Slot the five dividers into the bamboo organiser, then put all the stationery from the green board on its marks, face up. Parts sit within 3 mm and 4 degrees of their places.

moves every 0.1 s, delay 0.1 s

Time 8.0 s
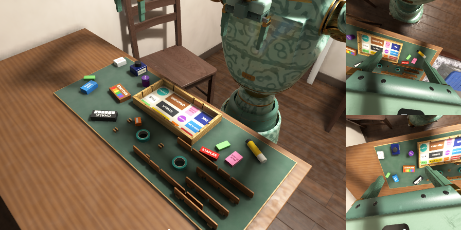C545 R462609487499600500575501434110e476571557 L551605432500600500576500435110e610546391

hold
B502497499
B506491497
R499500500 L499500501 B512482494
B517473491
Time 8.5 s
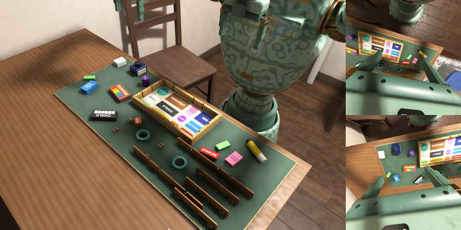C545 R460608488499600500575501434110e474571558 L549605433500600500575500434110e608546391

B521467489
B522464488
L501499500 B522464488
B520468490
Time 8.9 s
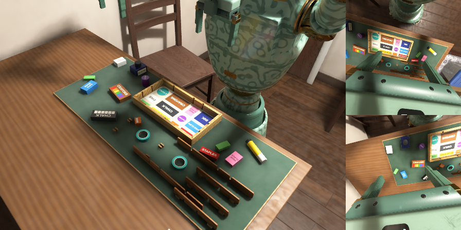C545 R440609497499600500573500431110e457571566 L527605438500600500573500432110e584546394

B517474491
R502499500 B512482494
B506491497
hold
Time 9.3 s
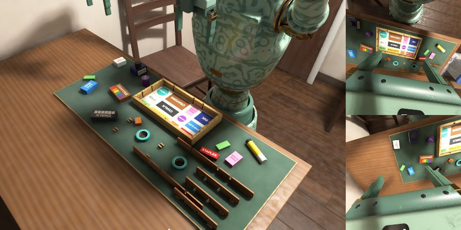C545 R430609501500600500571500430110e448571570 L515605441501600500572499430110e572546396

hold
hold
hold
R498506497500499500500 L497505495500497500500
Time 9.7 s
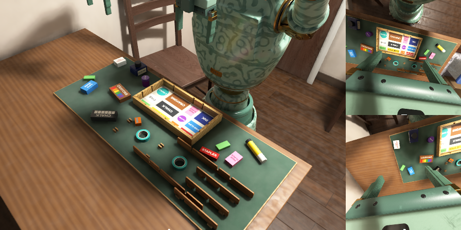C545 R430609501499600500571500430110e449571570 L516605441500600500572500430110e573546396

R496514493e494509495 L496511488500492500500
R492528487500498500500 L491521477500485500500
R488541481500496500486 L486530467500478500477
R485550477500495500500 L482538459500474500500
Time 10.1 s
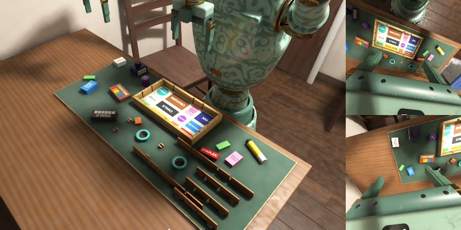C545 R427620496500600500574500433110e445575566 L512613432501600500585499447109e572550393

R484553474500494500472 L481540456500472500460
R484555474499494501500 L481541455500470501477
R483557474499494501485 L480542454499470501472
R483556474499494501500 L480542455499470500500
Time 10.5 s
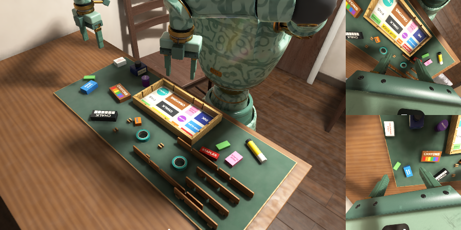C545 R420643485500600500579500439067e440581554 L505631413501600500599499486040e570559388

R483556473500494501486 L480543454500470500477
R484552475499495501500 L480542454500470501500
R486546478499496501500e495518469 L480542454499470501500
R490534484499497501500 L480542455499470501500
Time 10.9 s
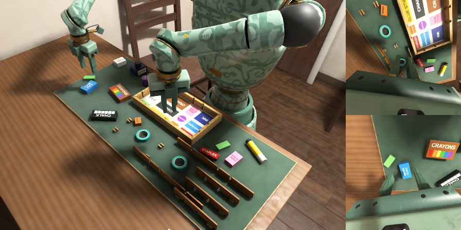C545 R414666474500600501584500445053e436590540 L497649394502600501596498529017e564571385

R494520490499497501500 L480542455499471501500
R497509495 L481539458499472501500
L483534463499475501500
L487525473499482502500
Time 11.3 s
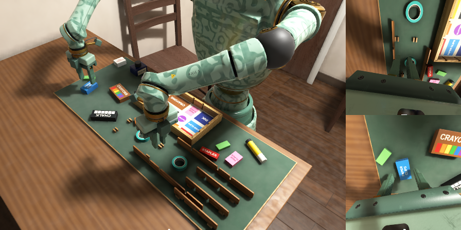C545 R412671471499600500585500447053e436593536 L489666376502600501577498564017e555585387

L492516482499488501500
L496506492
hold
L499499500500500501500
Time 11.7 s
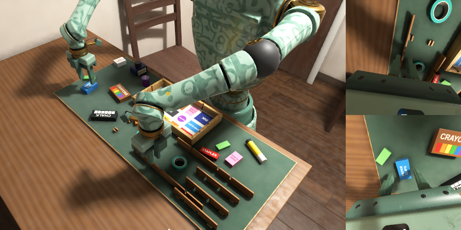C545 R412671471499600500585501447053e436592536 L487671372501600500569499572017e552590389

L500499500
hold
hold
hold
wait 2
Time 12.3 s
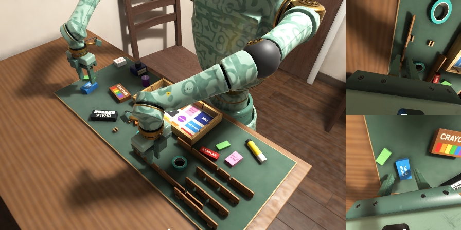C545 R412671471499600500585501447053e436592536 L487670371500600501569499572017e553590389

R501498500 L501498501
hold
hold
L500500500
hold
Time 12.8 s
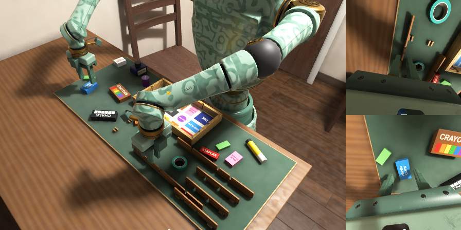C545 R412671471499600500585501447053e436592536 L487670372500600501569499572017e553590388

L501505500
L502513500499501500500
L503520500
L502522500
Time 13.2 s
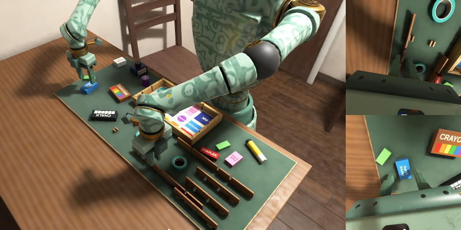C545 R412671471499600500585501447053e436592536 L488675371501600500570500572017e552593389

L500517500
L500510500
L500503500500500501483
hold
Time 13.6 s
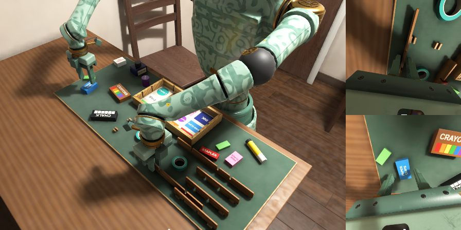C545 R412671471499600500585501447053e436592536 L488680371500600500570500572007e552597389

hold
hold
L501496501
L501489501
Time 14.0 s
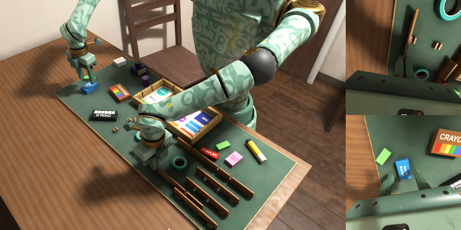C545 R412671471499600500585501447053e436592536 L488680371500600500570500572003e552596389

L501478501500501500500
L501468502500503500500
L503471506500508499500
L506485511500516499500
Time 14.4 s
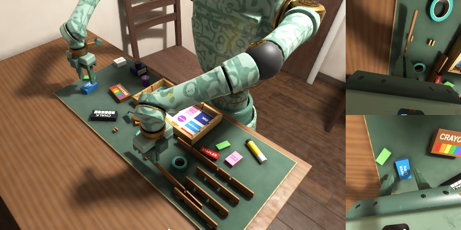C545 R412671471499600500585501447053e436592536 L488669372500600500574500568000e555589387

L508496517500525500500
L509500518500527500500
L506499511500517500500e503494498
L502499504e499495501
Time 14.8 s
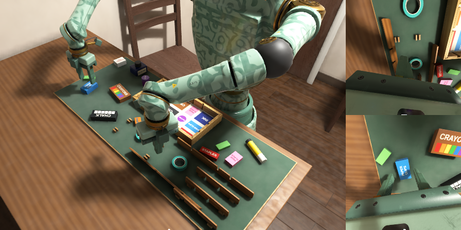C545 R412671471499600500585501447053e436592536 L491668378500600500591500541000e558587385

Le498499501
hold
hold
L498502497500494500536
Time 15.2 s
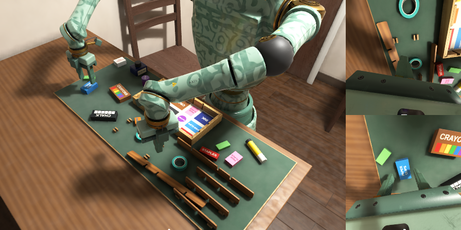C545 R412671471499600500585501447053e436592536 L491668379500600500591500541000e558586385

L495505493500487500500
L490510487500477500500
L487512483500471500500
L489511485500474500500e487520509
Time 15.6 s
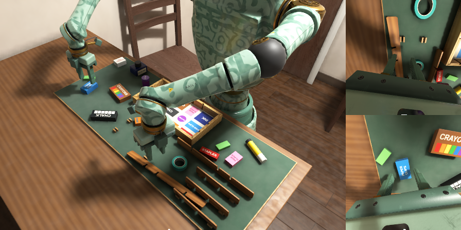C545 R412671471499600500585501447053e436592536 L487672374501600500575499566036e553591388

L492507490500482501500
L497503495500491501500
L499500498
hold
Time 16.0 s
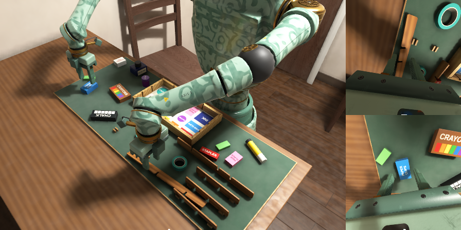C545 R412671471499600500585501447053e436592536 L485674371500600500563500577036e551595390

hold
hold
L501506499500498500500
L501513498500497500500
L501517499
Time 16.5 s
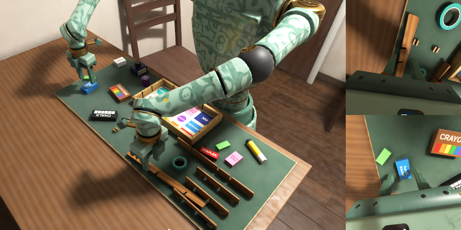C545 R412671471499600500585501447053e436592536 L485677370500600500562500579036e550597390

L500515500
L500511501
L501506501
L502503502
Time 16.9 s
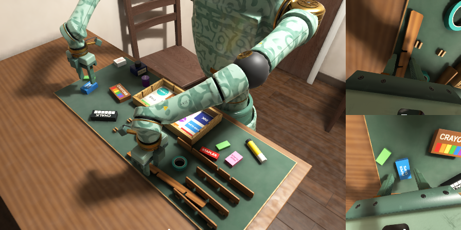C545 R412671471499600500585501447053e436592536 L485682370500600500561500579036e549601391

L503500503
L503497503
L503495503
L503494503
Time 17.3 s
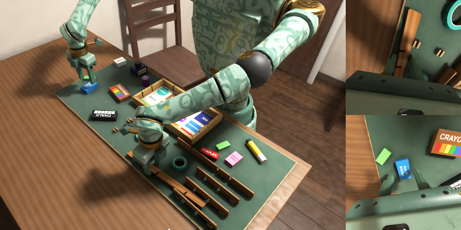C545 R412671471499600500585501447053e436592536 L486682372500600500561500579036e551599390

L503494504
L503495504
L503496503500500500489
L502497502
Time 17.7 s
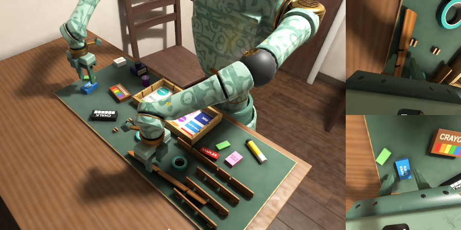C545 R412671471499600500585501447053e436592536 L487680373500600500561500579025e552597389

L501498501500500499489
L500500501
L500502501
L500502500
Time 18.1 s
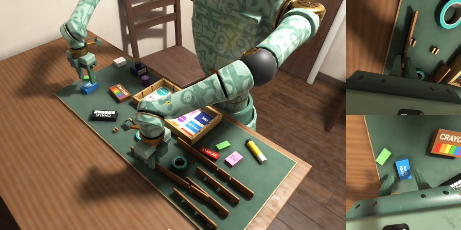C545 R412671471499600500585501447053e436592536 L487680373501600500561500579014e552597389

L500502500
hold
hold
L501499500500500500486
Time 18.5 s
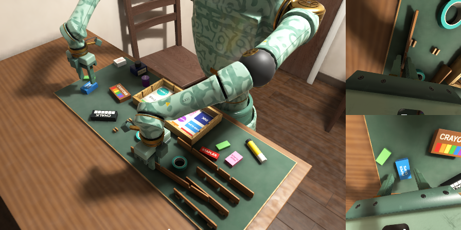C545 R412671471499600500585501447053e436592536 L487681373501600500561500579014e552598389

hold
hold
hold
hold
hold
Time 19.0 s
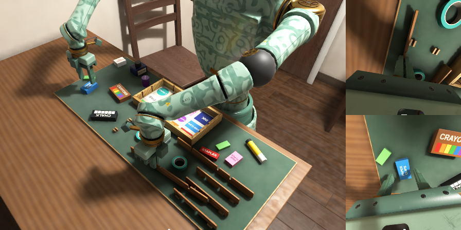C545 R412671471499600500585501447053e436592536 L487681373501600500561500579003e552598389

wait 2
L500492501
L501484501
L501477501
L502475502500502500500
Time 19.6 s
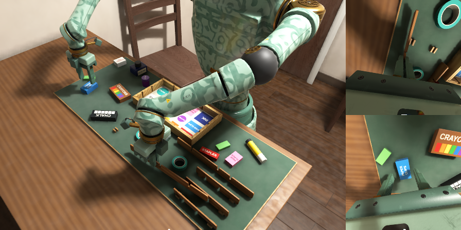C545 R412671471499600500585501447053e436592536 L487675373501600500561500579003e553594388

L503478504500508500500
L505486509500515500500
L507493515500524500500e508490495
L510497520499532500500
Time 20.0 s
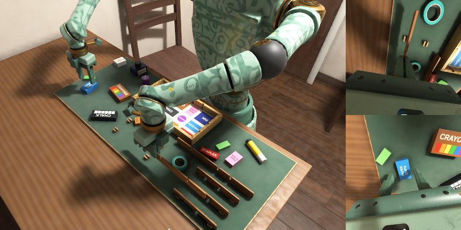C545 R412671471499600500585501447053e436592536 L489669377500600500577500564003e556589386

L512499523499536499500
L512500524500537499500
L512500524500538499500
L512500523500538500500
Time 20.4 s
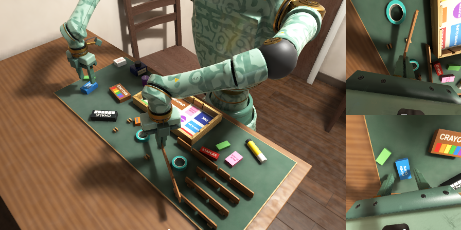C545 R412671471499600500585501447053e436592536 L494669386500600499599500515003e561588383

L512499524500538500500
L512500524500538500500
L512500524499538500500
L512500524499538500500
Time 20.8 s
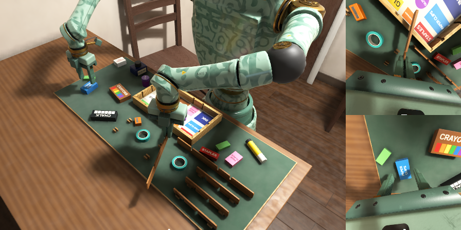C545 R412671471499600500585500447053e436592536 L498669396499600498591500459003e565589381

L512499524500538500500
L512500524500538500500
L512500524500538500500
L512500524500538500500
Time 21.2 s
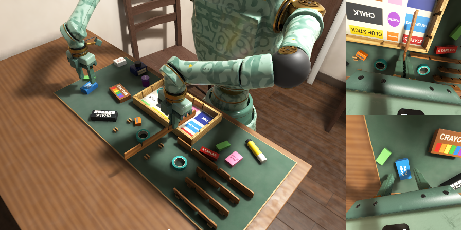C545 R412671471499600500585501447053e436592536 L503669407498600499555500417003e567591379

L511499524500538500500
L512500524500539500500e500503500
L512500524500538501500
L512500524500538501500
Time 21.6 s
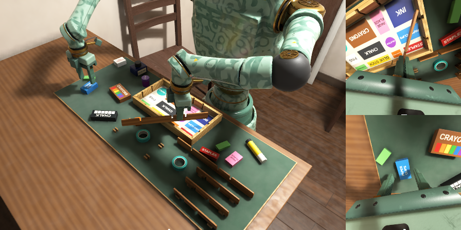C545 R412671471499600500585501447053e436592536 L508669417497600500502500400003e568593379

L512500524500538500500
L512500524500538500500
L511499523500536500500
L510499521500532500500
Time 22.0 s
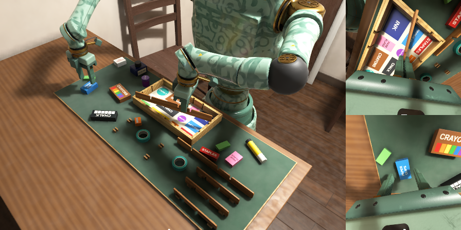C545 R412671471499600500585501447053e436592536 L512669427497600502450500414003e567596380

L508500515500523500500
L505501509501514500500
L502500504501506500500
hold
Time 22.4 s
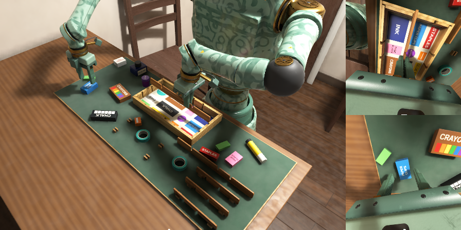C545 R412671471499600500585501447053e436592536 L514669431498600503430500428003e566598380

hold
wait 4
L500501501
L499503501499501501500
L499507501
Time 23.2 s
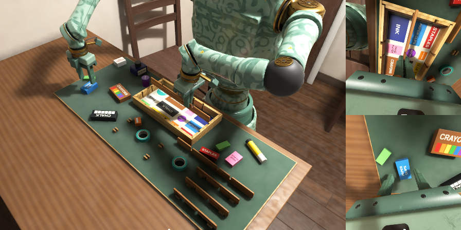C545 R412671471499600500585501447053e436592536 L514669431497600503430500428003e566598380

L500509500
L502507499
L502504497
L502503498499500499500
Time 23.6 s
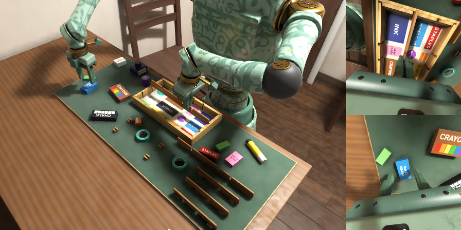C545 R412671471499600500585501447053e436592536 L514672431497600502430499429003e566600380

L501505499498500498500
L501510500498500498500
L500513501
L500513501
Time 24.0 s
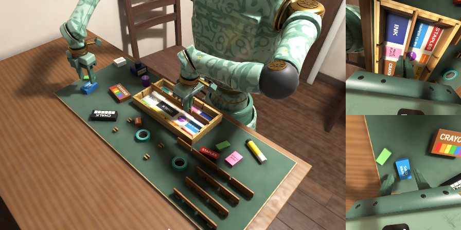C545 R412671471499600500585501447053e436592536 L514676431499600500430500429003e564602381

L500511500
L501506500
hold
hold
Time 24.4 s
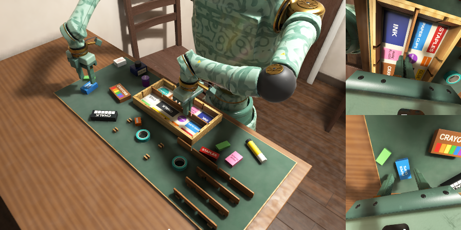C545 R412671471499600500585501447053e436592536 L514679431499600500430499429003e564604382

L500500500
hold
hold
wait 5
L500500500500500500511
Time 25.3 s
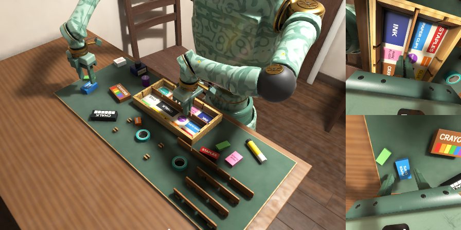C545 R412671471499600500585501447053e436592536 L514679431499600500430500429003e564604382

hold
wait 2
L501498501
L501492501
L501486500
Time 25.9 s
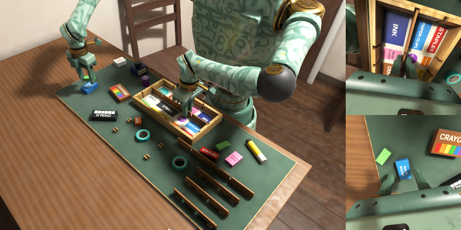C545 R412671471499600500585501447053e436592536 L514678431499600500430500429014e564603382

L502480498
L503480494
L507486484
L512495472
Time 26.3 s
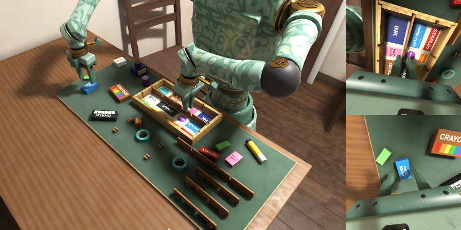C545 R412671471499600500585501447053e436592536 L515671429499600500430500429014e567598379

L516499458
L520500450499500499503
L521500446
L521500445500499500500
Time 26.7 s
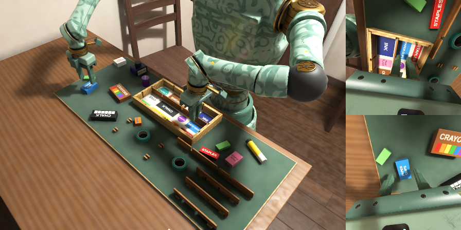C545 R412671471499600500585501447053e436592536 L522670411500600500430500429017e584598374

L522500445
L523499445
L522499446499500500500
L521499447
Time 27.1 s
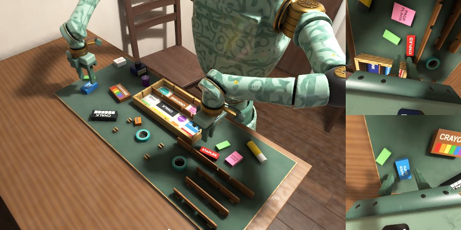C545 R412671471499600500585501447053e436592536 L531670390500600501431500428017e599598372

L519500451
L517499457
L512499470
L507500483
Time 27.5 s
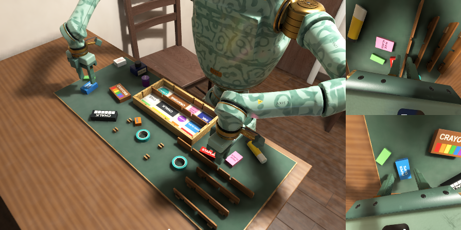C545 R412671471499600500585501447053e436592536 L540670368500600500431500428017e610599373

L503500493
hold
L500499500
hold
hold
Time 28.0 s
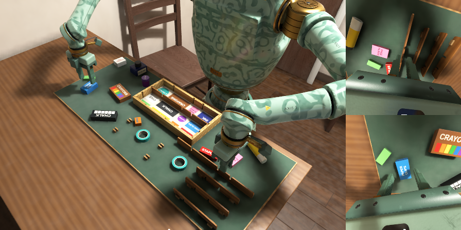C545 R412671471499600500585501447053e436592536 L541670365500600500431500428017e611599373

L501501501
L501509501
L501517501
L500521501
L500520501
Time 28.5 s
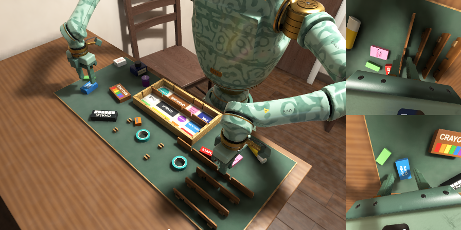C545 R412671471499600500585501447053e436592536 L541675365500600500431500428017e610602373

L500513500
L500506500500500500483
hold
hold
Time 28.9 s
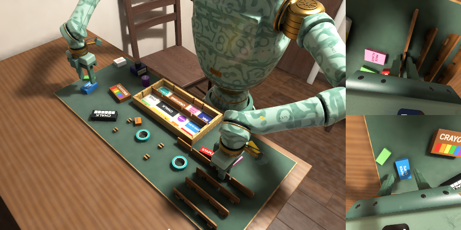C545 R412671471499600500585501447053e436592536 L541680365501600500431500428003e609604373

hold
L501499501
L500493501
L499484503
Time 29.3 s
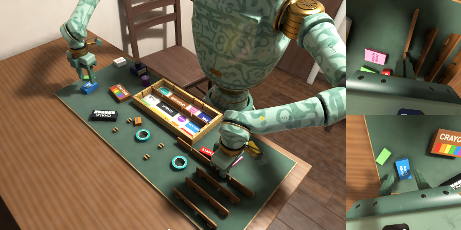C545 R412671471499600500585501447053e436592536 L541679365501600500430500428003e609603373

L494473511
L488468521
L479477534
L473491544501500500500e471492498
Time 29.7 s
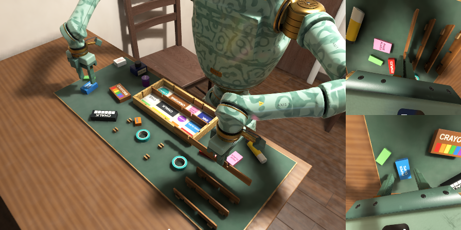C545 R412671471499600500585501447053e436592536 L536669373500600499431500428003e606599372

L469499551
L468500553501500501500
L467499555
L467499554501500501500
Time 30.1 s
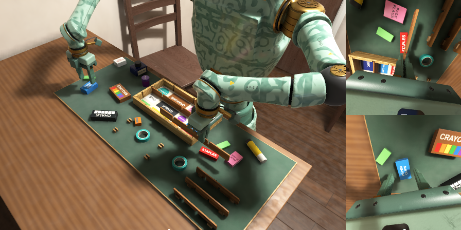C545 R412671471499600500585501447053e436592536 L522669395500600500431500428003e589597373

L467500554
L468500552501501501500
L473499545
L479499535501500502500
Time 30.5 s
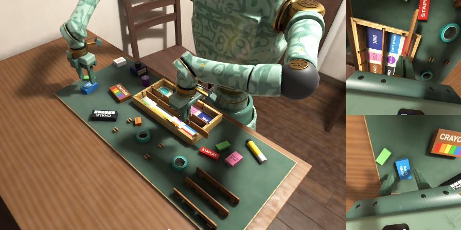C545 R412671471499600500585501447053e436592536 L508669416499600501430500428003e569597379

L487500521
L494500510501500501500
L498500504
hold
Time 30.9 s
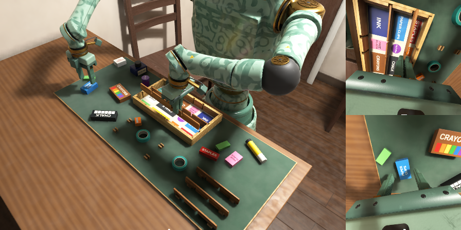C545 R412671471499600500585501447053e436592536 L504669422497600502430500428003e564598381

hold
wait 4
L501505499
L502510499
L503509498
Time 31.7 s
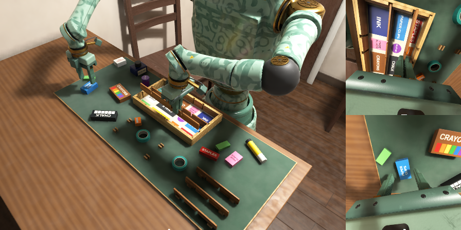C545 R412671471499600500585501447053e436592536 L505670422497600502430500428003e564599381

L503505498
L502503499499500499500
L501505500498500498500
L500510500498500498500
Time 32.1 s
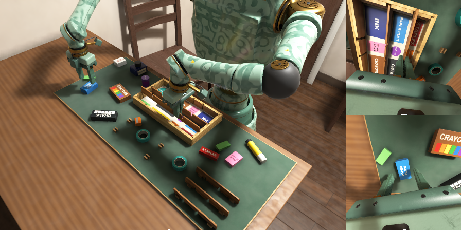C545 R412671471499600500585501447053e436592536 L505673422498600501430500428003e564600381

L500513501499500499500
L500513501
L500510501
L500505501
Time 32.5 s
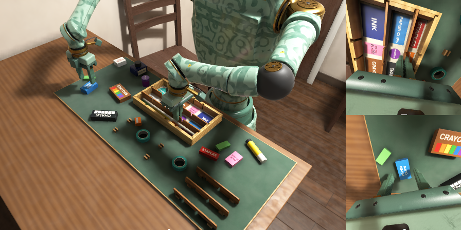C545 R412671471499600500585501447053e436592536 L505678422500600500430500428003e562603382

hold
L500501500
hold
L500500500
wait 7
L500500500500500500511
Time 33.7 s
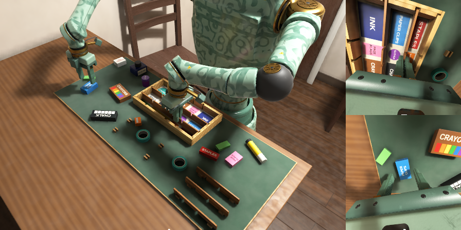C545 R412671471499600500585501447053e436592536 L505679422500600500430500428003e562604382

hold
hold
L501495501
L501488501
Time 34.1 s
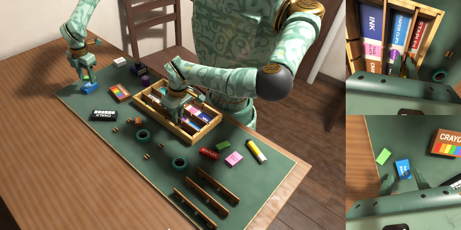C545 R412671471499600500585501447053e436592536 L505678422500600500430500428014e562603382

L501482499
L501479497
L502483488500500499500
L503491476
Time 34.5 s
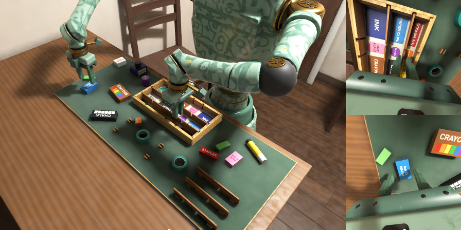C545 R412671471499600500585501447053e436592536 L505671420500600500430500428014e564598381

L504498462
L506500451500500500503
L507499444
L507499441
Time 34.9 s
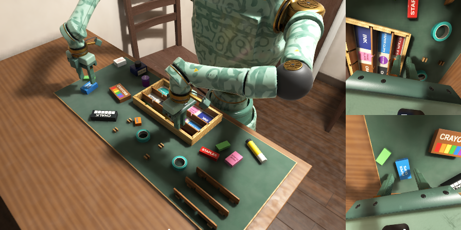C545 R412671471499600500585501447053e436592536 L508670400501600500430501428017e574599377

L507500441
L507500441
L507499441499500501500
L507499441
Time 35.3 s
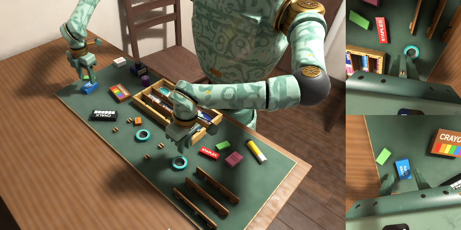C545 R412671471499600500585501447053e436592536 L511670375501600500430501428017e581601375

L507499441
L507499441
L506500444
L506500450
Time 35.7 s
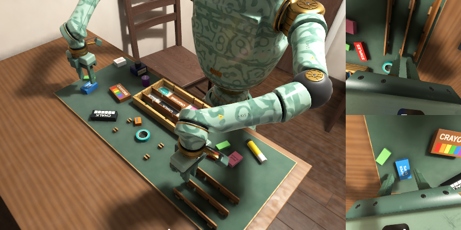C545 R412671471499600500585501447053e436592536 L514671350501600501430501428017e581603375

L504499462
L502499475
L500499487
hold
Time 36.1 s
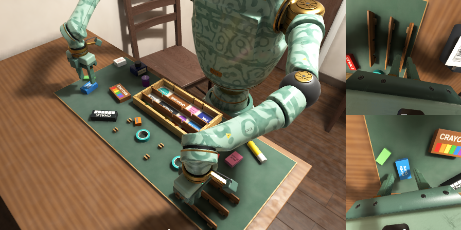C545 R412671471499600500585501447053e436592536 L516671338501600500430501428017e576604377

hold
hold
hold
L498509502
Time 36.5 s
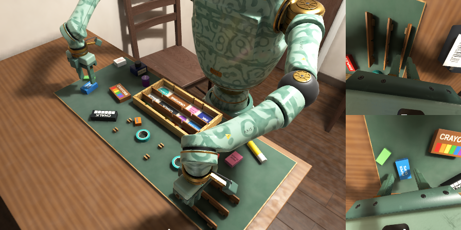C545 R412671471499600500585501447053e436592536 L516671338501600500430501428017e576604377

L496518504
L497522503
L499520501
L500513500
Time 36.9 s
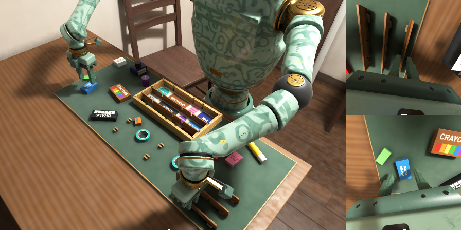C545 R412671471499600500585501447053e436592536 L514679339501600500430501428017e573609378

L501506501500500500483
L501501500
hold
hold
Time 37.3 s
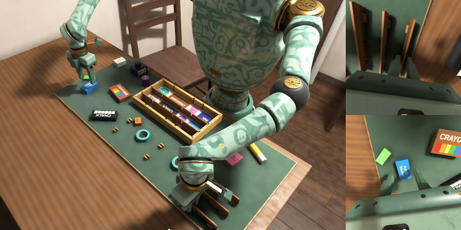C545 R412671471499600500585501447053e436592536 L515681339501600500430501428017e573610378

hold
hold
L498499499499500501500
hold
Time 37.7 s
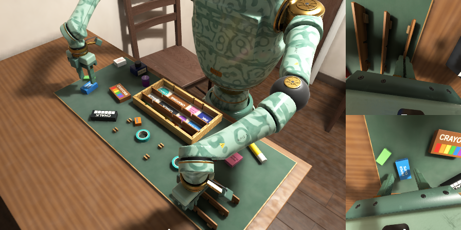C545 R412671471499600500585501447053e436592536 L515681340502600500430501428003e573610378

L499498499
L499492499
L498483500e504488497
L498470506500497501500e509481494
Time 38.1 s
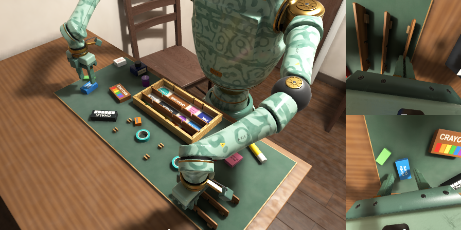C545 R412671471499600500585501447053e436592536 L515678340501600500430501428004e574608378

L498465515500492501500e514478492
L498475531500485500500
L498490546501478500500
L497499557502473501500
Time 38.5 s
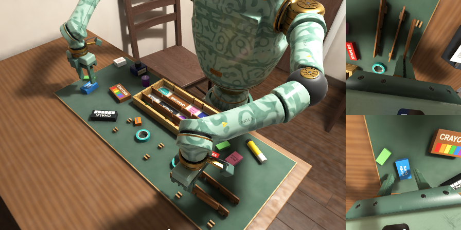C545 R412671471499600500585501447053e436592536 L513668351500600499446499416003e581600375

L496500564502469501500
L496500566502468501500
L495499566501468501500
L495500567501468501500
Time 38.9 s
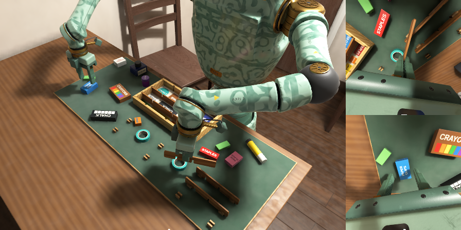C545 R412671471499600500585501447053e436592536 L511668377498600499489499401003e582596374

L495500567501468501500
L496500567501468501500
L496500566501468501500
L495500565500468502500
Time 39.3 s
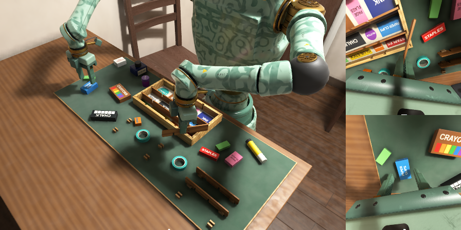C545 R412671471499600500585501447053e436592536 L508668405496600497534499406003e573591377

L495500563500469501500
L497500555500474501500
L498499544500479501500
L499500526500487501500
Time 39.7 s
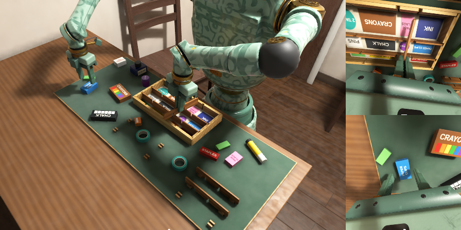C545 R412671471499600500585501447053e436592536 L506668428495600495567499426003e558586385

L500500513500493500500
hold
hold
hold
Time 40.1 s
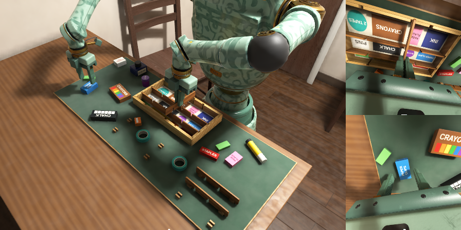C545 R412671471499600500585501447053e436592536 L506668431496600494572499430003e555585387

L500500500
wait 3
L500505500
L499510500500500501500
L500509502
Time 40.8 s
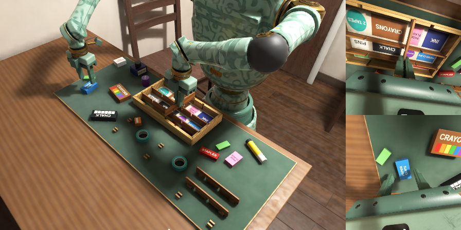C545 R412671471499600500585501447053e436592536 L506670431495600494572499430003e555587387

L502505503
L502504502502500498500
L501506500504500497500
L500511500504500497500
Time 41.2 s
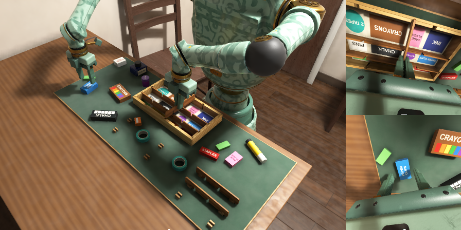C545 R412671471499600500585501447053e436592536 L506673432497600497571500430003e555589387

L500514499503500497500
L500513500
L499511500
L500506500
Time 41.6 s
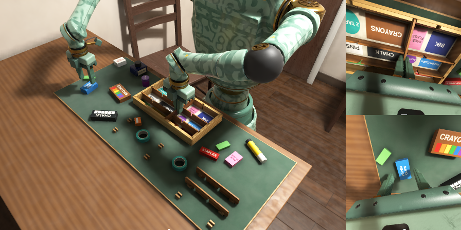C545 R412671471499600500585501447053e436592536 L506679431500600500571500430003e554594387

hold
hold
L500500500500500500511
hold
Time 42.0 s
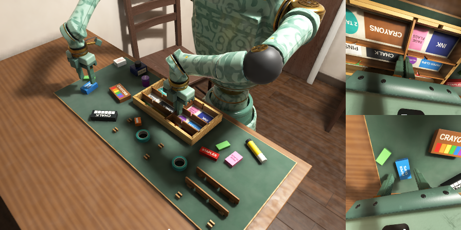C545 R412671471499600500585501447053e436592536 L506679431500600500571500430003e554594387

hold
hold
hold
L501494501
L501487501
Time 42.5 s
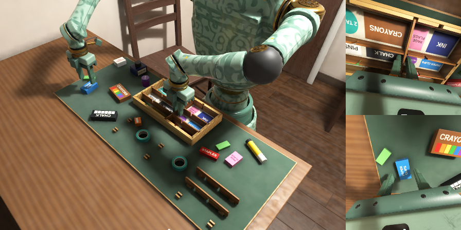C545 R412671471499600500585501447053e436592536 L506679431500600500571500430014e554593387

L501481500
L501479499
L504484491500505500500
L507492480500512500500
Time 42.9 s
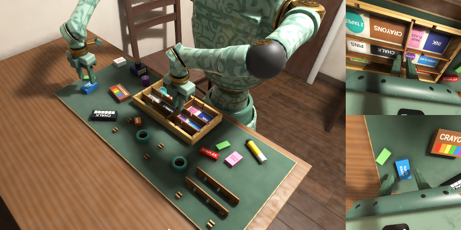C545 R412671471499600500585501447053e436592536 L506671431500600500571500430014e557588386

L512498465500522500500
L517500451500530500503
L521500441500536500500
L522500438500538500500
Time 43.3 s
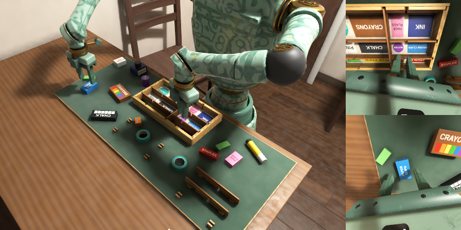C545 R412671471499600500585500447053e436592536 L512670414500600500543500410017e573592377

L523500437499539500500
L523500436499539500500
L522500437499539500500
L522500437499539500500
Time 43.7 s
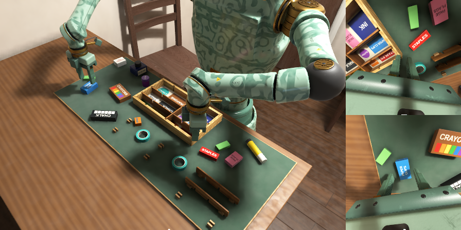C545 R412671471499600500585501447053e436592536 L522670388500600500488500401017e591597372

L521500440499537500500
L520500444499535500500
L515500456500528501500
L510499471500519501500
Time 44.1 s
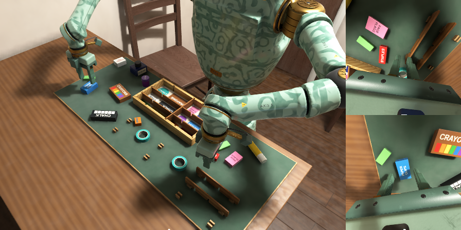C545 R412671471499600500585501447053e436592536 L531671363501600500440501420017e601600372

L505499486499509500500
L501499495
L499500499499501500500
hold
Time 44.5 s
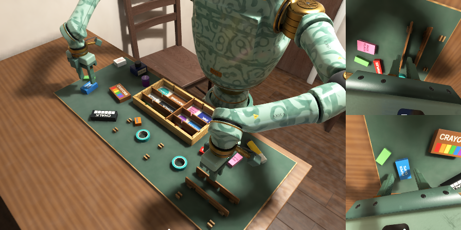C545 R412671471499600500585501447053e436592536 L533671357501600500431501428017e601601372

hold
hold
L501508501
L501517501
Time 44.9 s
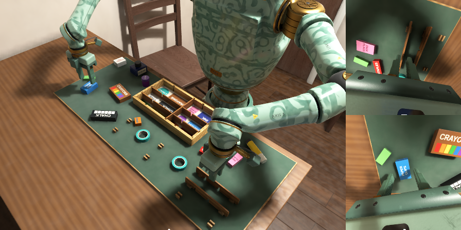C545 R412671471499600500585501447053e436592536 L532672357501600500430500428017e601601372

L500522500e496507501
L500520500
L500513500
L501506501500501500483
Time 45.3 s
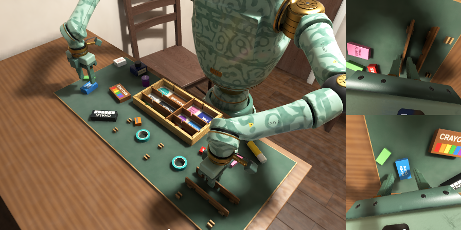C545 R412671471499600500585501447053e436592536 L533680357501600500430501428017e600604372

L500501501
hold
hold
L500498500
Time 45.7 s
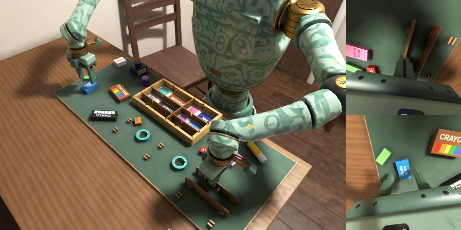C545 R412671471499600500585501447053e436592536 L533681357501600500430501429003e600605373

L500492500
L500484501500499500500
L499472507500495500500
L496466516500489500500
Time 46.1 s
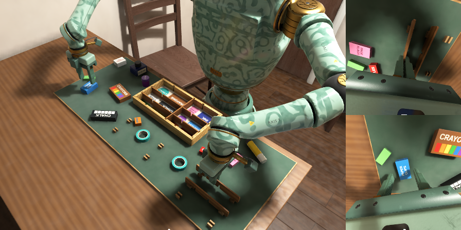C545 R412671471499600500585501447053e436592536 L532674358500600500432500427003e601602372

L492475533500479500500
L488490548501469501500
L485499558501461502500
L484500563502457502500
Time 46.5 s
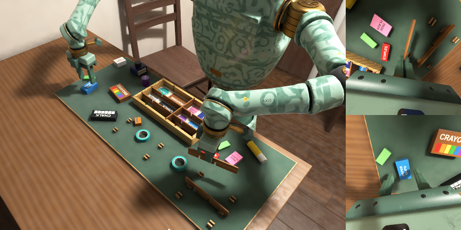C545 R412671471499600500585501447053e436592536 L527668376498600499468499405003e598596372

L483500565501456502500
L483500566501455502500e463486505
L483500566501455502500
L484499564500456502500
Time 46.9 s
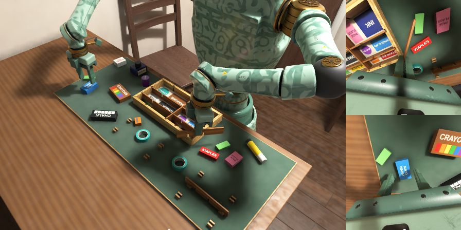C545 R412671471499600500585501447053e436592536 L519668403496600497531499405003e583591374

L486499555500462501500
L489500544500469501500
L493500528500480501500
L496500514500490501500
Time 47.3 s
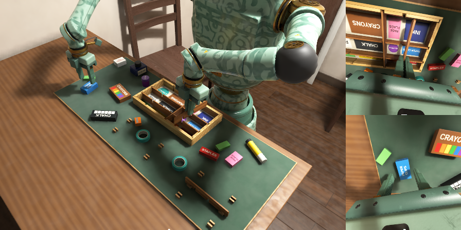C545 R412671471499600500585501447053e436592536 L514668422496600494569499428003e567586380

L499500505501496501500
hold
L501500500500500500500
hold
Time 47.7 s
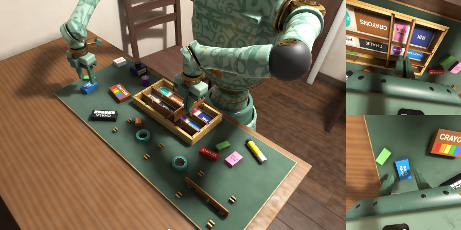C545 R412671471499600500585501447053e436592536 L514668423495600495572500430003e566586381

L500499500
hold
hold
hold
L501506500
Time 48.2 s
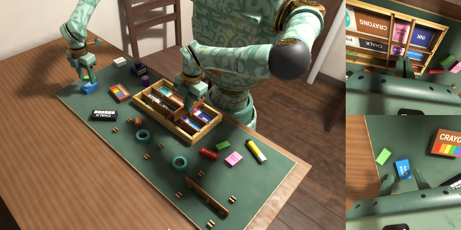C545 R412671471499600500585501447053e436592536 L514668423495600495572500430003e566586381

L502511499
L502509500
L502505502
L502504503501500499500
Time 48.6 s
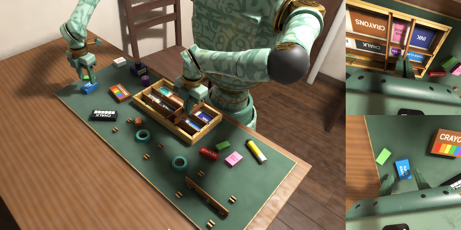C545 R412671471499600500585501447053e436592536 L514671423495600495572500430003e566588380

L501506501503500497500
L500511500504500496500
L500514499503500497500
L500513499
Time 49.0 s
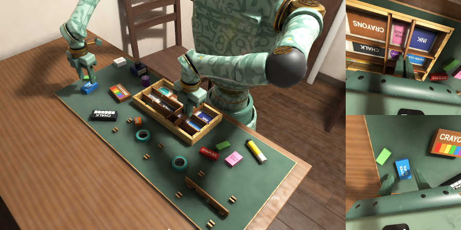C545 R412671471499600500585501447053e436592536 L515676423500600499572499430003e565592381

L499510499
L500506501
hold
hold
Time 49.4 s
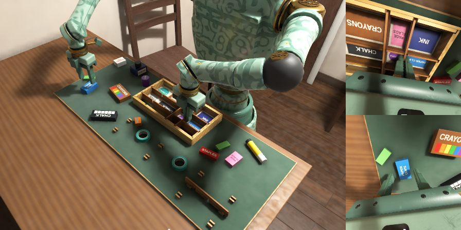C545 R412671471499600500585501447053e436592536 L514679423500600499572499430003e565594381

L500500500500500500511
hold
L501499500
L501492501
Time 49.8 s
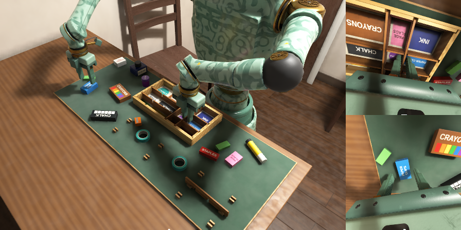C545 R412671471499600500585501447053e436592536 L514679423501600499572499430014e565594381

L501485500
L500480500
L501479498500501500500
L502486489500507500500
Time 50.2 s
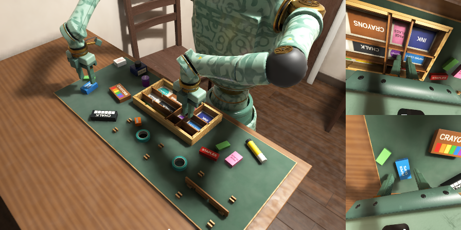C545 R412671471499600500585501447053e436592536 L515672423500600499571499430014e566589380

L503494476500515500500
L504499460500524500500
L506500447500532500503
L508500440500537500500
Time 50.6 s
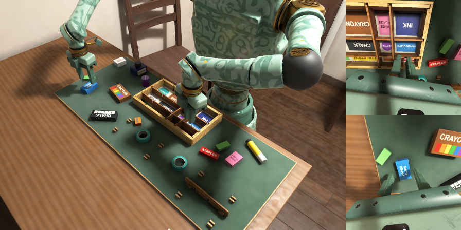C545 R412671471499600500585500447053e436592536 L516670410500600499551499414014e573590377

L508500437500539500500
L507500435500540500500
L507499435499540500500
L508499434499540500500
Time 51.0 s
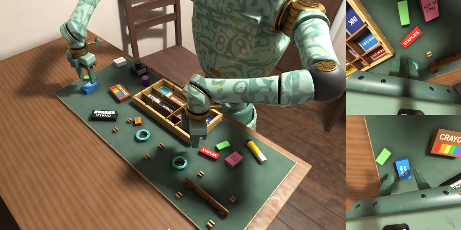C545 R412671471499600500585501447053e436592536 L519670384501600501497501400017e587596373

L508500435499539500500
L507500440499537501500
L506499447499533501500
L504499462499525500500
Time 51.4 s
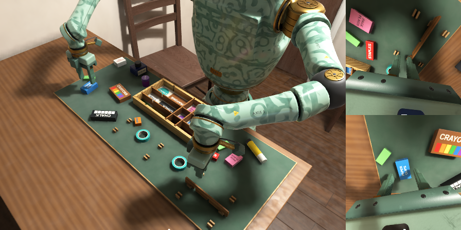C545 R412671471499600500585501447053e436592536 L523670355501600501441501419017e591601373

L502500476499516500500
L500500489
L499499497499502501500
hold
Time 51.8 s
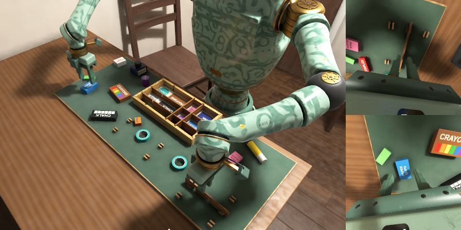C545 R412671471499600500585501447053e436592536 L524671348501600500430501429017e590603373

hold
hold
hold
L500508501
L501517501499500499500
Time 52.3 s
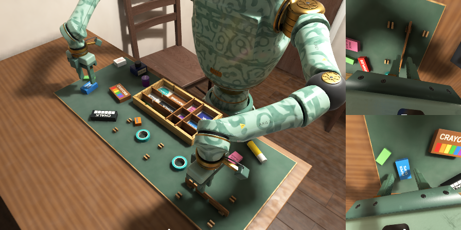C545 R412671471499600500585501447053e436592536 L524671348500600500430500429017e590603373

L501522501
L500520500500500500500
L500514500
L500506500500500500483
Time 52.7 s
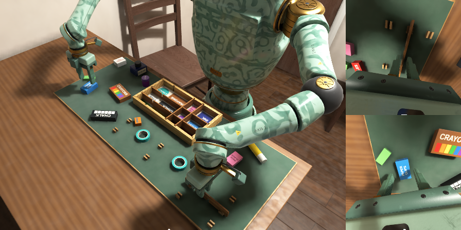C545 R412671471499600500585501447053e436592536 L524679348501600500430501429017e589607374

hold
hold
L500500500
L500499500
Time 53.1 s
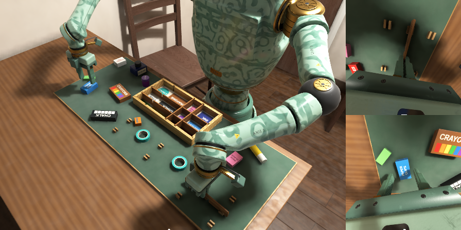C545 R412671471499600500585501447053e436592536 L524680348502600500430501429003e588608374

L500493501
L499484503500499501500
L497472512500495501500
L493465524500490500500
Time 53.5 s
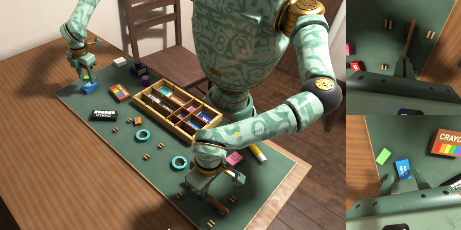C545 R412671471499600500585501447053e436592536 L523676349501600500431500428003e590605373

L487475539501483500500e495480498
L482490551501478500500
L480499557501475500500
L479500560501474501500
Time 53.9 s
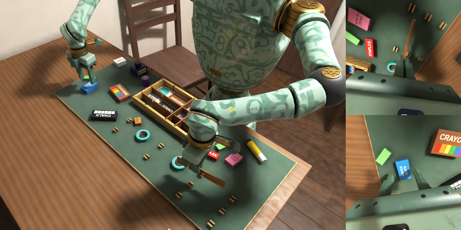C545 R412671471499600500585501447053e436593536 L517668367500600499452499412003e587598373

L479500561501474502500
L479500561501474501500
L479500561501473501500
L479500560501473501500
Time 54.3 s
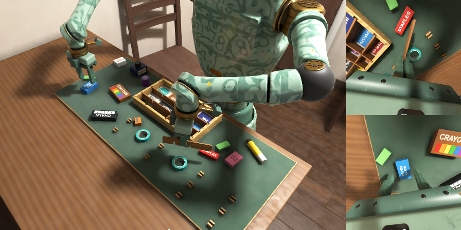C545 R412671471499600500585501447053e436592536 L509668389498600499484499401003e579596375

L479499561500473502500
L479499561500473502500
L479500560500473501500
L479500560500473501500
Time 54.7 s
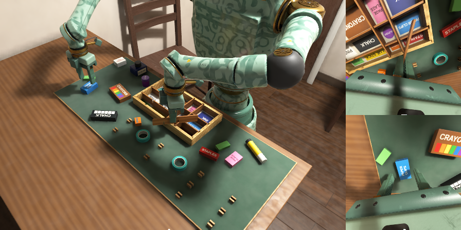C545 R412671471499600500585501447053e436592536 L498668417496600498527499404003e557591385

L479500559500473502500
L480499558500474502500
L483499550500478501500
L487499538500483501500
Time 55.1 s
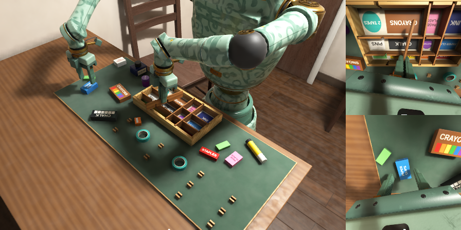C545 R412671471499600500585501447053e436592536 L490668439496600495558499418003e544588397

L492500523500489501500
L496500511500494501500
L499500504
hold
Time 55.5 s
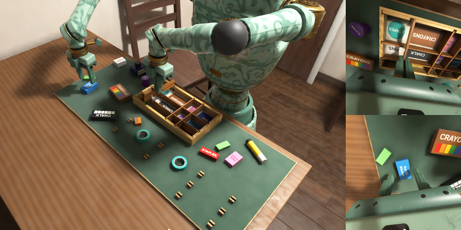C545 R412671471499600500585501447053e436592536 L486668450496600494572499430003e536586406

hold
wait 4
L502501501
L503502502
L502506501
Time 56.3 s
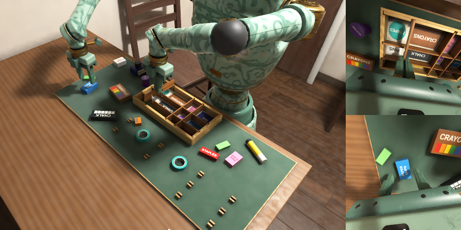C545 R412671471499600500585501447053e436592536 L486669450496600494572499430003e536586406

L501508501
L502507501500500501500
R500500500 L503504502
R501505500500501500500 L502504502502500499500
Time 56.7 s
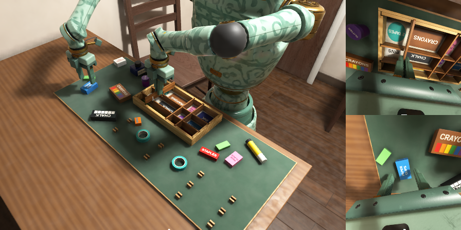C545 R412671471499600500585501447053e436593536 L487672451495600494572500430003e536588406

R501511499500502500500 L502507502504500496500
R500513499 L500511501504500496500
R500512500 L500514500502500497500
R501508500 L500513500501500499500
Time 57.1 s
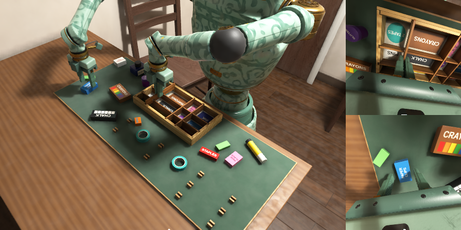C545 R412676471499600500584500446053e436595535 L487676451500600499571499430003e536593406

R501504501 L500510500
L500506499
hold
R500500500
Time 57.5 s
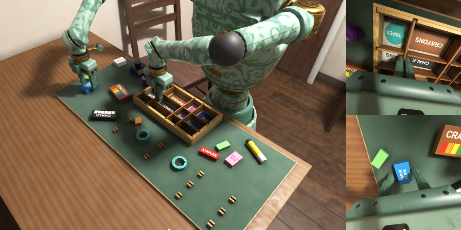C545 R412677471499600500584500446053e436596535 L487679451500600499571500430003e536595406

hold
hold
hold
L500500500
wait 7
R500499500500500500479 L500500500500500500511
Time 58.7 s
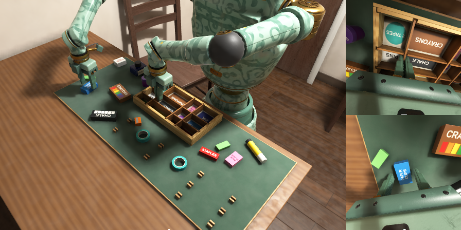C545 R412677471499600500584500446053e436596535 L487679451500600499571500430003e536595406

hold
hold
L501499501
R503498499 L501497501
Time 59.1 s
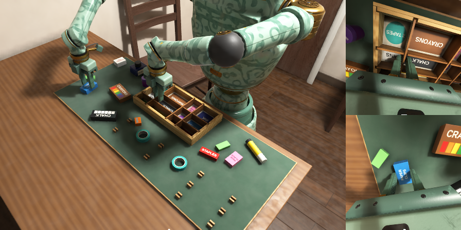C545 R412677471499600500584500446036e436596535 L487679451500600499571499430014e536595406

R509492496500497500500 L501492500
R519483491500493500500 L501488500
R534473483500488500500 L501485500
R548470475500483500500 L504487498500501500524
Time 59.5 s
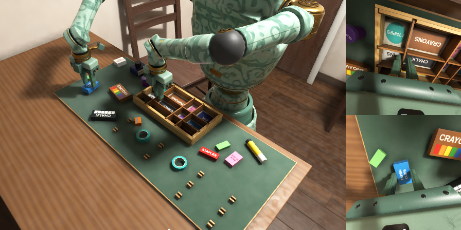C545 R417673468499600500587501452036e436592534 L487675451500600499571499430014e536592406

R556481471500480500500 L511492492
R561493469501478499500 L521497484500503500537
R562499468500478499500e504496465 L534500475500505499500
R562499467500477499500e507496459 L544500467500506499524
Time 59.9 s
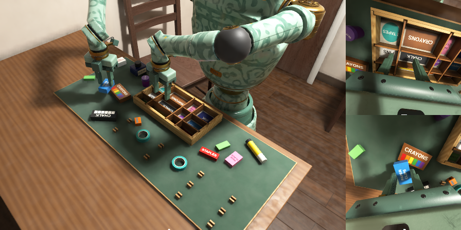C545 R441666456499600500598501479036e437589523 L493672446500600499569500428062e543589398

R562499468500477500500e510498456 L550499463500507500500
R562500468500478500500e513500455 L553499461500507500523
R562500468499478499500 L554500461500507499500
R561499468500478499500 L553500461500507499500
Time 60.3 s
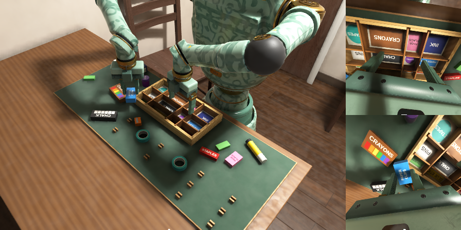C545 R467666442499600500599501512036e443588504 L514672431500600500562500421110e563587382

R561499469500477500500 L554500461500507499500
R562499468499478500500 L554500461500507499500
R561499468499478500500 L553500461500507499500
R560499469500478500500 L553500460499508499500
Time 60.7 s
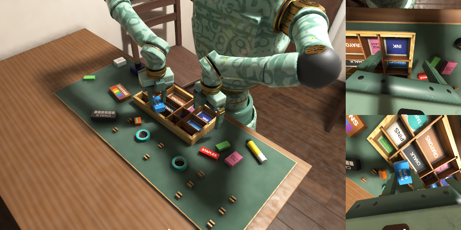C545 R494666429499600500590501544036e455590483 L536672415500600500553500415110e592587373

R557500470500479500500 L554500460499508499500
R551499473499481499500 L553500461500507500500
R538499481499486499500 L549500463500507500500e576517517
R523499488499492500500 L544500468499506499500e564518521
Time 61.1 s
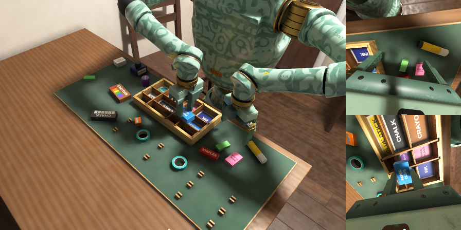C545 R517666417500600500573500568036e471594470 L558672398499600501544501410110e626592376

R509500495 L532500476499504499500e544511518
R502500499500499500500 L520500485499502499500
L509500493
R499499500
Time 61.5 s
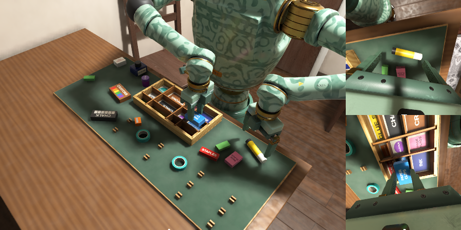C545 R521666415499600500570501571036e473594468 L570672390500600500539500408110e638595381

hold
hold
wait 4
R499500501
hold
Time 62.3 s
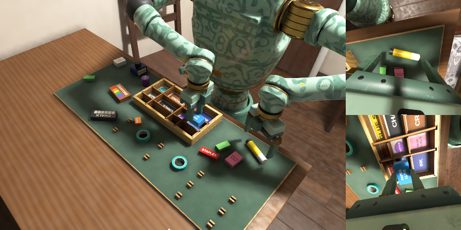C545 R521666415499600500570501571036e473594468 L571672389501600499539499408110e638595382

hold
hold
R502507501 L501506498500501500500
R503515501500500499500 L501512496501502500500
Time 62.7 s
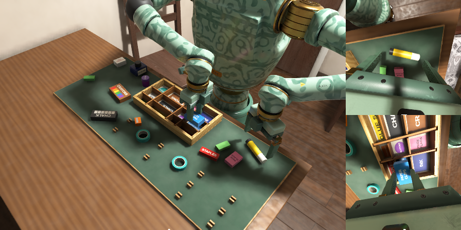C545 R521667416499600500570501571036e473595468 L571673389501600499538499408110e638595382

R502517501 L501515497
R501513501 L500513499
R500507501 L500508501
R500502500499501500510 L500504501499500500478
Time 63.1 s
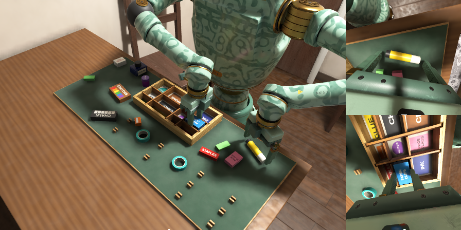C545 R521673416500600500570500572036e474599468 L571679388501600500537500407110e637596381

R500499500500501500509
R500499500500500500500 L500500500
hold
R500499501 L499499501500501500500
R500496501 L494493504500506500494
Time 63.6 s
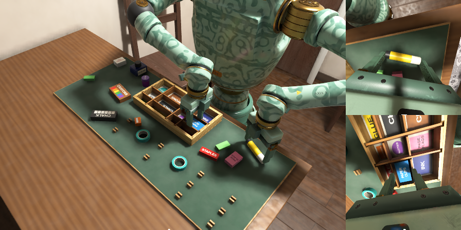C545 R521673416500600500570500571045e474599468 L571679388501600500537499407093e637597381

R498494502 L486484508500513500500
R490495507500501500500 L473475515500525500500
R479497514500501500506 L461470522500537500500
R465499522500502500500 L452478527500546500500e440484483
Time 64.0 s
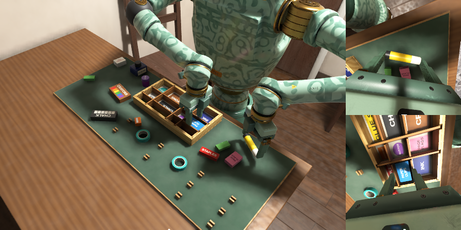C545 R518672417500600499571500571045e469598471 L562672393501600500511500401093e626593376

R455500529500503500506 L448492529500550500500
R448500534500503500500 L446499530501551500500
R446500535500503500506 L446500531501551501500
R446500536501503500500 L446500531501552501500
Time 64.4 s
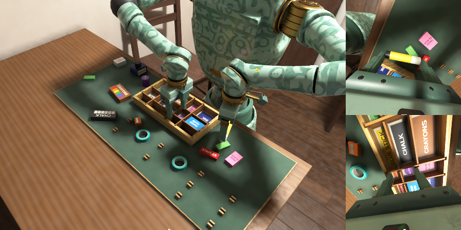C545 R502672427500600499573501568057e457596482 L543668403501600500450500413093e604590372

R446500535501503500506 L447500530500551501500
R446499535501503500500 L447500529500551501500
R446499535501504500500 L446500529500551501500
R446500535500504501500 L445500529500552501500
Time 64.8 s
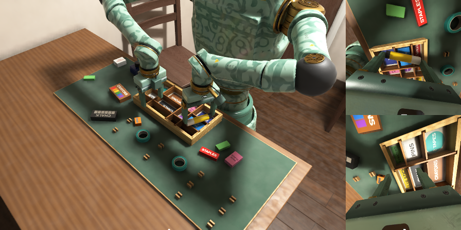C545 R476671444501600499577500564069e441596508 L518668417501600500402501481093e570594378

R447500534500503501500 L447500529500550501500
R451500532501503500500 L451500527501547501500
R456500529501503500500 L455500524501543501500
R469501521 L467500517500531502500
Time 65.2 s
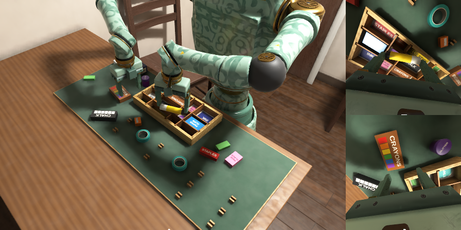C545 R453672457501600499580500560069e436596528 L496668429502600500414502550093e551601389

R481501513500501501500 L480500510500519502500
R492500505 L491500504500509501500
hold
R500500500
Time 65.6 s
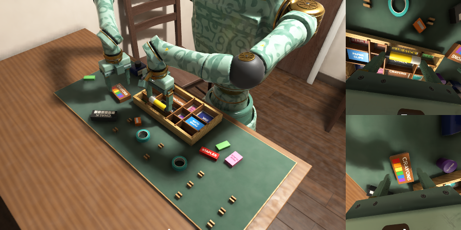C545 R446672462500600499580501559069e436597532 L488668433501600500429501571093e547603393

hold
L500499499500500500500
hold
hold
hold
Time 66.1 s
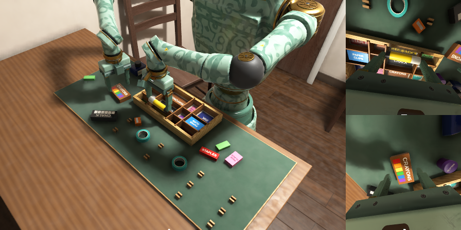C545 R446672462500600499580501559069e436597532 L488668432501600500429501570093e547603393

hold
hold
R501499500
hold
R501499500
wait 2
R500505500 L501507501
R500511499 L501514501
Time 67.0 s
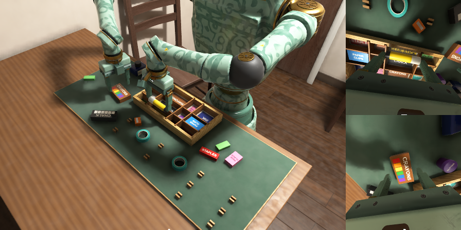C545 R446673462500600499580501559069e436597532 L488669432500600500429501570093e547603393

R501514499 L501515501
R501512500 L501511500
R500508501500500500500 L501506501
R500504501500500500479 L501502501500500500510
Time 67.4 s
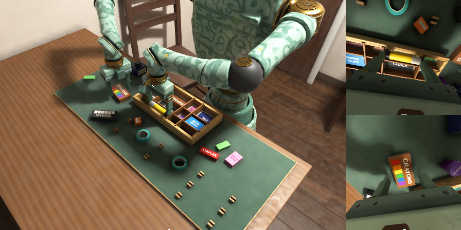C545 R446678462500600499580500559069e436600531 L488674433501600500429501570093e547606394

L500500500500501500509
hold
hold
R501498500500499500500
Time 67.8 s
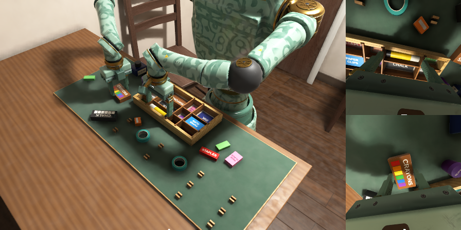C545 R446678462500600500580500559053e436600531 L488674433501600500430501571102e547607394

R502492500500497500500e500493499 L501496500
R504484499500494500500 L502493498
R511475498500484500500 L505494489499503501500
R518470497500472500500 L508498477500506500491
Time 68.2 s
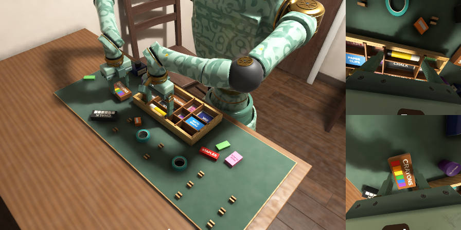C545 R448672461500600499573500569053e436597531 L489673431500600499431501572102e549606392

R525479495500461500500 L512499462500510500500
R530492494500454500500 L516499450500513500490
R533499494500450500500 L519499443500514500500
R533499495500449500500 L520500440500515500491
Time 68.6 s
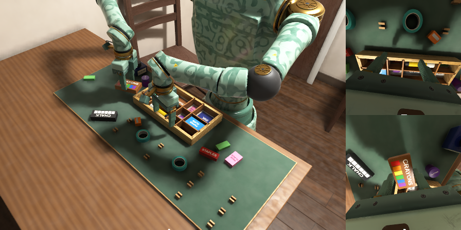C545 R460667459500600499518501598053e436597527 L495672411500600500444501583083e561607384

R532499495500449500500 L520500440500516500500
R532500494500450499500 L519499441500515500491
R532500494500450499500 L518499445499514500500
R533500495500450500500 L516500451499513500500
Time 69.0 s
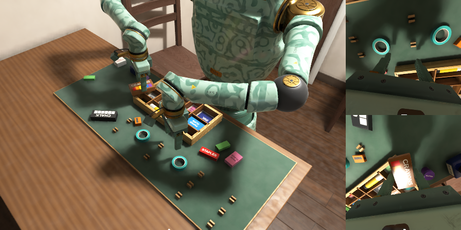C545 R474667457500600500446500584053e438600519 L503673387501600500463500593066e574609378

R532499495500450500500 L512501464499510500500
R532499494500450500500 L507503478500506500500e507500497
R532499494500450499500 L503502491
R532500495500449499500 L501500498
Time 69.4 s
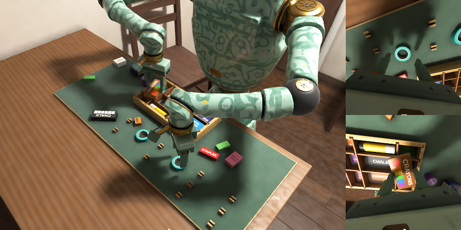C545 R487667454500600500403500526053e441604510 L507674376501600500473500596066e578610376

R532499494499450499500
R532499495499451500500
R530499495500453500500 L500500500
R526500495500458500500
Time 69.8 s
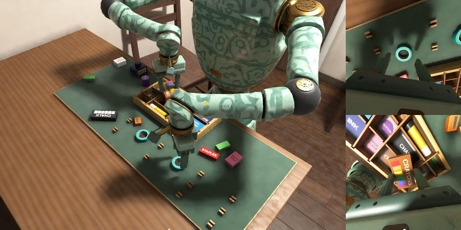C545 R501667452500600500411500455053e445609500 L507674376501600500473501596066e578610376

R519500496500470499500
R512500498500481499500
R506499500500491500500
hold
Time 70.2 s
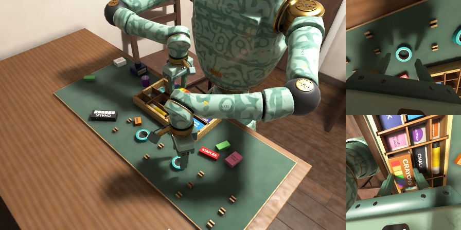C545 R506667451500600500429500429053e448611495 L507674376501600500473501596066e578610376

hold
hold
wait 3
R500506500 L500506501
R500513500 L500513501
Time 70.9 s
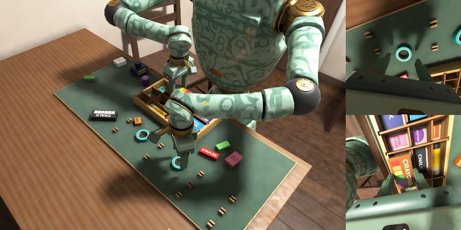C545 R506668451500600500429500429053e448611495 L507674376501600500473501596066e578610376

R500515500 L500517501
R500511501 L500514500
R501506501 L500509500
R501502501499500500510 L500505500499500500478
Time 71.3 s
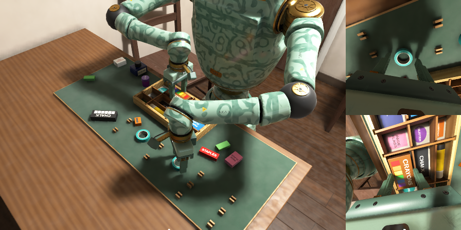C545 R506673451500600500429500429053e449615496 L507681376501600500473500596066e578614377

R501500500499500500509
R500499500500500500500
hold
R499498501 L500498502
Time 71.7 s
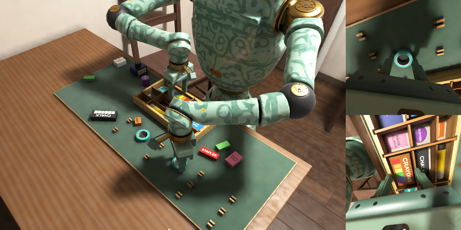C545 R506673451500600499429500429062e449616496 L507681376501600499473501596047e578614377

R496492506500503500500 L499492509500498500500
R490486512500508500500 L498484519500496500500
R478485523500516500500 L495475536500491500500
R468487532500523500500 L492471552500487500500
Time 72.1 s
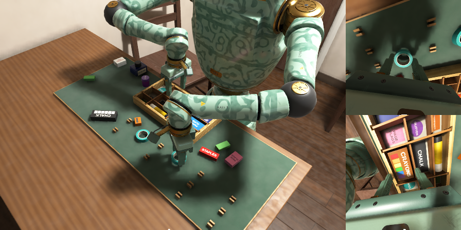C545 R502669456500600499421500438062e445611502 L506675384500600499466501594047e576610377

R461492540500528500497 L489479563500485500500
R458497544500530500500 L489492567501484499500
R456500545501532500500 L490499568501483500500
R456500545501532500497 L490499568501482500500
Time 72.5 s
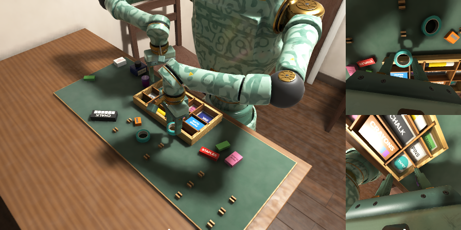C545 R484667473501600499403500477059e437606530 L501670411500600499445501584047e565606381

R456499546501532501500 L489499569501482500500
R455499546501532501500 L489500569500483500500
R454500546500533501500 L489500568500483500500
R455500546500532500500 L490500567500483500500
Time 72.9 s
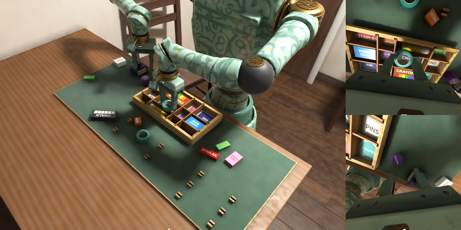C545 R467667489500600499402500518056e439603553 L496670436500600499428501570047e553603389

R456500546501532500500 L490499564500483500500
R456500545501532500497 L491499558501485501500
R459501542501529501500 L493499542501489501500
R465503536501525501500 L496499526501493500500
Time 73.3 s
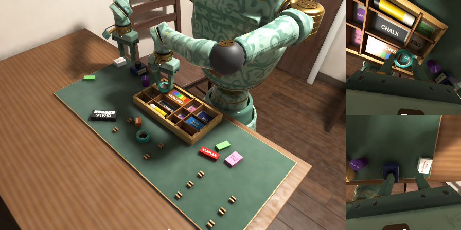C545 R446667510500600499423501564053e452598582 L491670463500600499414501550047e535600407

R474509526500519501500 L498500512
R484513516500512501500
R493510508 L500500500500500501500
L501499500
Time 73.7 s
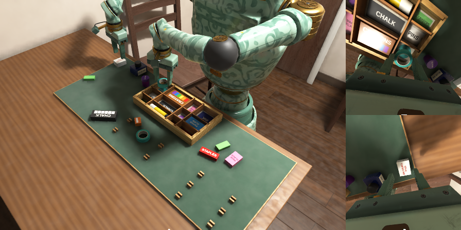C545 R438672518500600499437500578053e456597587 L491670466500600500412500548047e533600410

R500499500
R500499500500500500500
hold
hold
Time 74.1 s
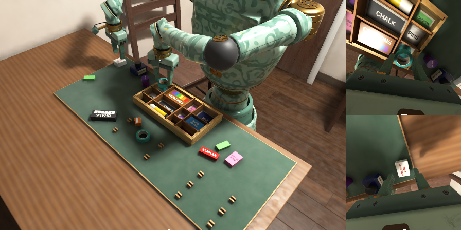C545 R438672519500600499437500578053e456597587 L491670466500600499412500548047e533600410

hold
R500505499500501500500 L499504499
R499511497500502501500 L499509499
R499514498 L499511499
R500512499500501500500 L500508500
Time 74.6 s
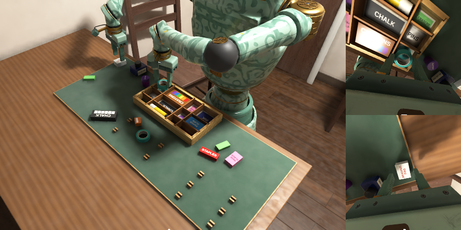C545 R437675518499600499439500579053e455598586 L491672466500600499412500548047e534602410

R500508500 L501504501
R500504501500500500480 L501501500500500500510
L501500500500500499509
R501500500
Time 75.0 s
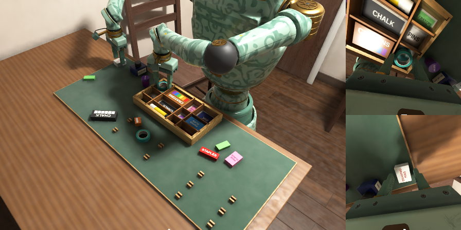C545 R437678518499600499439500579039e454598585 L491674466500600499412500548057e534603410

hold
R501499500 L500499500
R501493500500500500496 L500496499
R501484499500501500500 L499494497500498501500
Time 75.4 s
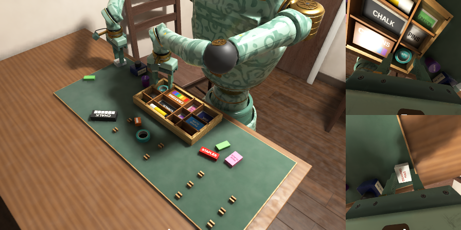C545 R437678518499600499439500579036e454598585 L491674466501600499412501548056e533603410

R504471494500504500500 L497495487500492501500
R510463486500509500500 L494497475500485500503
R519469472500518500500 L490499459500475500500
R528482459500527500500 L486500446500467500500
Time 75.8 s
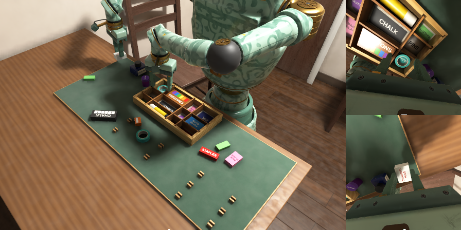C545 R442664512499600499451500587036e453597583 L488672456500600499404500528059e537601405

R534493449500533500500e469505452 L484500439500463500500
R538498444500536499500e468505441 L484499436500462500504
R538499443500537499500e471503434 L484499436500461500500
R540500444499538499500 L484499437499461500500
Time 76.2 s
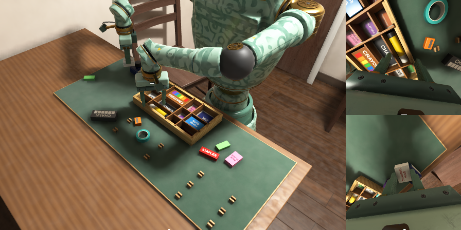C545 R457663489499600500499500600036e440600560 L481672429501600500404501473063e543599397

R539500444499538500500 L485500441499464500500
R538500444499538500500 L486499447499469501500
R536501447500536500500 L490501462500477501500
R533502452499532499500 L494503477500485501500
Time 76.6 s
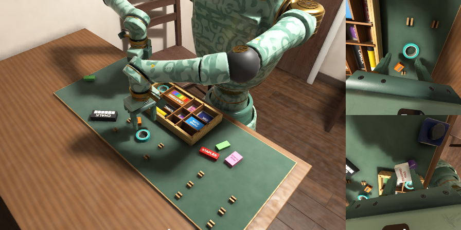C545 R473663466499600500551500586036e436599528 L476673407501600500426501433063e545600395

R525508465499524499500 L497502490
R516513478499516500500 L499500497499498500500
R507510490499508500500 L500499501
hold
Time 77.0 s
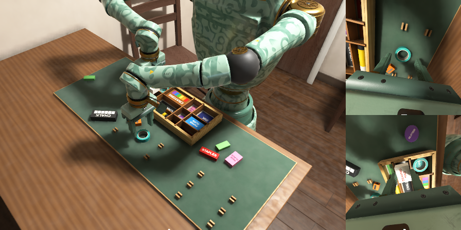C545 R481667456499600500570501571036e439600514 L475674404501600499431500428063e544600396

R500500500
hold
hold
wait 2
R500506500 L501506501
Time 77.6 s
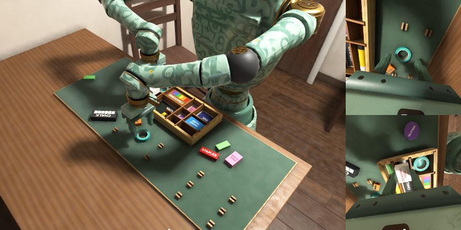C545 R481667455500600499571501571036e439600514 L475674404501600499430500428063e544600396

R500513500 L500513502
R500515500 L500517501
R500512500 L500515500
R501507500500499500500 L501510500e499503502
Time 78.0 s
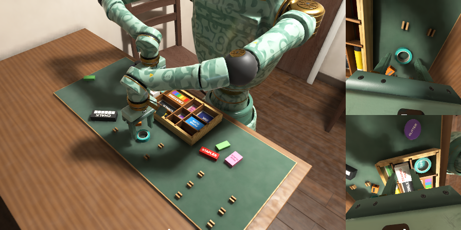C545 R480672455500600499571501571036e439604514 L475679405501600499430500428063e544604397

R501502501500499500510 L501505501500500500480
R500499501500500500509
hold
hold
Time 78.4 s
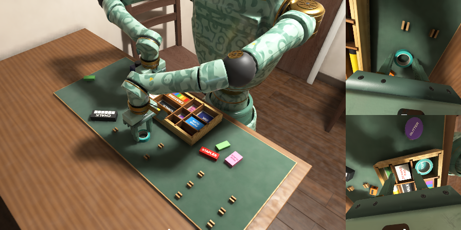C545 R480673455500600500570500571045e439604514 L475681405501600499430500428048e543604397

R500498501 L500498501
R496492505 L502492506500498501500
R489485511 L504484514500495501500
R479478522 L508475527500490500500
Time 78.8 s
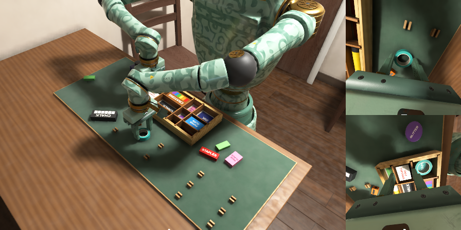C545 R478670457500600500570500571045e438602517 L476678407500600499433499426047e544601396

R469476532 L511470539500486499500
R462484539 L514479550500482499500
R457494543 L515492556501480499500
R455500545 L516499558501479500500
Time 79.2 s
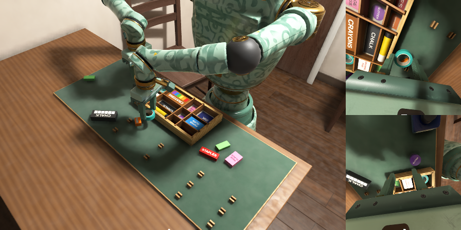C545 R463663472500600499570501571045e436598540 L481670427500600499453499412047e543592398

R456500545 L516500558500478500500e485482520
R460499542 L516499558500478500500e483481525
R464499537 L516499558501478499500e483483528
R473500527 L515500552501480500500
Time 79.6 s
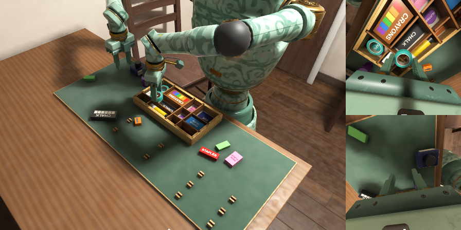C545 R445663490500600499570501571045e441598562 L487669451500600499483499401047e536584407

R484500516 L513500544500483500500
R493500507 L509500532500488500500
R498499502 L505499520501493500500
L503500509501497500500
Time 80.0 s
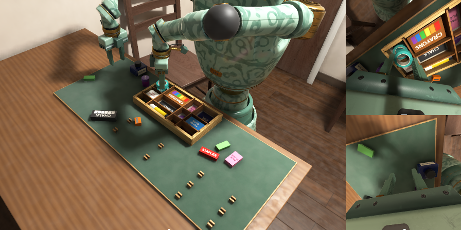C545 R441664494500600500570500571045e443598567 L491670465500600499502499400047e531581416

hold
hold
L500499500
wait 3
L500505501
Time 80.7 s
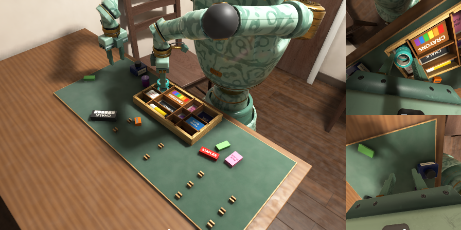C545 R441663494500600500570501571045e443598566 L491670466500600499502499400047e531581417

L500510501
L501511500
L501508500
L500504500
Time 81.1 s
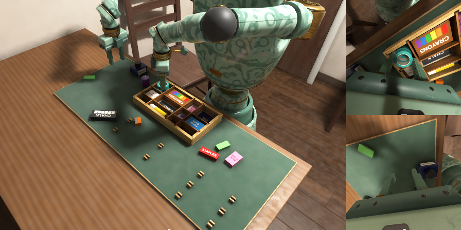C545 R441663494500600500570501571045e443598566 L491674466500600499502499400047e531584417

L500501500500500500510
L500500500500500500509
hold
hold
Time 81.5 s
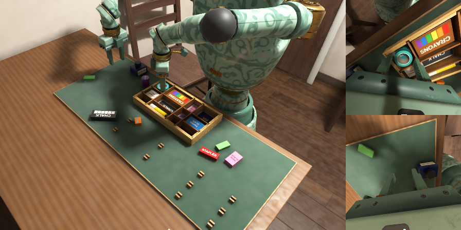C545 R441663494500600500570501571045e443598566 L491674466500600499502499400056e530584417

R499500500500499500500 L501499500
R493502499500494500500 L501496500
R483505497500487500500 L502493497500502500500
R466509493499475500500 L506494488500509500500
R452512490499465500493 L512497477500517500505
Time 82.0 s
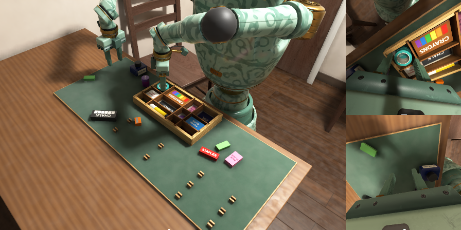C545 R435665493500600500560500580045e442599564 L491672465500600499500499400056e532583415

R445515489500459500500 L519500462500528500500
R446514489500460501500 L525500450500537500506
R459510491499469501500 L529500444500542499500
R474506495499480501500 L530500442500545499505
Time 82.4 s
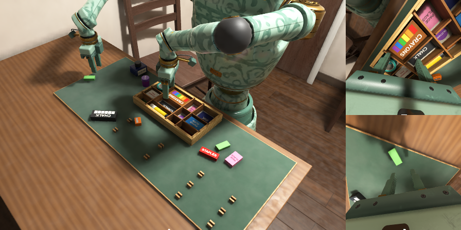C545 R414671488501600499509500600038e439603555 L500672448500600500457500410068e545586396

R487503498500490502500 L530500441500545500500
L530499441499544500506
L531500441499545500500
L530500441499545499500
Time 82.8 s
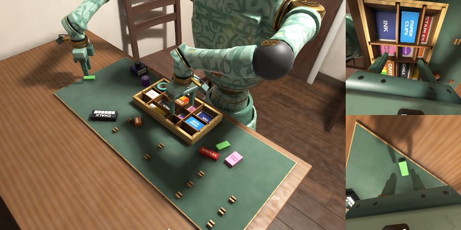C545 R409672487500600499495501600038e439604553 L512672423500600500411500454079e568590379

L530500441499545499500
L529500442499544500500
L527500445500542500500
L524500451499537500500
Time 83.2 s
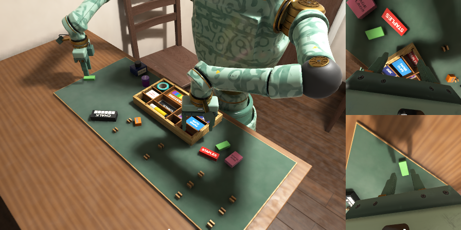C545 R409672487499600499495501600038e439604553 L525672399500600500401500517079e591595372

L518501464499528500500
L511503478499518499500
L505502490
L502501497500502500500
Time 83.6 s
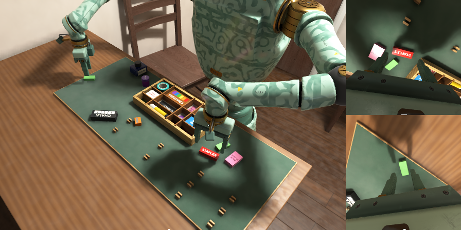C545 R409672487499600499496501600038e439604553 L532673385501600499414501551079e599597372

hold
hold
hold
hold
R500506501
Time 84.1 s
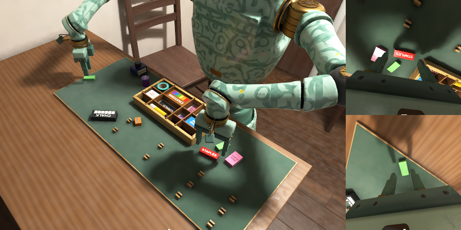C545 R409672487499600499495501600038e439604553 L532674385501600500414501551079e600598372

R499514502499500499500
R499517502
R499515501500500500500
R500510500
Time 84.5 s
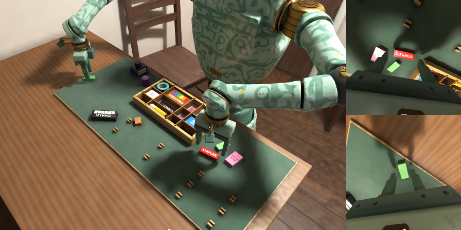C545 R408678488500600499496501600038e439606553 L532674385501600500414501551079e600598372

R501505500500500500480
R501502500
hold
hold
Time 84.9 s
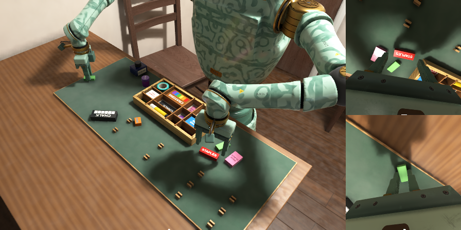C545 R408680488500600499496501600022e439607552 L532673385501600500414501551079e600597372

R502499500
R507493496500502500500
R515484490500506500500e499491501
R530474481500511500500e497486496 Le499496500
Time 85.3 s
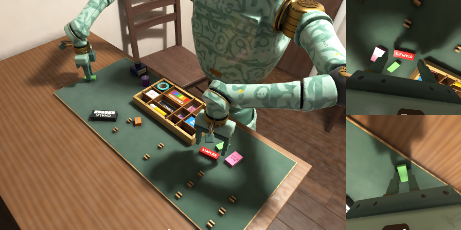C545 R411677486500600499500501600022e439605552 L532674385501600500414501551079e600598372

R543470473500516500500
R552479468500519500500
R556492465500520499500
R558499463500521499500
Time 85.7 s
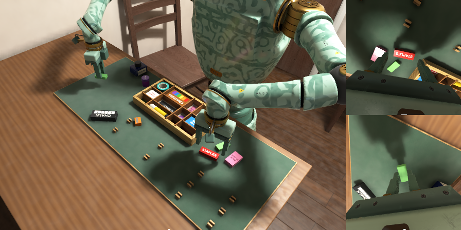C545 R432669473499600499525502597022e437602546 L532674385501600500414501551079e599597372

R558499463500521499500
R558499464500521499500
R558499464500521499500e501493452
R554500466500521499500
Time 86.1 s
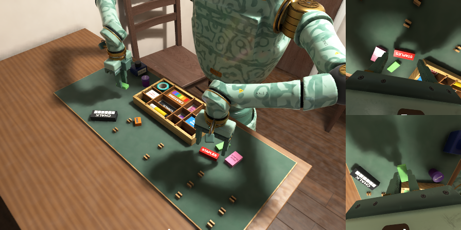C545 R456669458500600499553501585022e436600528 L532674385501600500414501551079e599597372

R549499469500519500500
R536499478500513500500
R523499486500508499500 L500499501
R510499493499505499500
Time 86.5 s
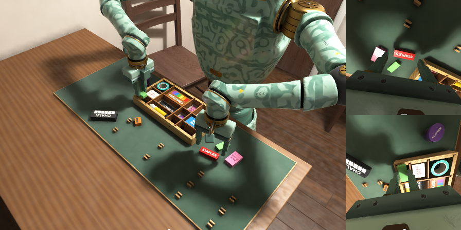C545 R471669449500600500568501573022e439599514 L532674385501600500414501551079e599597372

hold
hold
hold
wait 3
R501505500 L499506501
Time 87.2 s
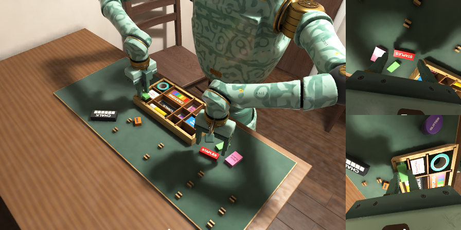C545 R473669447500600499571501571022e440599511 L532673385501600500414501551079e599597372

R501509500501499500500 L498513502
R501510500 L499516502
R501508500 L500514501
R501504501 L500509500
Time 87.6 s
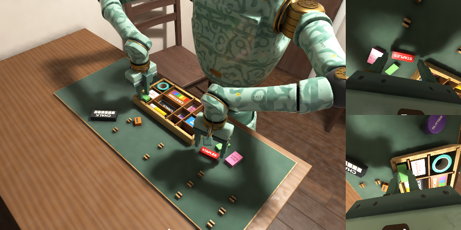C545 R473672447501600500570500571022e440601510 L531679386501600500414501551079e598600372

R500501501500500500510 L500504500500500500481
R500500501500500500509 L500501500
hold
hold
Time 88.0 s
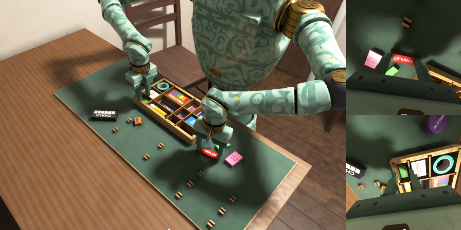C545 R473673447500600500570500571031e440601511 L531680385501600500414501551063e597601372

R500498501500501500500 L500499501500499500496
R500492507500502500500 L499493502500494500500
R500486517500505500500 L497484504500486500500
R499483533500509500500 L494474509500472500500
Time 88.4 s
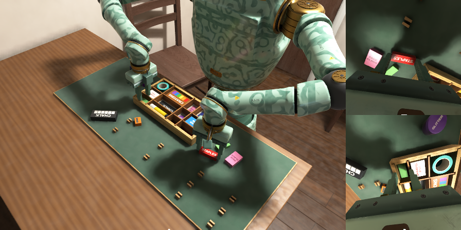C545 R473671449500600500572500570031e439599514 L531679386501600500411501546063e597599372

R499486547500512500519 L492470512499460500500
R499492553500514500500 L490479514500452500500
R499497553500514500500 L489491515500447500500
R499499539501511500500 L489499515500446500500e481487503
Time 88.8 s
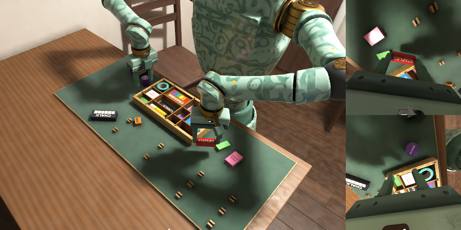C545 R472666469500600499583501556050e436595533 L527669391500600499401500487063e592592372

R500500525501507500500 L489500514500446500500e480486504
R500500512 L489499514500447500500
L489499514500446500500
L488499515500445501500
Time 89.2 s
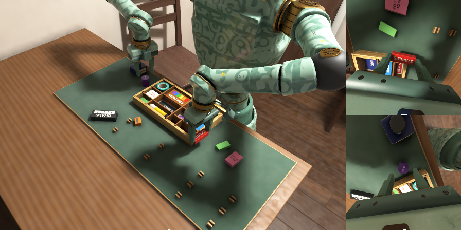C545 R472666478500600499587500549050e436595540 L522669397501600499439500421063e583586374

L489500515500446501500
L489499515501446500500
L489499514501446500500
L489499513500449500500
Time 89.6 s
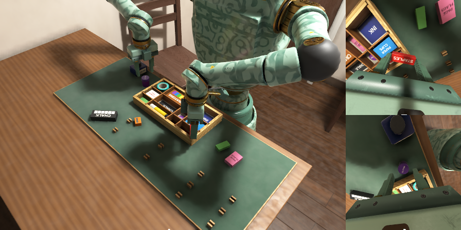C545 R472666478500600500587500549050e436595540 L517669403501600500514500401063e575581378

L491499513500454501500
L493499510500466501500
L496500506500478500500
L498500502500489500500
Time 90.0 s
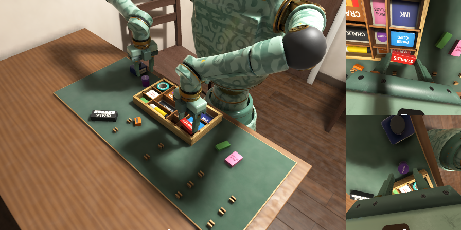C545 R472666478500600500587500549050e436595540 L513669408500600499567499425063e569577381

hold
hold
L501499501
R500499501500501500500
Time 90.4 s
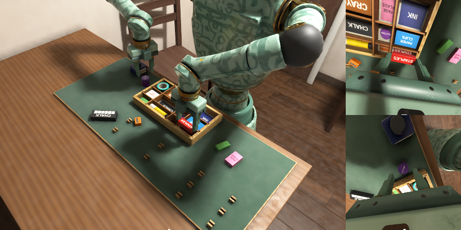C545 R472666478500600500587500549050e436595540 L513669408500600499571499430063e569577381

hold
hold
R501500500
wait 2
R500507501 L500505500
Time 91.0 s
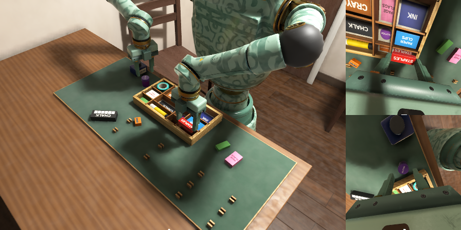C545 R472666478500600500588500548050e436595540 L513669408500600499571499430063e569577381

R500515502 L500510499
R500518502 L500511500
R500516501 L500509500
R501510501 L501505500
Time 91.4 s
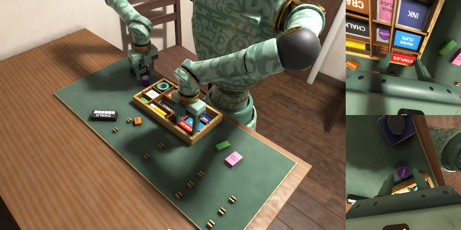C545 R471673478500600500588500548050e436599539 L513674408500600499571499430063e568580381

R501505501500500500477 L501502500500500500510
L501500501500500500509
R500500500
L500499500
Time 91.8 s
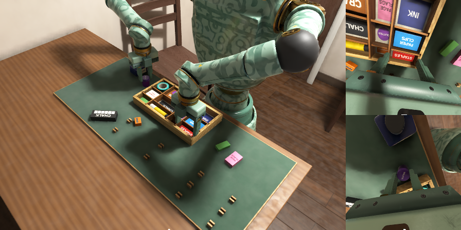C545 R472674478500600500588500548032e436600539 L513674408500600499571499430072e568580381

R500499500
R500493499 L501496500
R502484497499498500500 L503493499
R509474490500495500500 L510494493e510494497
R516470479500490500500 L520498486500501500492e521496492
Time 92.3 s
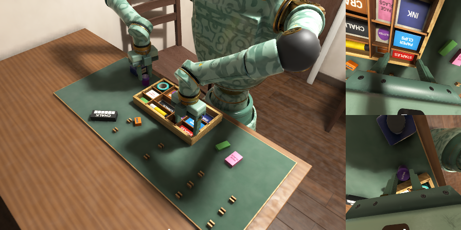C545 R472670477500600499587500550032e436597537 L514672407500600499571499429072e570579380

R526480465500484500500 L533500476500502500500e540507484
R534492454500479500500 L543500469500503500491e556514481
R539499448500476500500 L549500464500504500500e565517484
R539500447499476500500 L551500464500504500492e566514491
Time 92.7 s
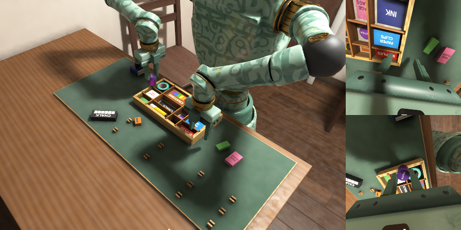C545 R482663464500600500575500567032e437593520 L526672398500600499569499428057e584581375

R539500447499475500500 L548500467500503499500e565516496
R539499447499475500500 L542500470500503499500e557516501
R538500449499477500500 L531502478
R533500454499480500500 L519502486
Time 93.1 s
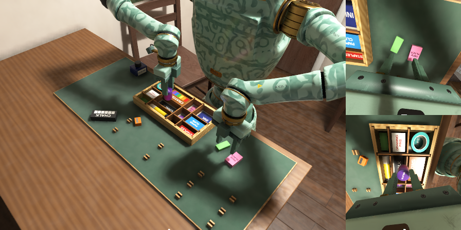C545 R501663440500600500543500591032e451597488 L548673383500600500565500424049e615589373

R524500466499485499500 L509501494
R514500480499490499500
R506500490499495500500
hold
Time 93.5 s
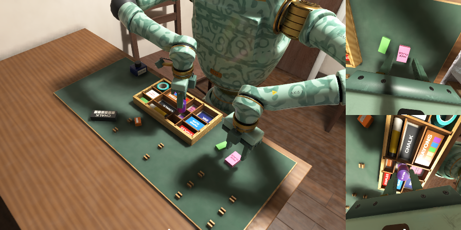C545 R510663427501600500524500597032e459599479 L551673380501600500565499424049e617590374

L500500500
hold
hold
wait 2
R501507501
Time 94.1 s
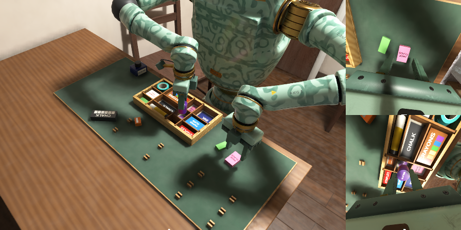C545 R510663427500600500523500597032e460599479 L551673380501600500565499424049e617590374

R501514501 L500500501
R500518501 L500507501500501500500
R500517500 L500513500
R500514500 L500516500
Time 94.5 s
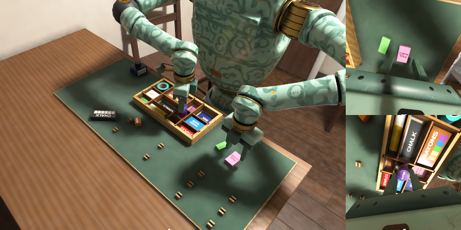C545 R510669427500600500523500597032e460604479 L551675380501600500564499423049e616591373

R500510500 L500515500
R500505501 L500510501
R500502501499500500510 L500505500500500501480
R500501501500500500509
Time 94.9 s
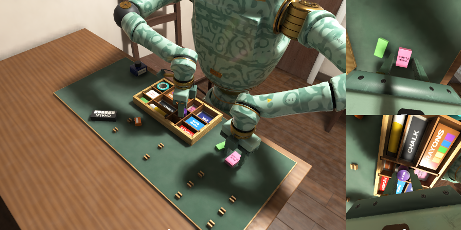C545 R510673427500600500524500597034e460606479 L551681380501600500564499423047e615593373

R501500501500500500500 L500500501500500500500
R501499500
R500498500 L500499502500500500496
R500492500 L497493508
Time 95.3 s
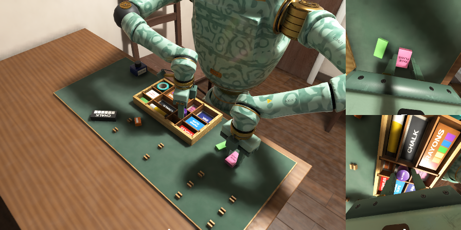C545 R510673427500600499524501597041e460606479 L551681380501600500564499423033e615593373

R499486500 L491484518
R497488501 L482474534500499500500
R491493501500499500503 L475470548500498500500
R477497502500498500500 L470479557500497499500
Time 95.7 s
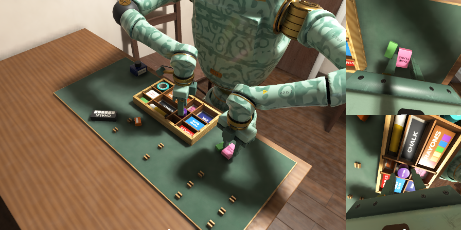C545 R509669427500600499523501597041e459603480 L546673390500600499565499424033e607588372

R460499502500497500505 L468492562500497500500
R445500502500496500500 L467499563501497500500
R435500502500495500503 L467500563501497500500
R431499503500494500500 L468500561501497500500
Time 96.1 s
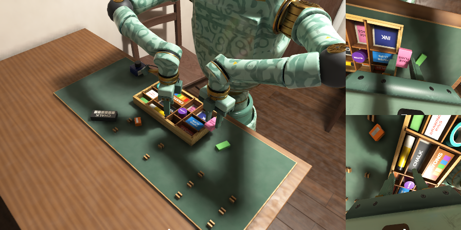C545 R491669427500600499518501598050e450604490 L532670415501600499568499427033e579584376

R430499503500494500503 L471499556501498501500
R430500503500495501500 L479499541501498501500
R431499502499495501500 L487500526
R435499502499495501500 L493500513
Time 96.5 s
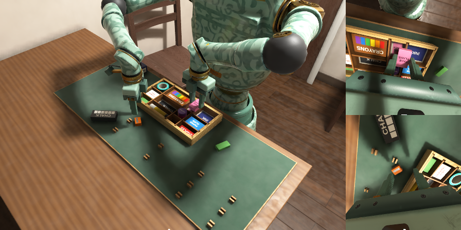C545 R461669428501600500510500599053e445606500 L521670435500600499571499429033e560583385

R441500502500495501500
R456505501500496501500
R473509500
R488507500
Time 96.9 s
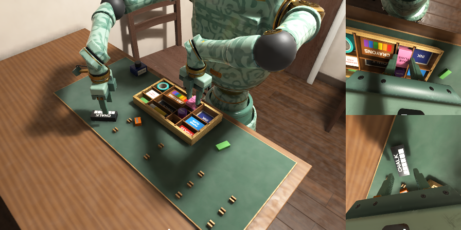C545 R439670428501600499504501600053e445609501 L520670438500600500571500429033e559583385

hold
hold
hold
hold
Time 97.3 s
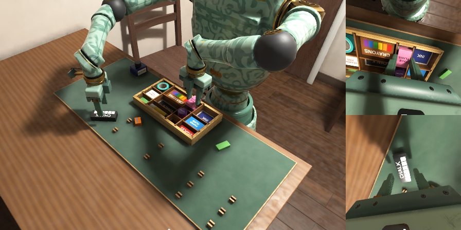C545 R437671428500600499504501600053e445609501 L520670438500600500571500429033e559583385

R499506499 L500505499
R499512498500501500500 L500510499
R500515499 L500511499500499500500
R500513500 L500508500
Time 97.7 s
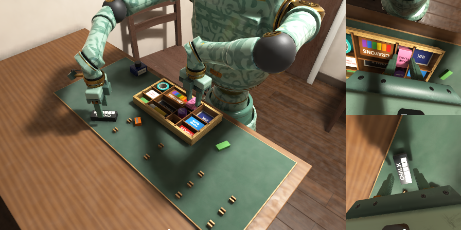C545 R437674428500600499505501600053e445610500 L520672437500600500571500429033e558585385

R500508501 L501504501
R501504500500500500479 L500501501499500501510
L500500500500500500509
L500499500500500500500
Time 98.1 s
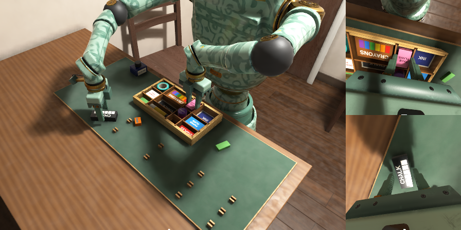C545 R436678428500600499505501600036e446613500 L520674437500600499571500430043e558586385

hold
R502499501 L501499500
R508493502500503500500 L501496500
R517484504500506500500 L502494497500501500500
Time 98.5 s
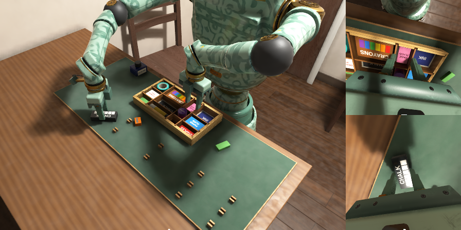C545 R437678428500600499505501600037e446612500 L520674437500600499571500430042e558586385

R534474507500512500500 L507495489500503500500
R549470510500517500500 L513498478500505500500
R561478512500521500500 L521499463500508500500
R565492514501522499500 L527499452500510500500
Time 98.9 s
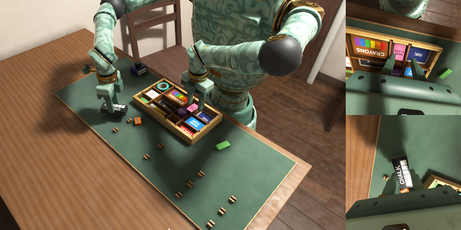C545 R453667431499600498525502597037e443605504 L524672430500600500567500426042e568585379

R568499514501523499500 L531500445500512500500
R568499514501523499500 L532500443499512500497
R564499513501522499500 L531500446499512500500
R556500512500520499500 L527500452499511499500
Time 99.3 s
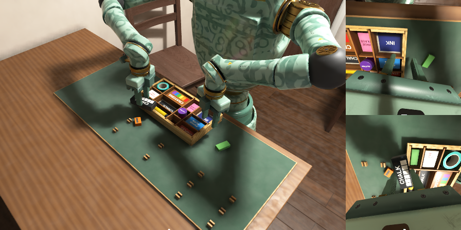C545 R480667437499600499555501584037e445601499 L536672407499600500554500416038e595587372

R542500509500515499500 L519501464499508499500
R526500506500509499500 L512503477499504499500
R513499503501505499500 L506502489499502500500
hold
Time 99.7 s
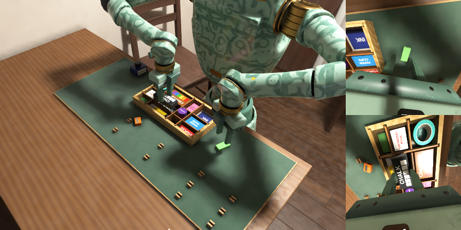C545 R496667440500600499570501572037e447599494 L544673394500600500545499411039e607589372

L500499501500500500500
L500500501
R500500500
hold
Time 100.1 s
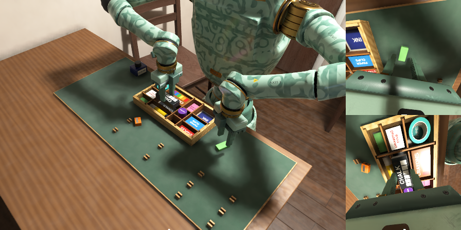C545 R496667440500600500570500571037e448599494 L544674394500600499545499411039e607589372

hold
hold
R500506501 L500507501
R500513501499500500500 L499514501
R500515500 L500517500
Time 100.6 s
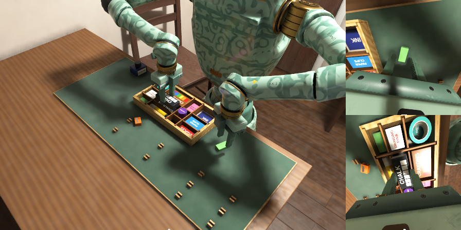C545 R496670440500600499570500571037e448601494 L544676394500600499545499411039e606591372

R500512500 L500516500
R501506500 L500511500
R501502501500500500510 L500505500500500500480
R501500501500500500509
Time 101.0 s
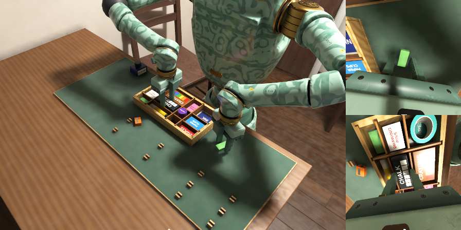C545 R496673440500600499570501571040e448603494 L544681394500600500545499411025e604594372

hold
R500499500
R499498501 L500498501
R497492507 L498492503500502500500
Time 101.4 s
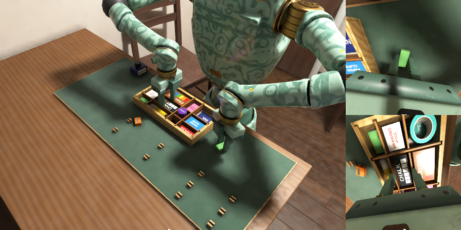C545 R496673440500600499570501571046e448603494 L544681394500600500545500411023e604594372

R493485515 L493484507500504500500
R485478529 L480471516499510500500
R478475541 L467464526500517500500
R473483551500501500500 L455473535500523499500
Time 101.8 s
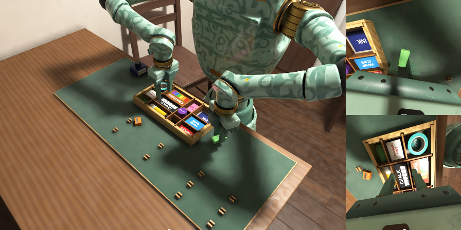C545 R490665451500600499570501571046e442597505 L536671400500600499531499405023e596587372

R470494555 L448488541500526499500
R469500557 L445497543500527500500
R469500559 L444499544500528501500
R470500559 L444500544500528501500
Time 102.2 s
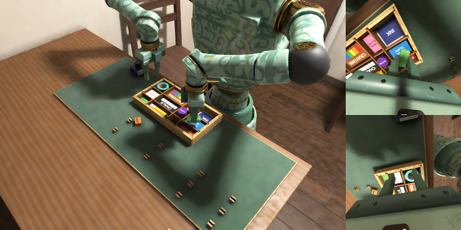C545 R477663475500600498571501571046e436596535 L513668417501600499493499400023e568587379

R470500557 L444500543501528501500
R472500554501501500500 L444500543501529501500
R475500548 L445500542500528501500
R482500536 L447500540500526501500
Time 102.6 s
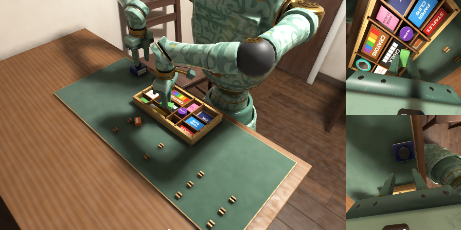C545 R465663497500600498571501570046e442597566 L489668435502600499453500412023e545592395

R489500523 L451501536500524501500
R495500510 L464505526500518502500
L478509516500512502500
L489507506
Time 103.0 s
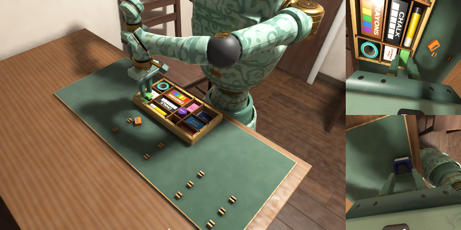C545 R461664503500600499571501570046e446597574 L474670447501600499431500428023e533599410

hold
L500500499
L501500500500500500500
hold
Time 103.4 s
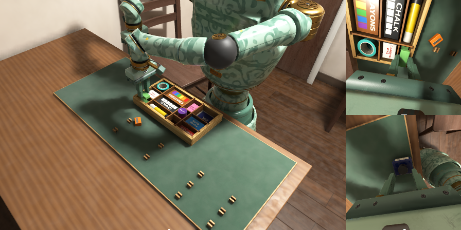C545 R461664503500600499571501570046e446597574 L473670448500600499430500429023e533600411

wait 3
L500504499
L500508499
L500509500
L500507500
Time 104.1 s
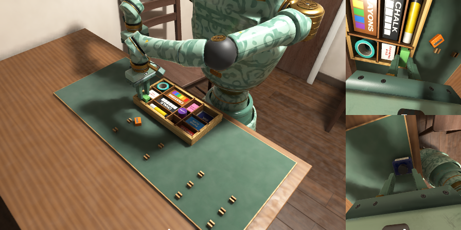C545 R461664502500600499571501570046e446597574 L473673447501600499430500429023e533602411

hold
L500501500500500500510
L501500501500500500509
hold
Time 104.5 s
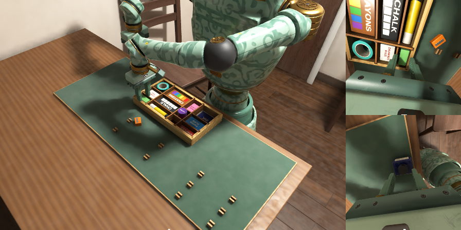C545 R461664502500600499571501570046e446597574 L473674447501600499430500429031e532602412

L500499500
hold
L500496500
L500493498500497500500
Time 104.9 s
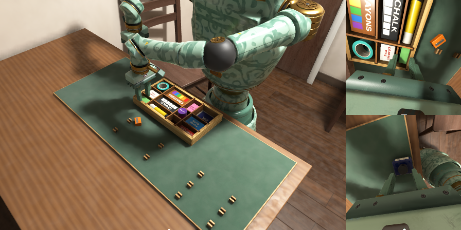C545 R461664502500600499571501570046e446597574 L472674447501600499430500429032e532602412

L499494490500489500500
L498497481500479500508
L496499470500466500500
L494500461500457501509e506491491
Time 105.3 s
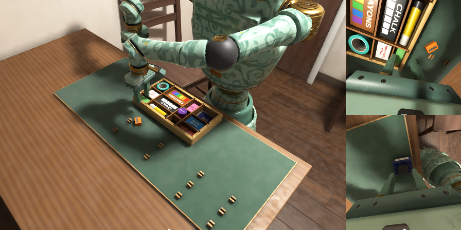C545 R461664502500600499571501570046e446597574 L471672440501600499454500411040e534600409

L494500458500453500500
L494499461500456500500
L496502472500468500500
L497503481499480500500
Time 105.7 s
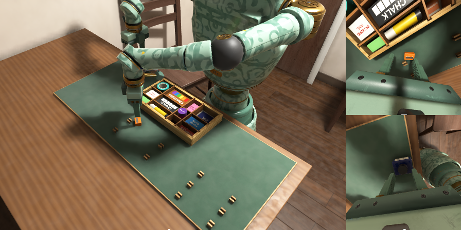C545 R461664502500600499571501570046e446597573 L469673424501600500513500401049e536598406

L499502491499491500500
L500500498500497501500
hold
L501499500
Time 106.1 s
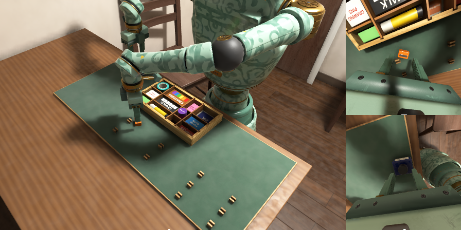C545 R461664502500600499571501570046e446597573 L469674422500600499521499402049e536598406

hold
hold
hold
L500507500
L500513500500501499500
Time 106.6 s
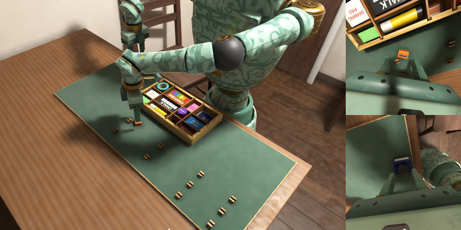C545 R461664502500600499571501570046e446597573 L469674422500600499521499402049e536599406

L500516500
L500515500
L500510500
L501505500500500501479
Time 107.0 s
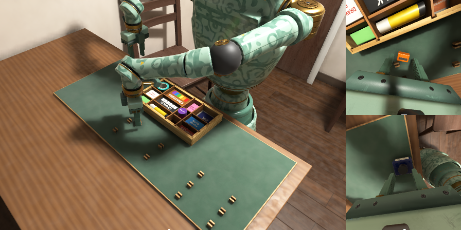C545 R461664502500600499571501570046e446597573 L469680422501600500520499402049e535603408

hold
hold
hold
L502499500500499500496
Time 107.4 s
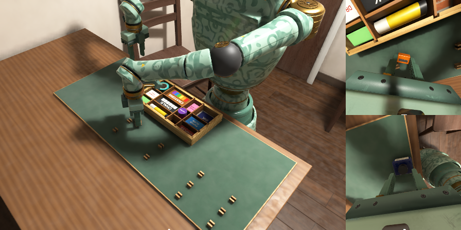C545 R461664502500600499571501570046e446597573 L469681422500600500520499402031e536603407

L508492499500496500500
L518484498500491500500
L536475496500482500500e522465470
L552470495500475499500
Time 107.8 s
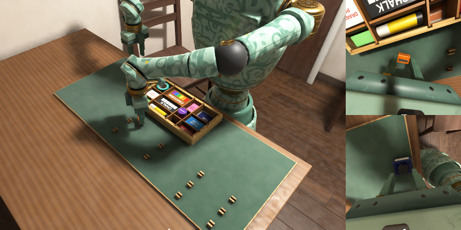C545 R461664502500600499571501570046e446597573 L476675421499600499534499406032e541595399

L559478495500471499500
L558491495501471499500
L545499496501478499500
L529500498501486499500
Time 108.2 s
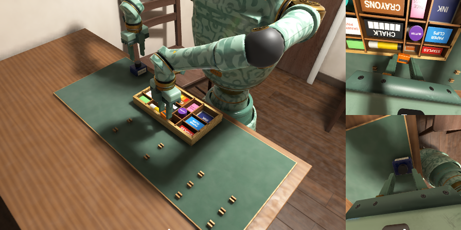C545 R462664502500600499571501570046e446597573 L498670419499600499566500425032e555582388

L514500499500493499500
hold
hold
hold
hold
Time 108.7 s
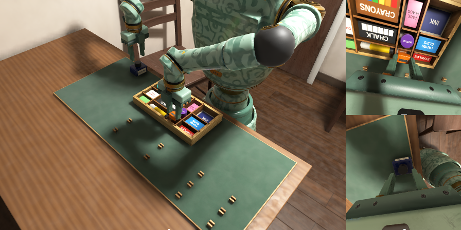C545 R461664502500600499571501570046e446597573 L502670419500600499571499429032e557581387

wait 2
R500508500500502501500 L500504501
R500517500500504501500 L500510501500499500500
R500520501 L500511500
R500518500500502500500 L500509500
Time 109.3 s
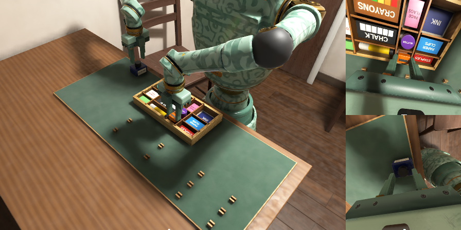C545 R461669502499600499574501568046e446598572 L502673419500600499571499430032e556583387

R501511500
R501506500500500500476 L501501500500500500510
L501500500500500500509
hold
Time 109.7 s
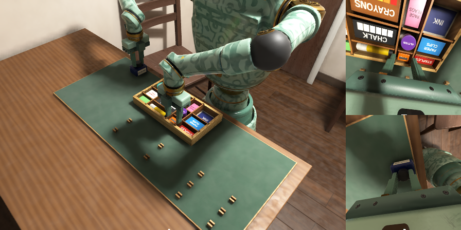C545 R461673502499600499574501567029e445599571 L502674419500600499571499430041e556584387

L500500500
R501499500500499500492 L501498499
R506493495500496500500 L506492495
R512484487500492500500 L513483489
R524474474500485500500 L524471477
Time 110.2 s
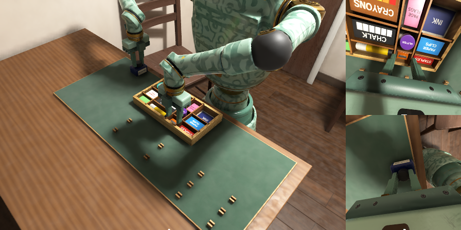C545 R463671501499600499572501570029e444599569 L503672417500600499571499430041e560581385

R534469462500478500500 L535462466
R541478455500473500500e480487425 L543459458
R544491451500470500500e486492415 L547464455
R545499450500470500500 L548479454
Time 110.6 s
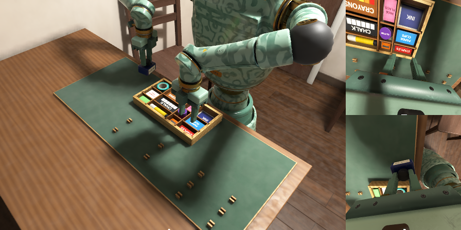C545 R477661485499600499545501589029e436595539 L518657403500600499571500430041e584572377

R546500450500470499500 L549492453
R545500450500470499500 L549499453
R545500450499469499500 L548500454
R546500450499469500500 L545499457500501499500
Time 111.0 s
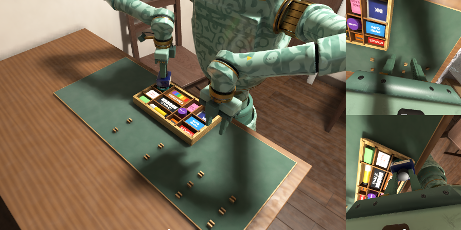C545 R494661467499600500508500600029e439595513 L536653386500600500571500430041e604575375

R546500449499470500500 L541500461e545519504
R545500449499470499500 L530500471
R545500449499470499500 L520500481
R542499453499471499500e543515459 L509499491
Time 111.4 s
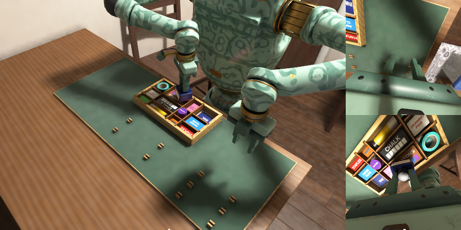C545 R516662443500600500458499591029e458599480 L553653369500600500571500429041e624582377

R538500458499474499500
R527500468499481500500
R516501480499488500500
R507500490
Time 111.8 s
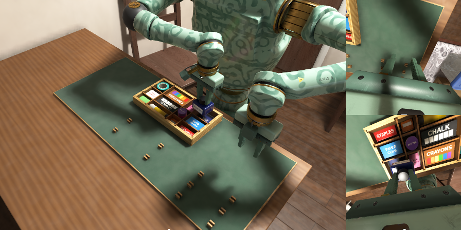C545 R531661428499600500431499572029e472604469 L555653368501600500571499429041e624582377

hold
hold
hold
hold
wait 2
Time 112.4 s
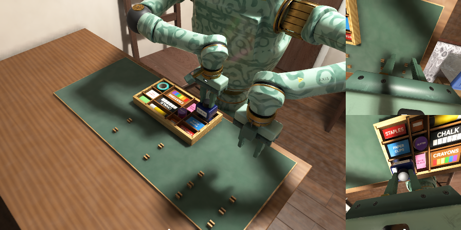C545 R532662426500600500429500571029e473604469 L555653368501600500571499429041e624582377

hold
R501506500
R501514500
R501518501
R500517501
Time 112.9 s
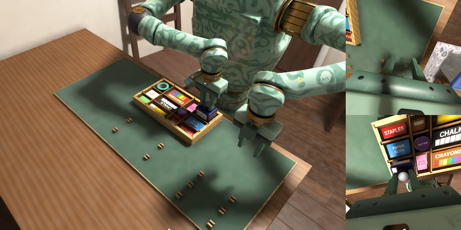C545 R532667426500600500429500571029e473608469 L555653368501600500571499429041e624582377

R500513501
R500509501
R500504501
R501502501500500500510
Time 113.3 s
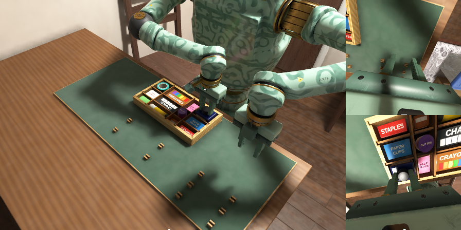C545 R532671426500600500429500571029e473611470 L555653368501600500571499429041e624582377

R501501500500500500509
R500501500
hold
R500498501
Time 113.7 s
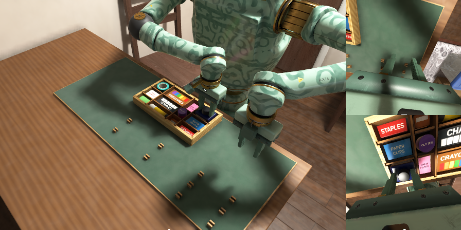C545 R532671426500600500429500571038e473611470 L555653368501600500571499429041e624582377

R500491501
R500481501500500500505
R497464504
R493449509500500500519
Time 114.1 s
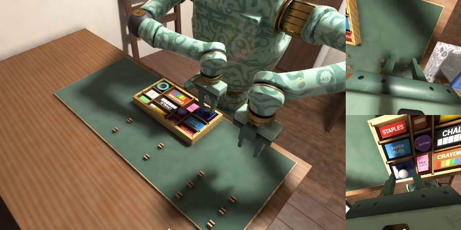C545 R531663427500600500429500571043e472605470 L555653368501600500571499429041e624582377

R484441520
R476442532500500500521e471457523
R470456540e466468532
R469472541501500500507
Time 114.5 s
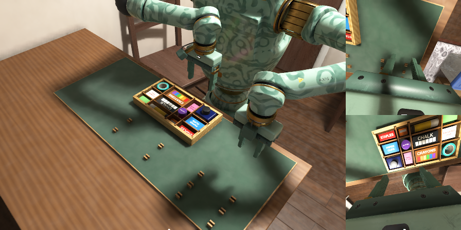C545 R522641438500600498429501571083e461588478 L555653368501600500571499429041e624582377

R476486532
R485495520
R493499510
hold
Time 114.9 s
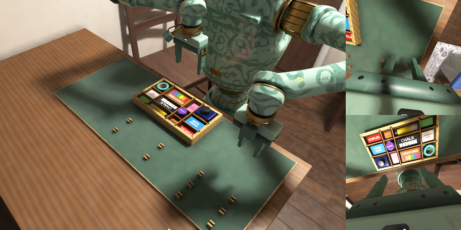C545 R515638448500600499429501571090e453585487 L555653368501600500571499429041e624582377

hold
hold
hold
R495504500
R488510500
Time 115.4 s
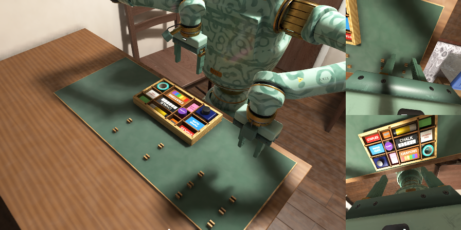C545 R514638448500600500429500571090e453585488 L555653368501600500571499429041e624582377

R477518500
R468526500500500500477
R459533500
R455536499500499500461
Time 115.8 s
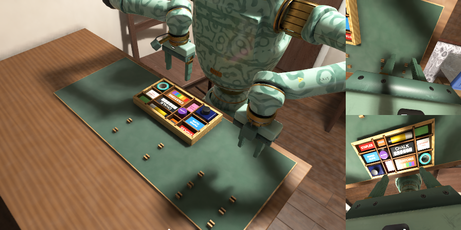C545 R501648447500600500429500571067e446596496 L555653368501600500571499429041e624582377

R453538499
R453538499499500501477
R456535500e494532527
R462530500e497527522
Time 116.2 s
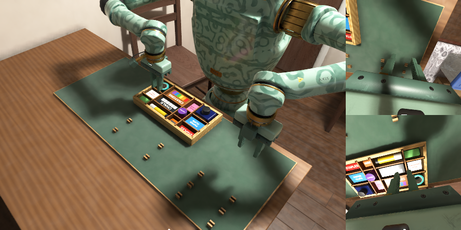C545 R482664446500600500429501570021e442610508 L555653368501600500571499429041e624582377

R472521499
R483513499
R493509499
R498508500500500500500
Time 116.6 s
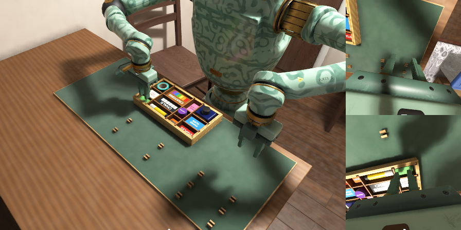C545 R473672446500600499429501570021e442616513 L555653368501600500571499429041e624582377

R500507500
R501506500
R501504500
R501503500
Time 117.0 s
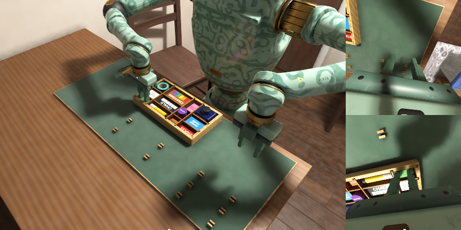C545 R473674446500600499429501570021e442617513 L555653368501600500571499429041e624582377

hold
R500501501
R500501502
R499501503
R499501503
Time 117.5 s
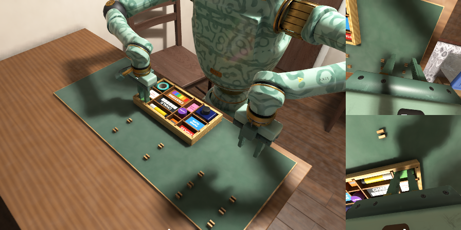C545 R473675446500600499429501570021e442618513 L555653368501600500571499429041e624582377

R499501503
R499501503
R499501503
R499501503
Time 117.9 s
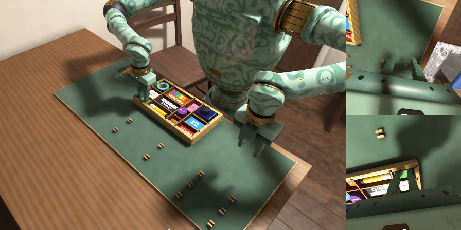C545 R473675447500600499429501570021e442618514 L555653368501600500571499429041e624582377

hold
hold
hold
R500498501
R500494501
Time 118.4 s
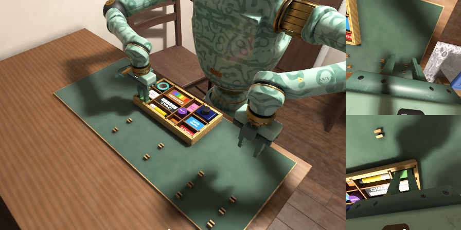C545 R473674447500600499429501570021e442618514 L555653368501600500571499429041e624582377

R500488501
R500484500
R501481500
R501478500500500500503
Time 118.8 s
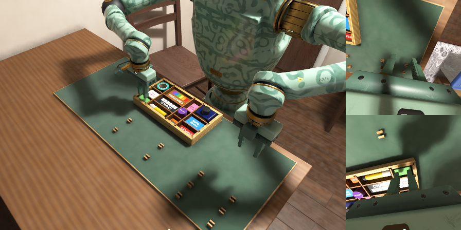C545 R473668447500600499429501570021e441613514 L555653368501600500571499429041e624582377

R505465501
R512451500500500500512
R527443500
R541445500500500500516
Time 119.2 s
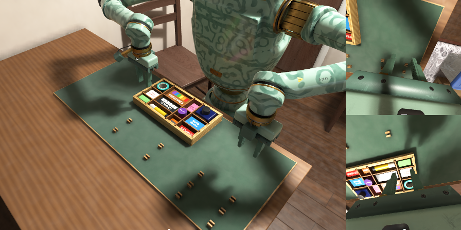C545 R478650448500600499429501570036e440600510 L555653368501600500571499429041e624582377

R554458500
R562473500501500500514
R562488501
R556496501501500499504
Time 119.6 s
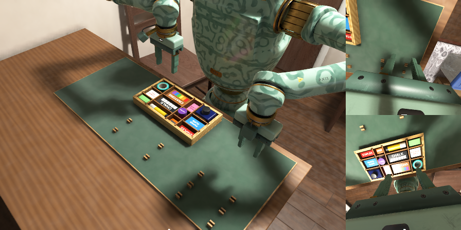C545 R502638448499600499429500570066e447586496 L555653368501600500571499429041e624582377

R541500501
R526500500
R513500500
hold
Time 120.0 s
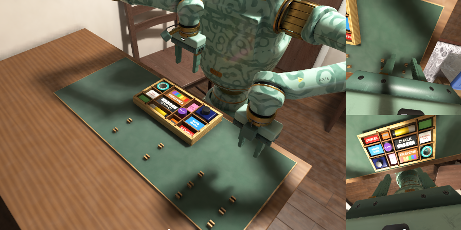C545 R514638448500600500429500570070e453583488 L555653368501600500571499429041e624582377

hold
hold
hold
hold
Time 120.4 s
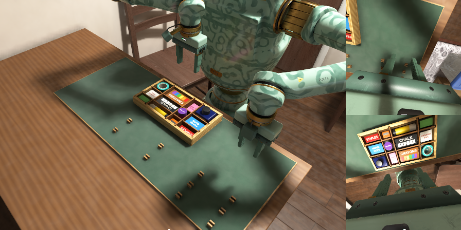C545 R514638448500600500429500570070e453584488 L555653368501600500571499429041e624582377

hold
hold
hold
hold
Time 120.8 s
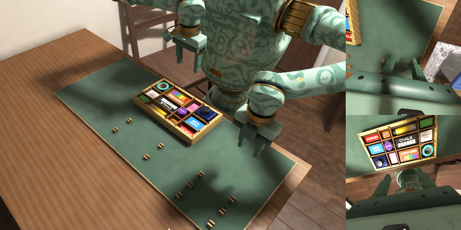C545 R514638448500600500429500570070e453584488 L555653368501600500571499429041e624582377

done
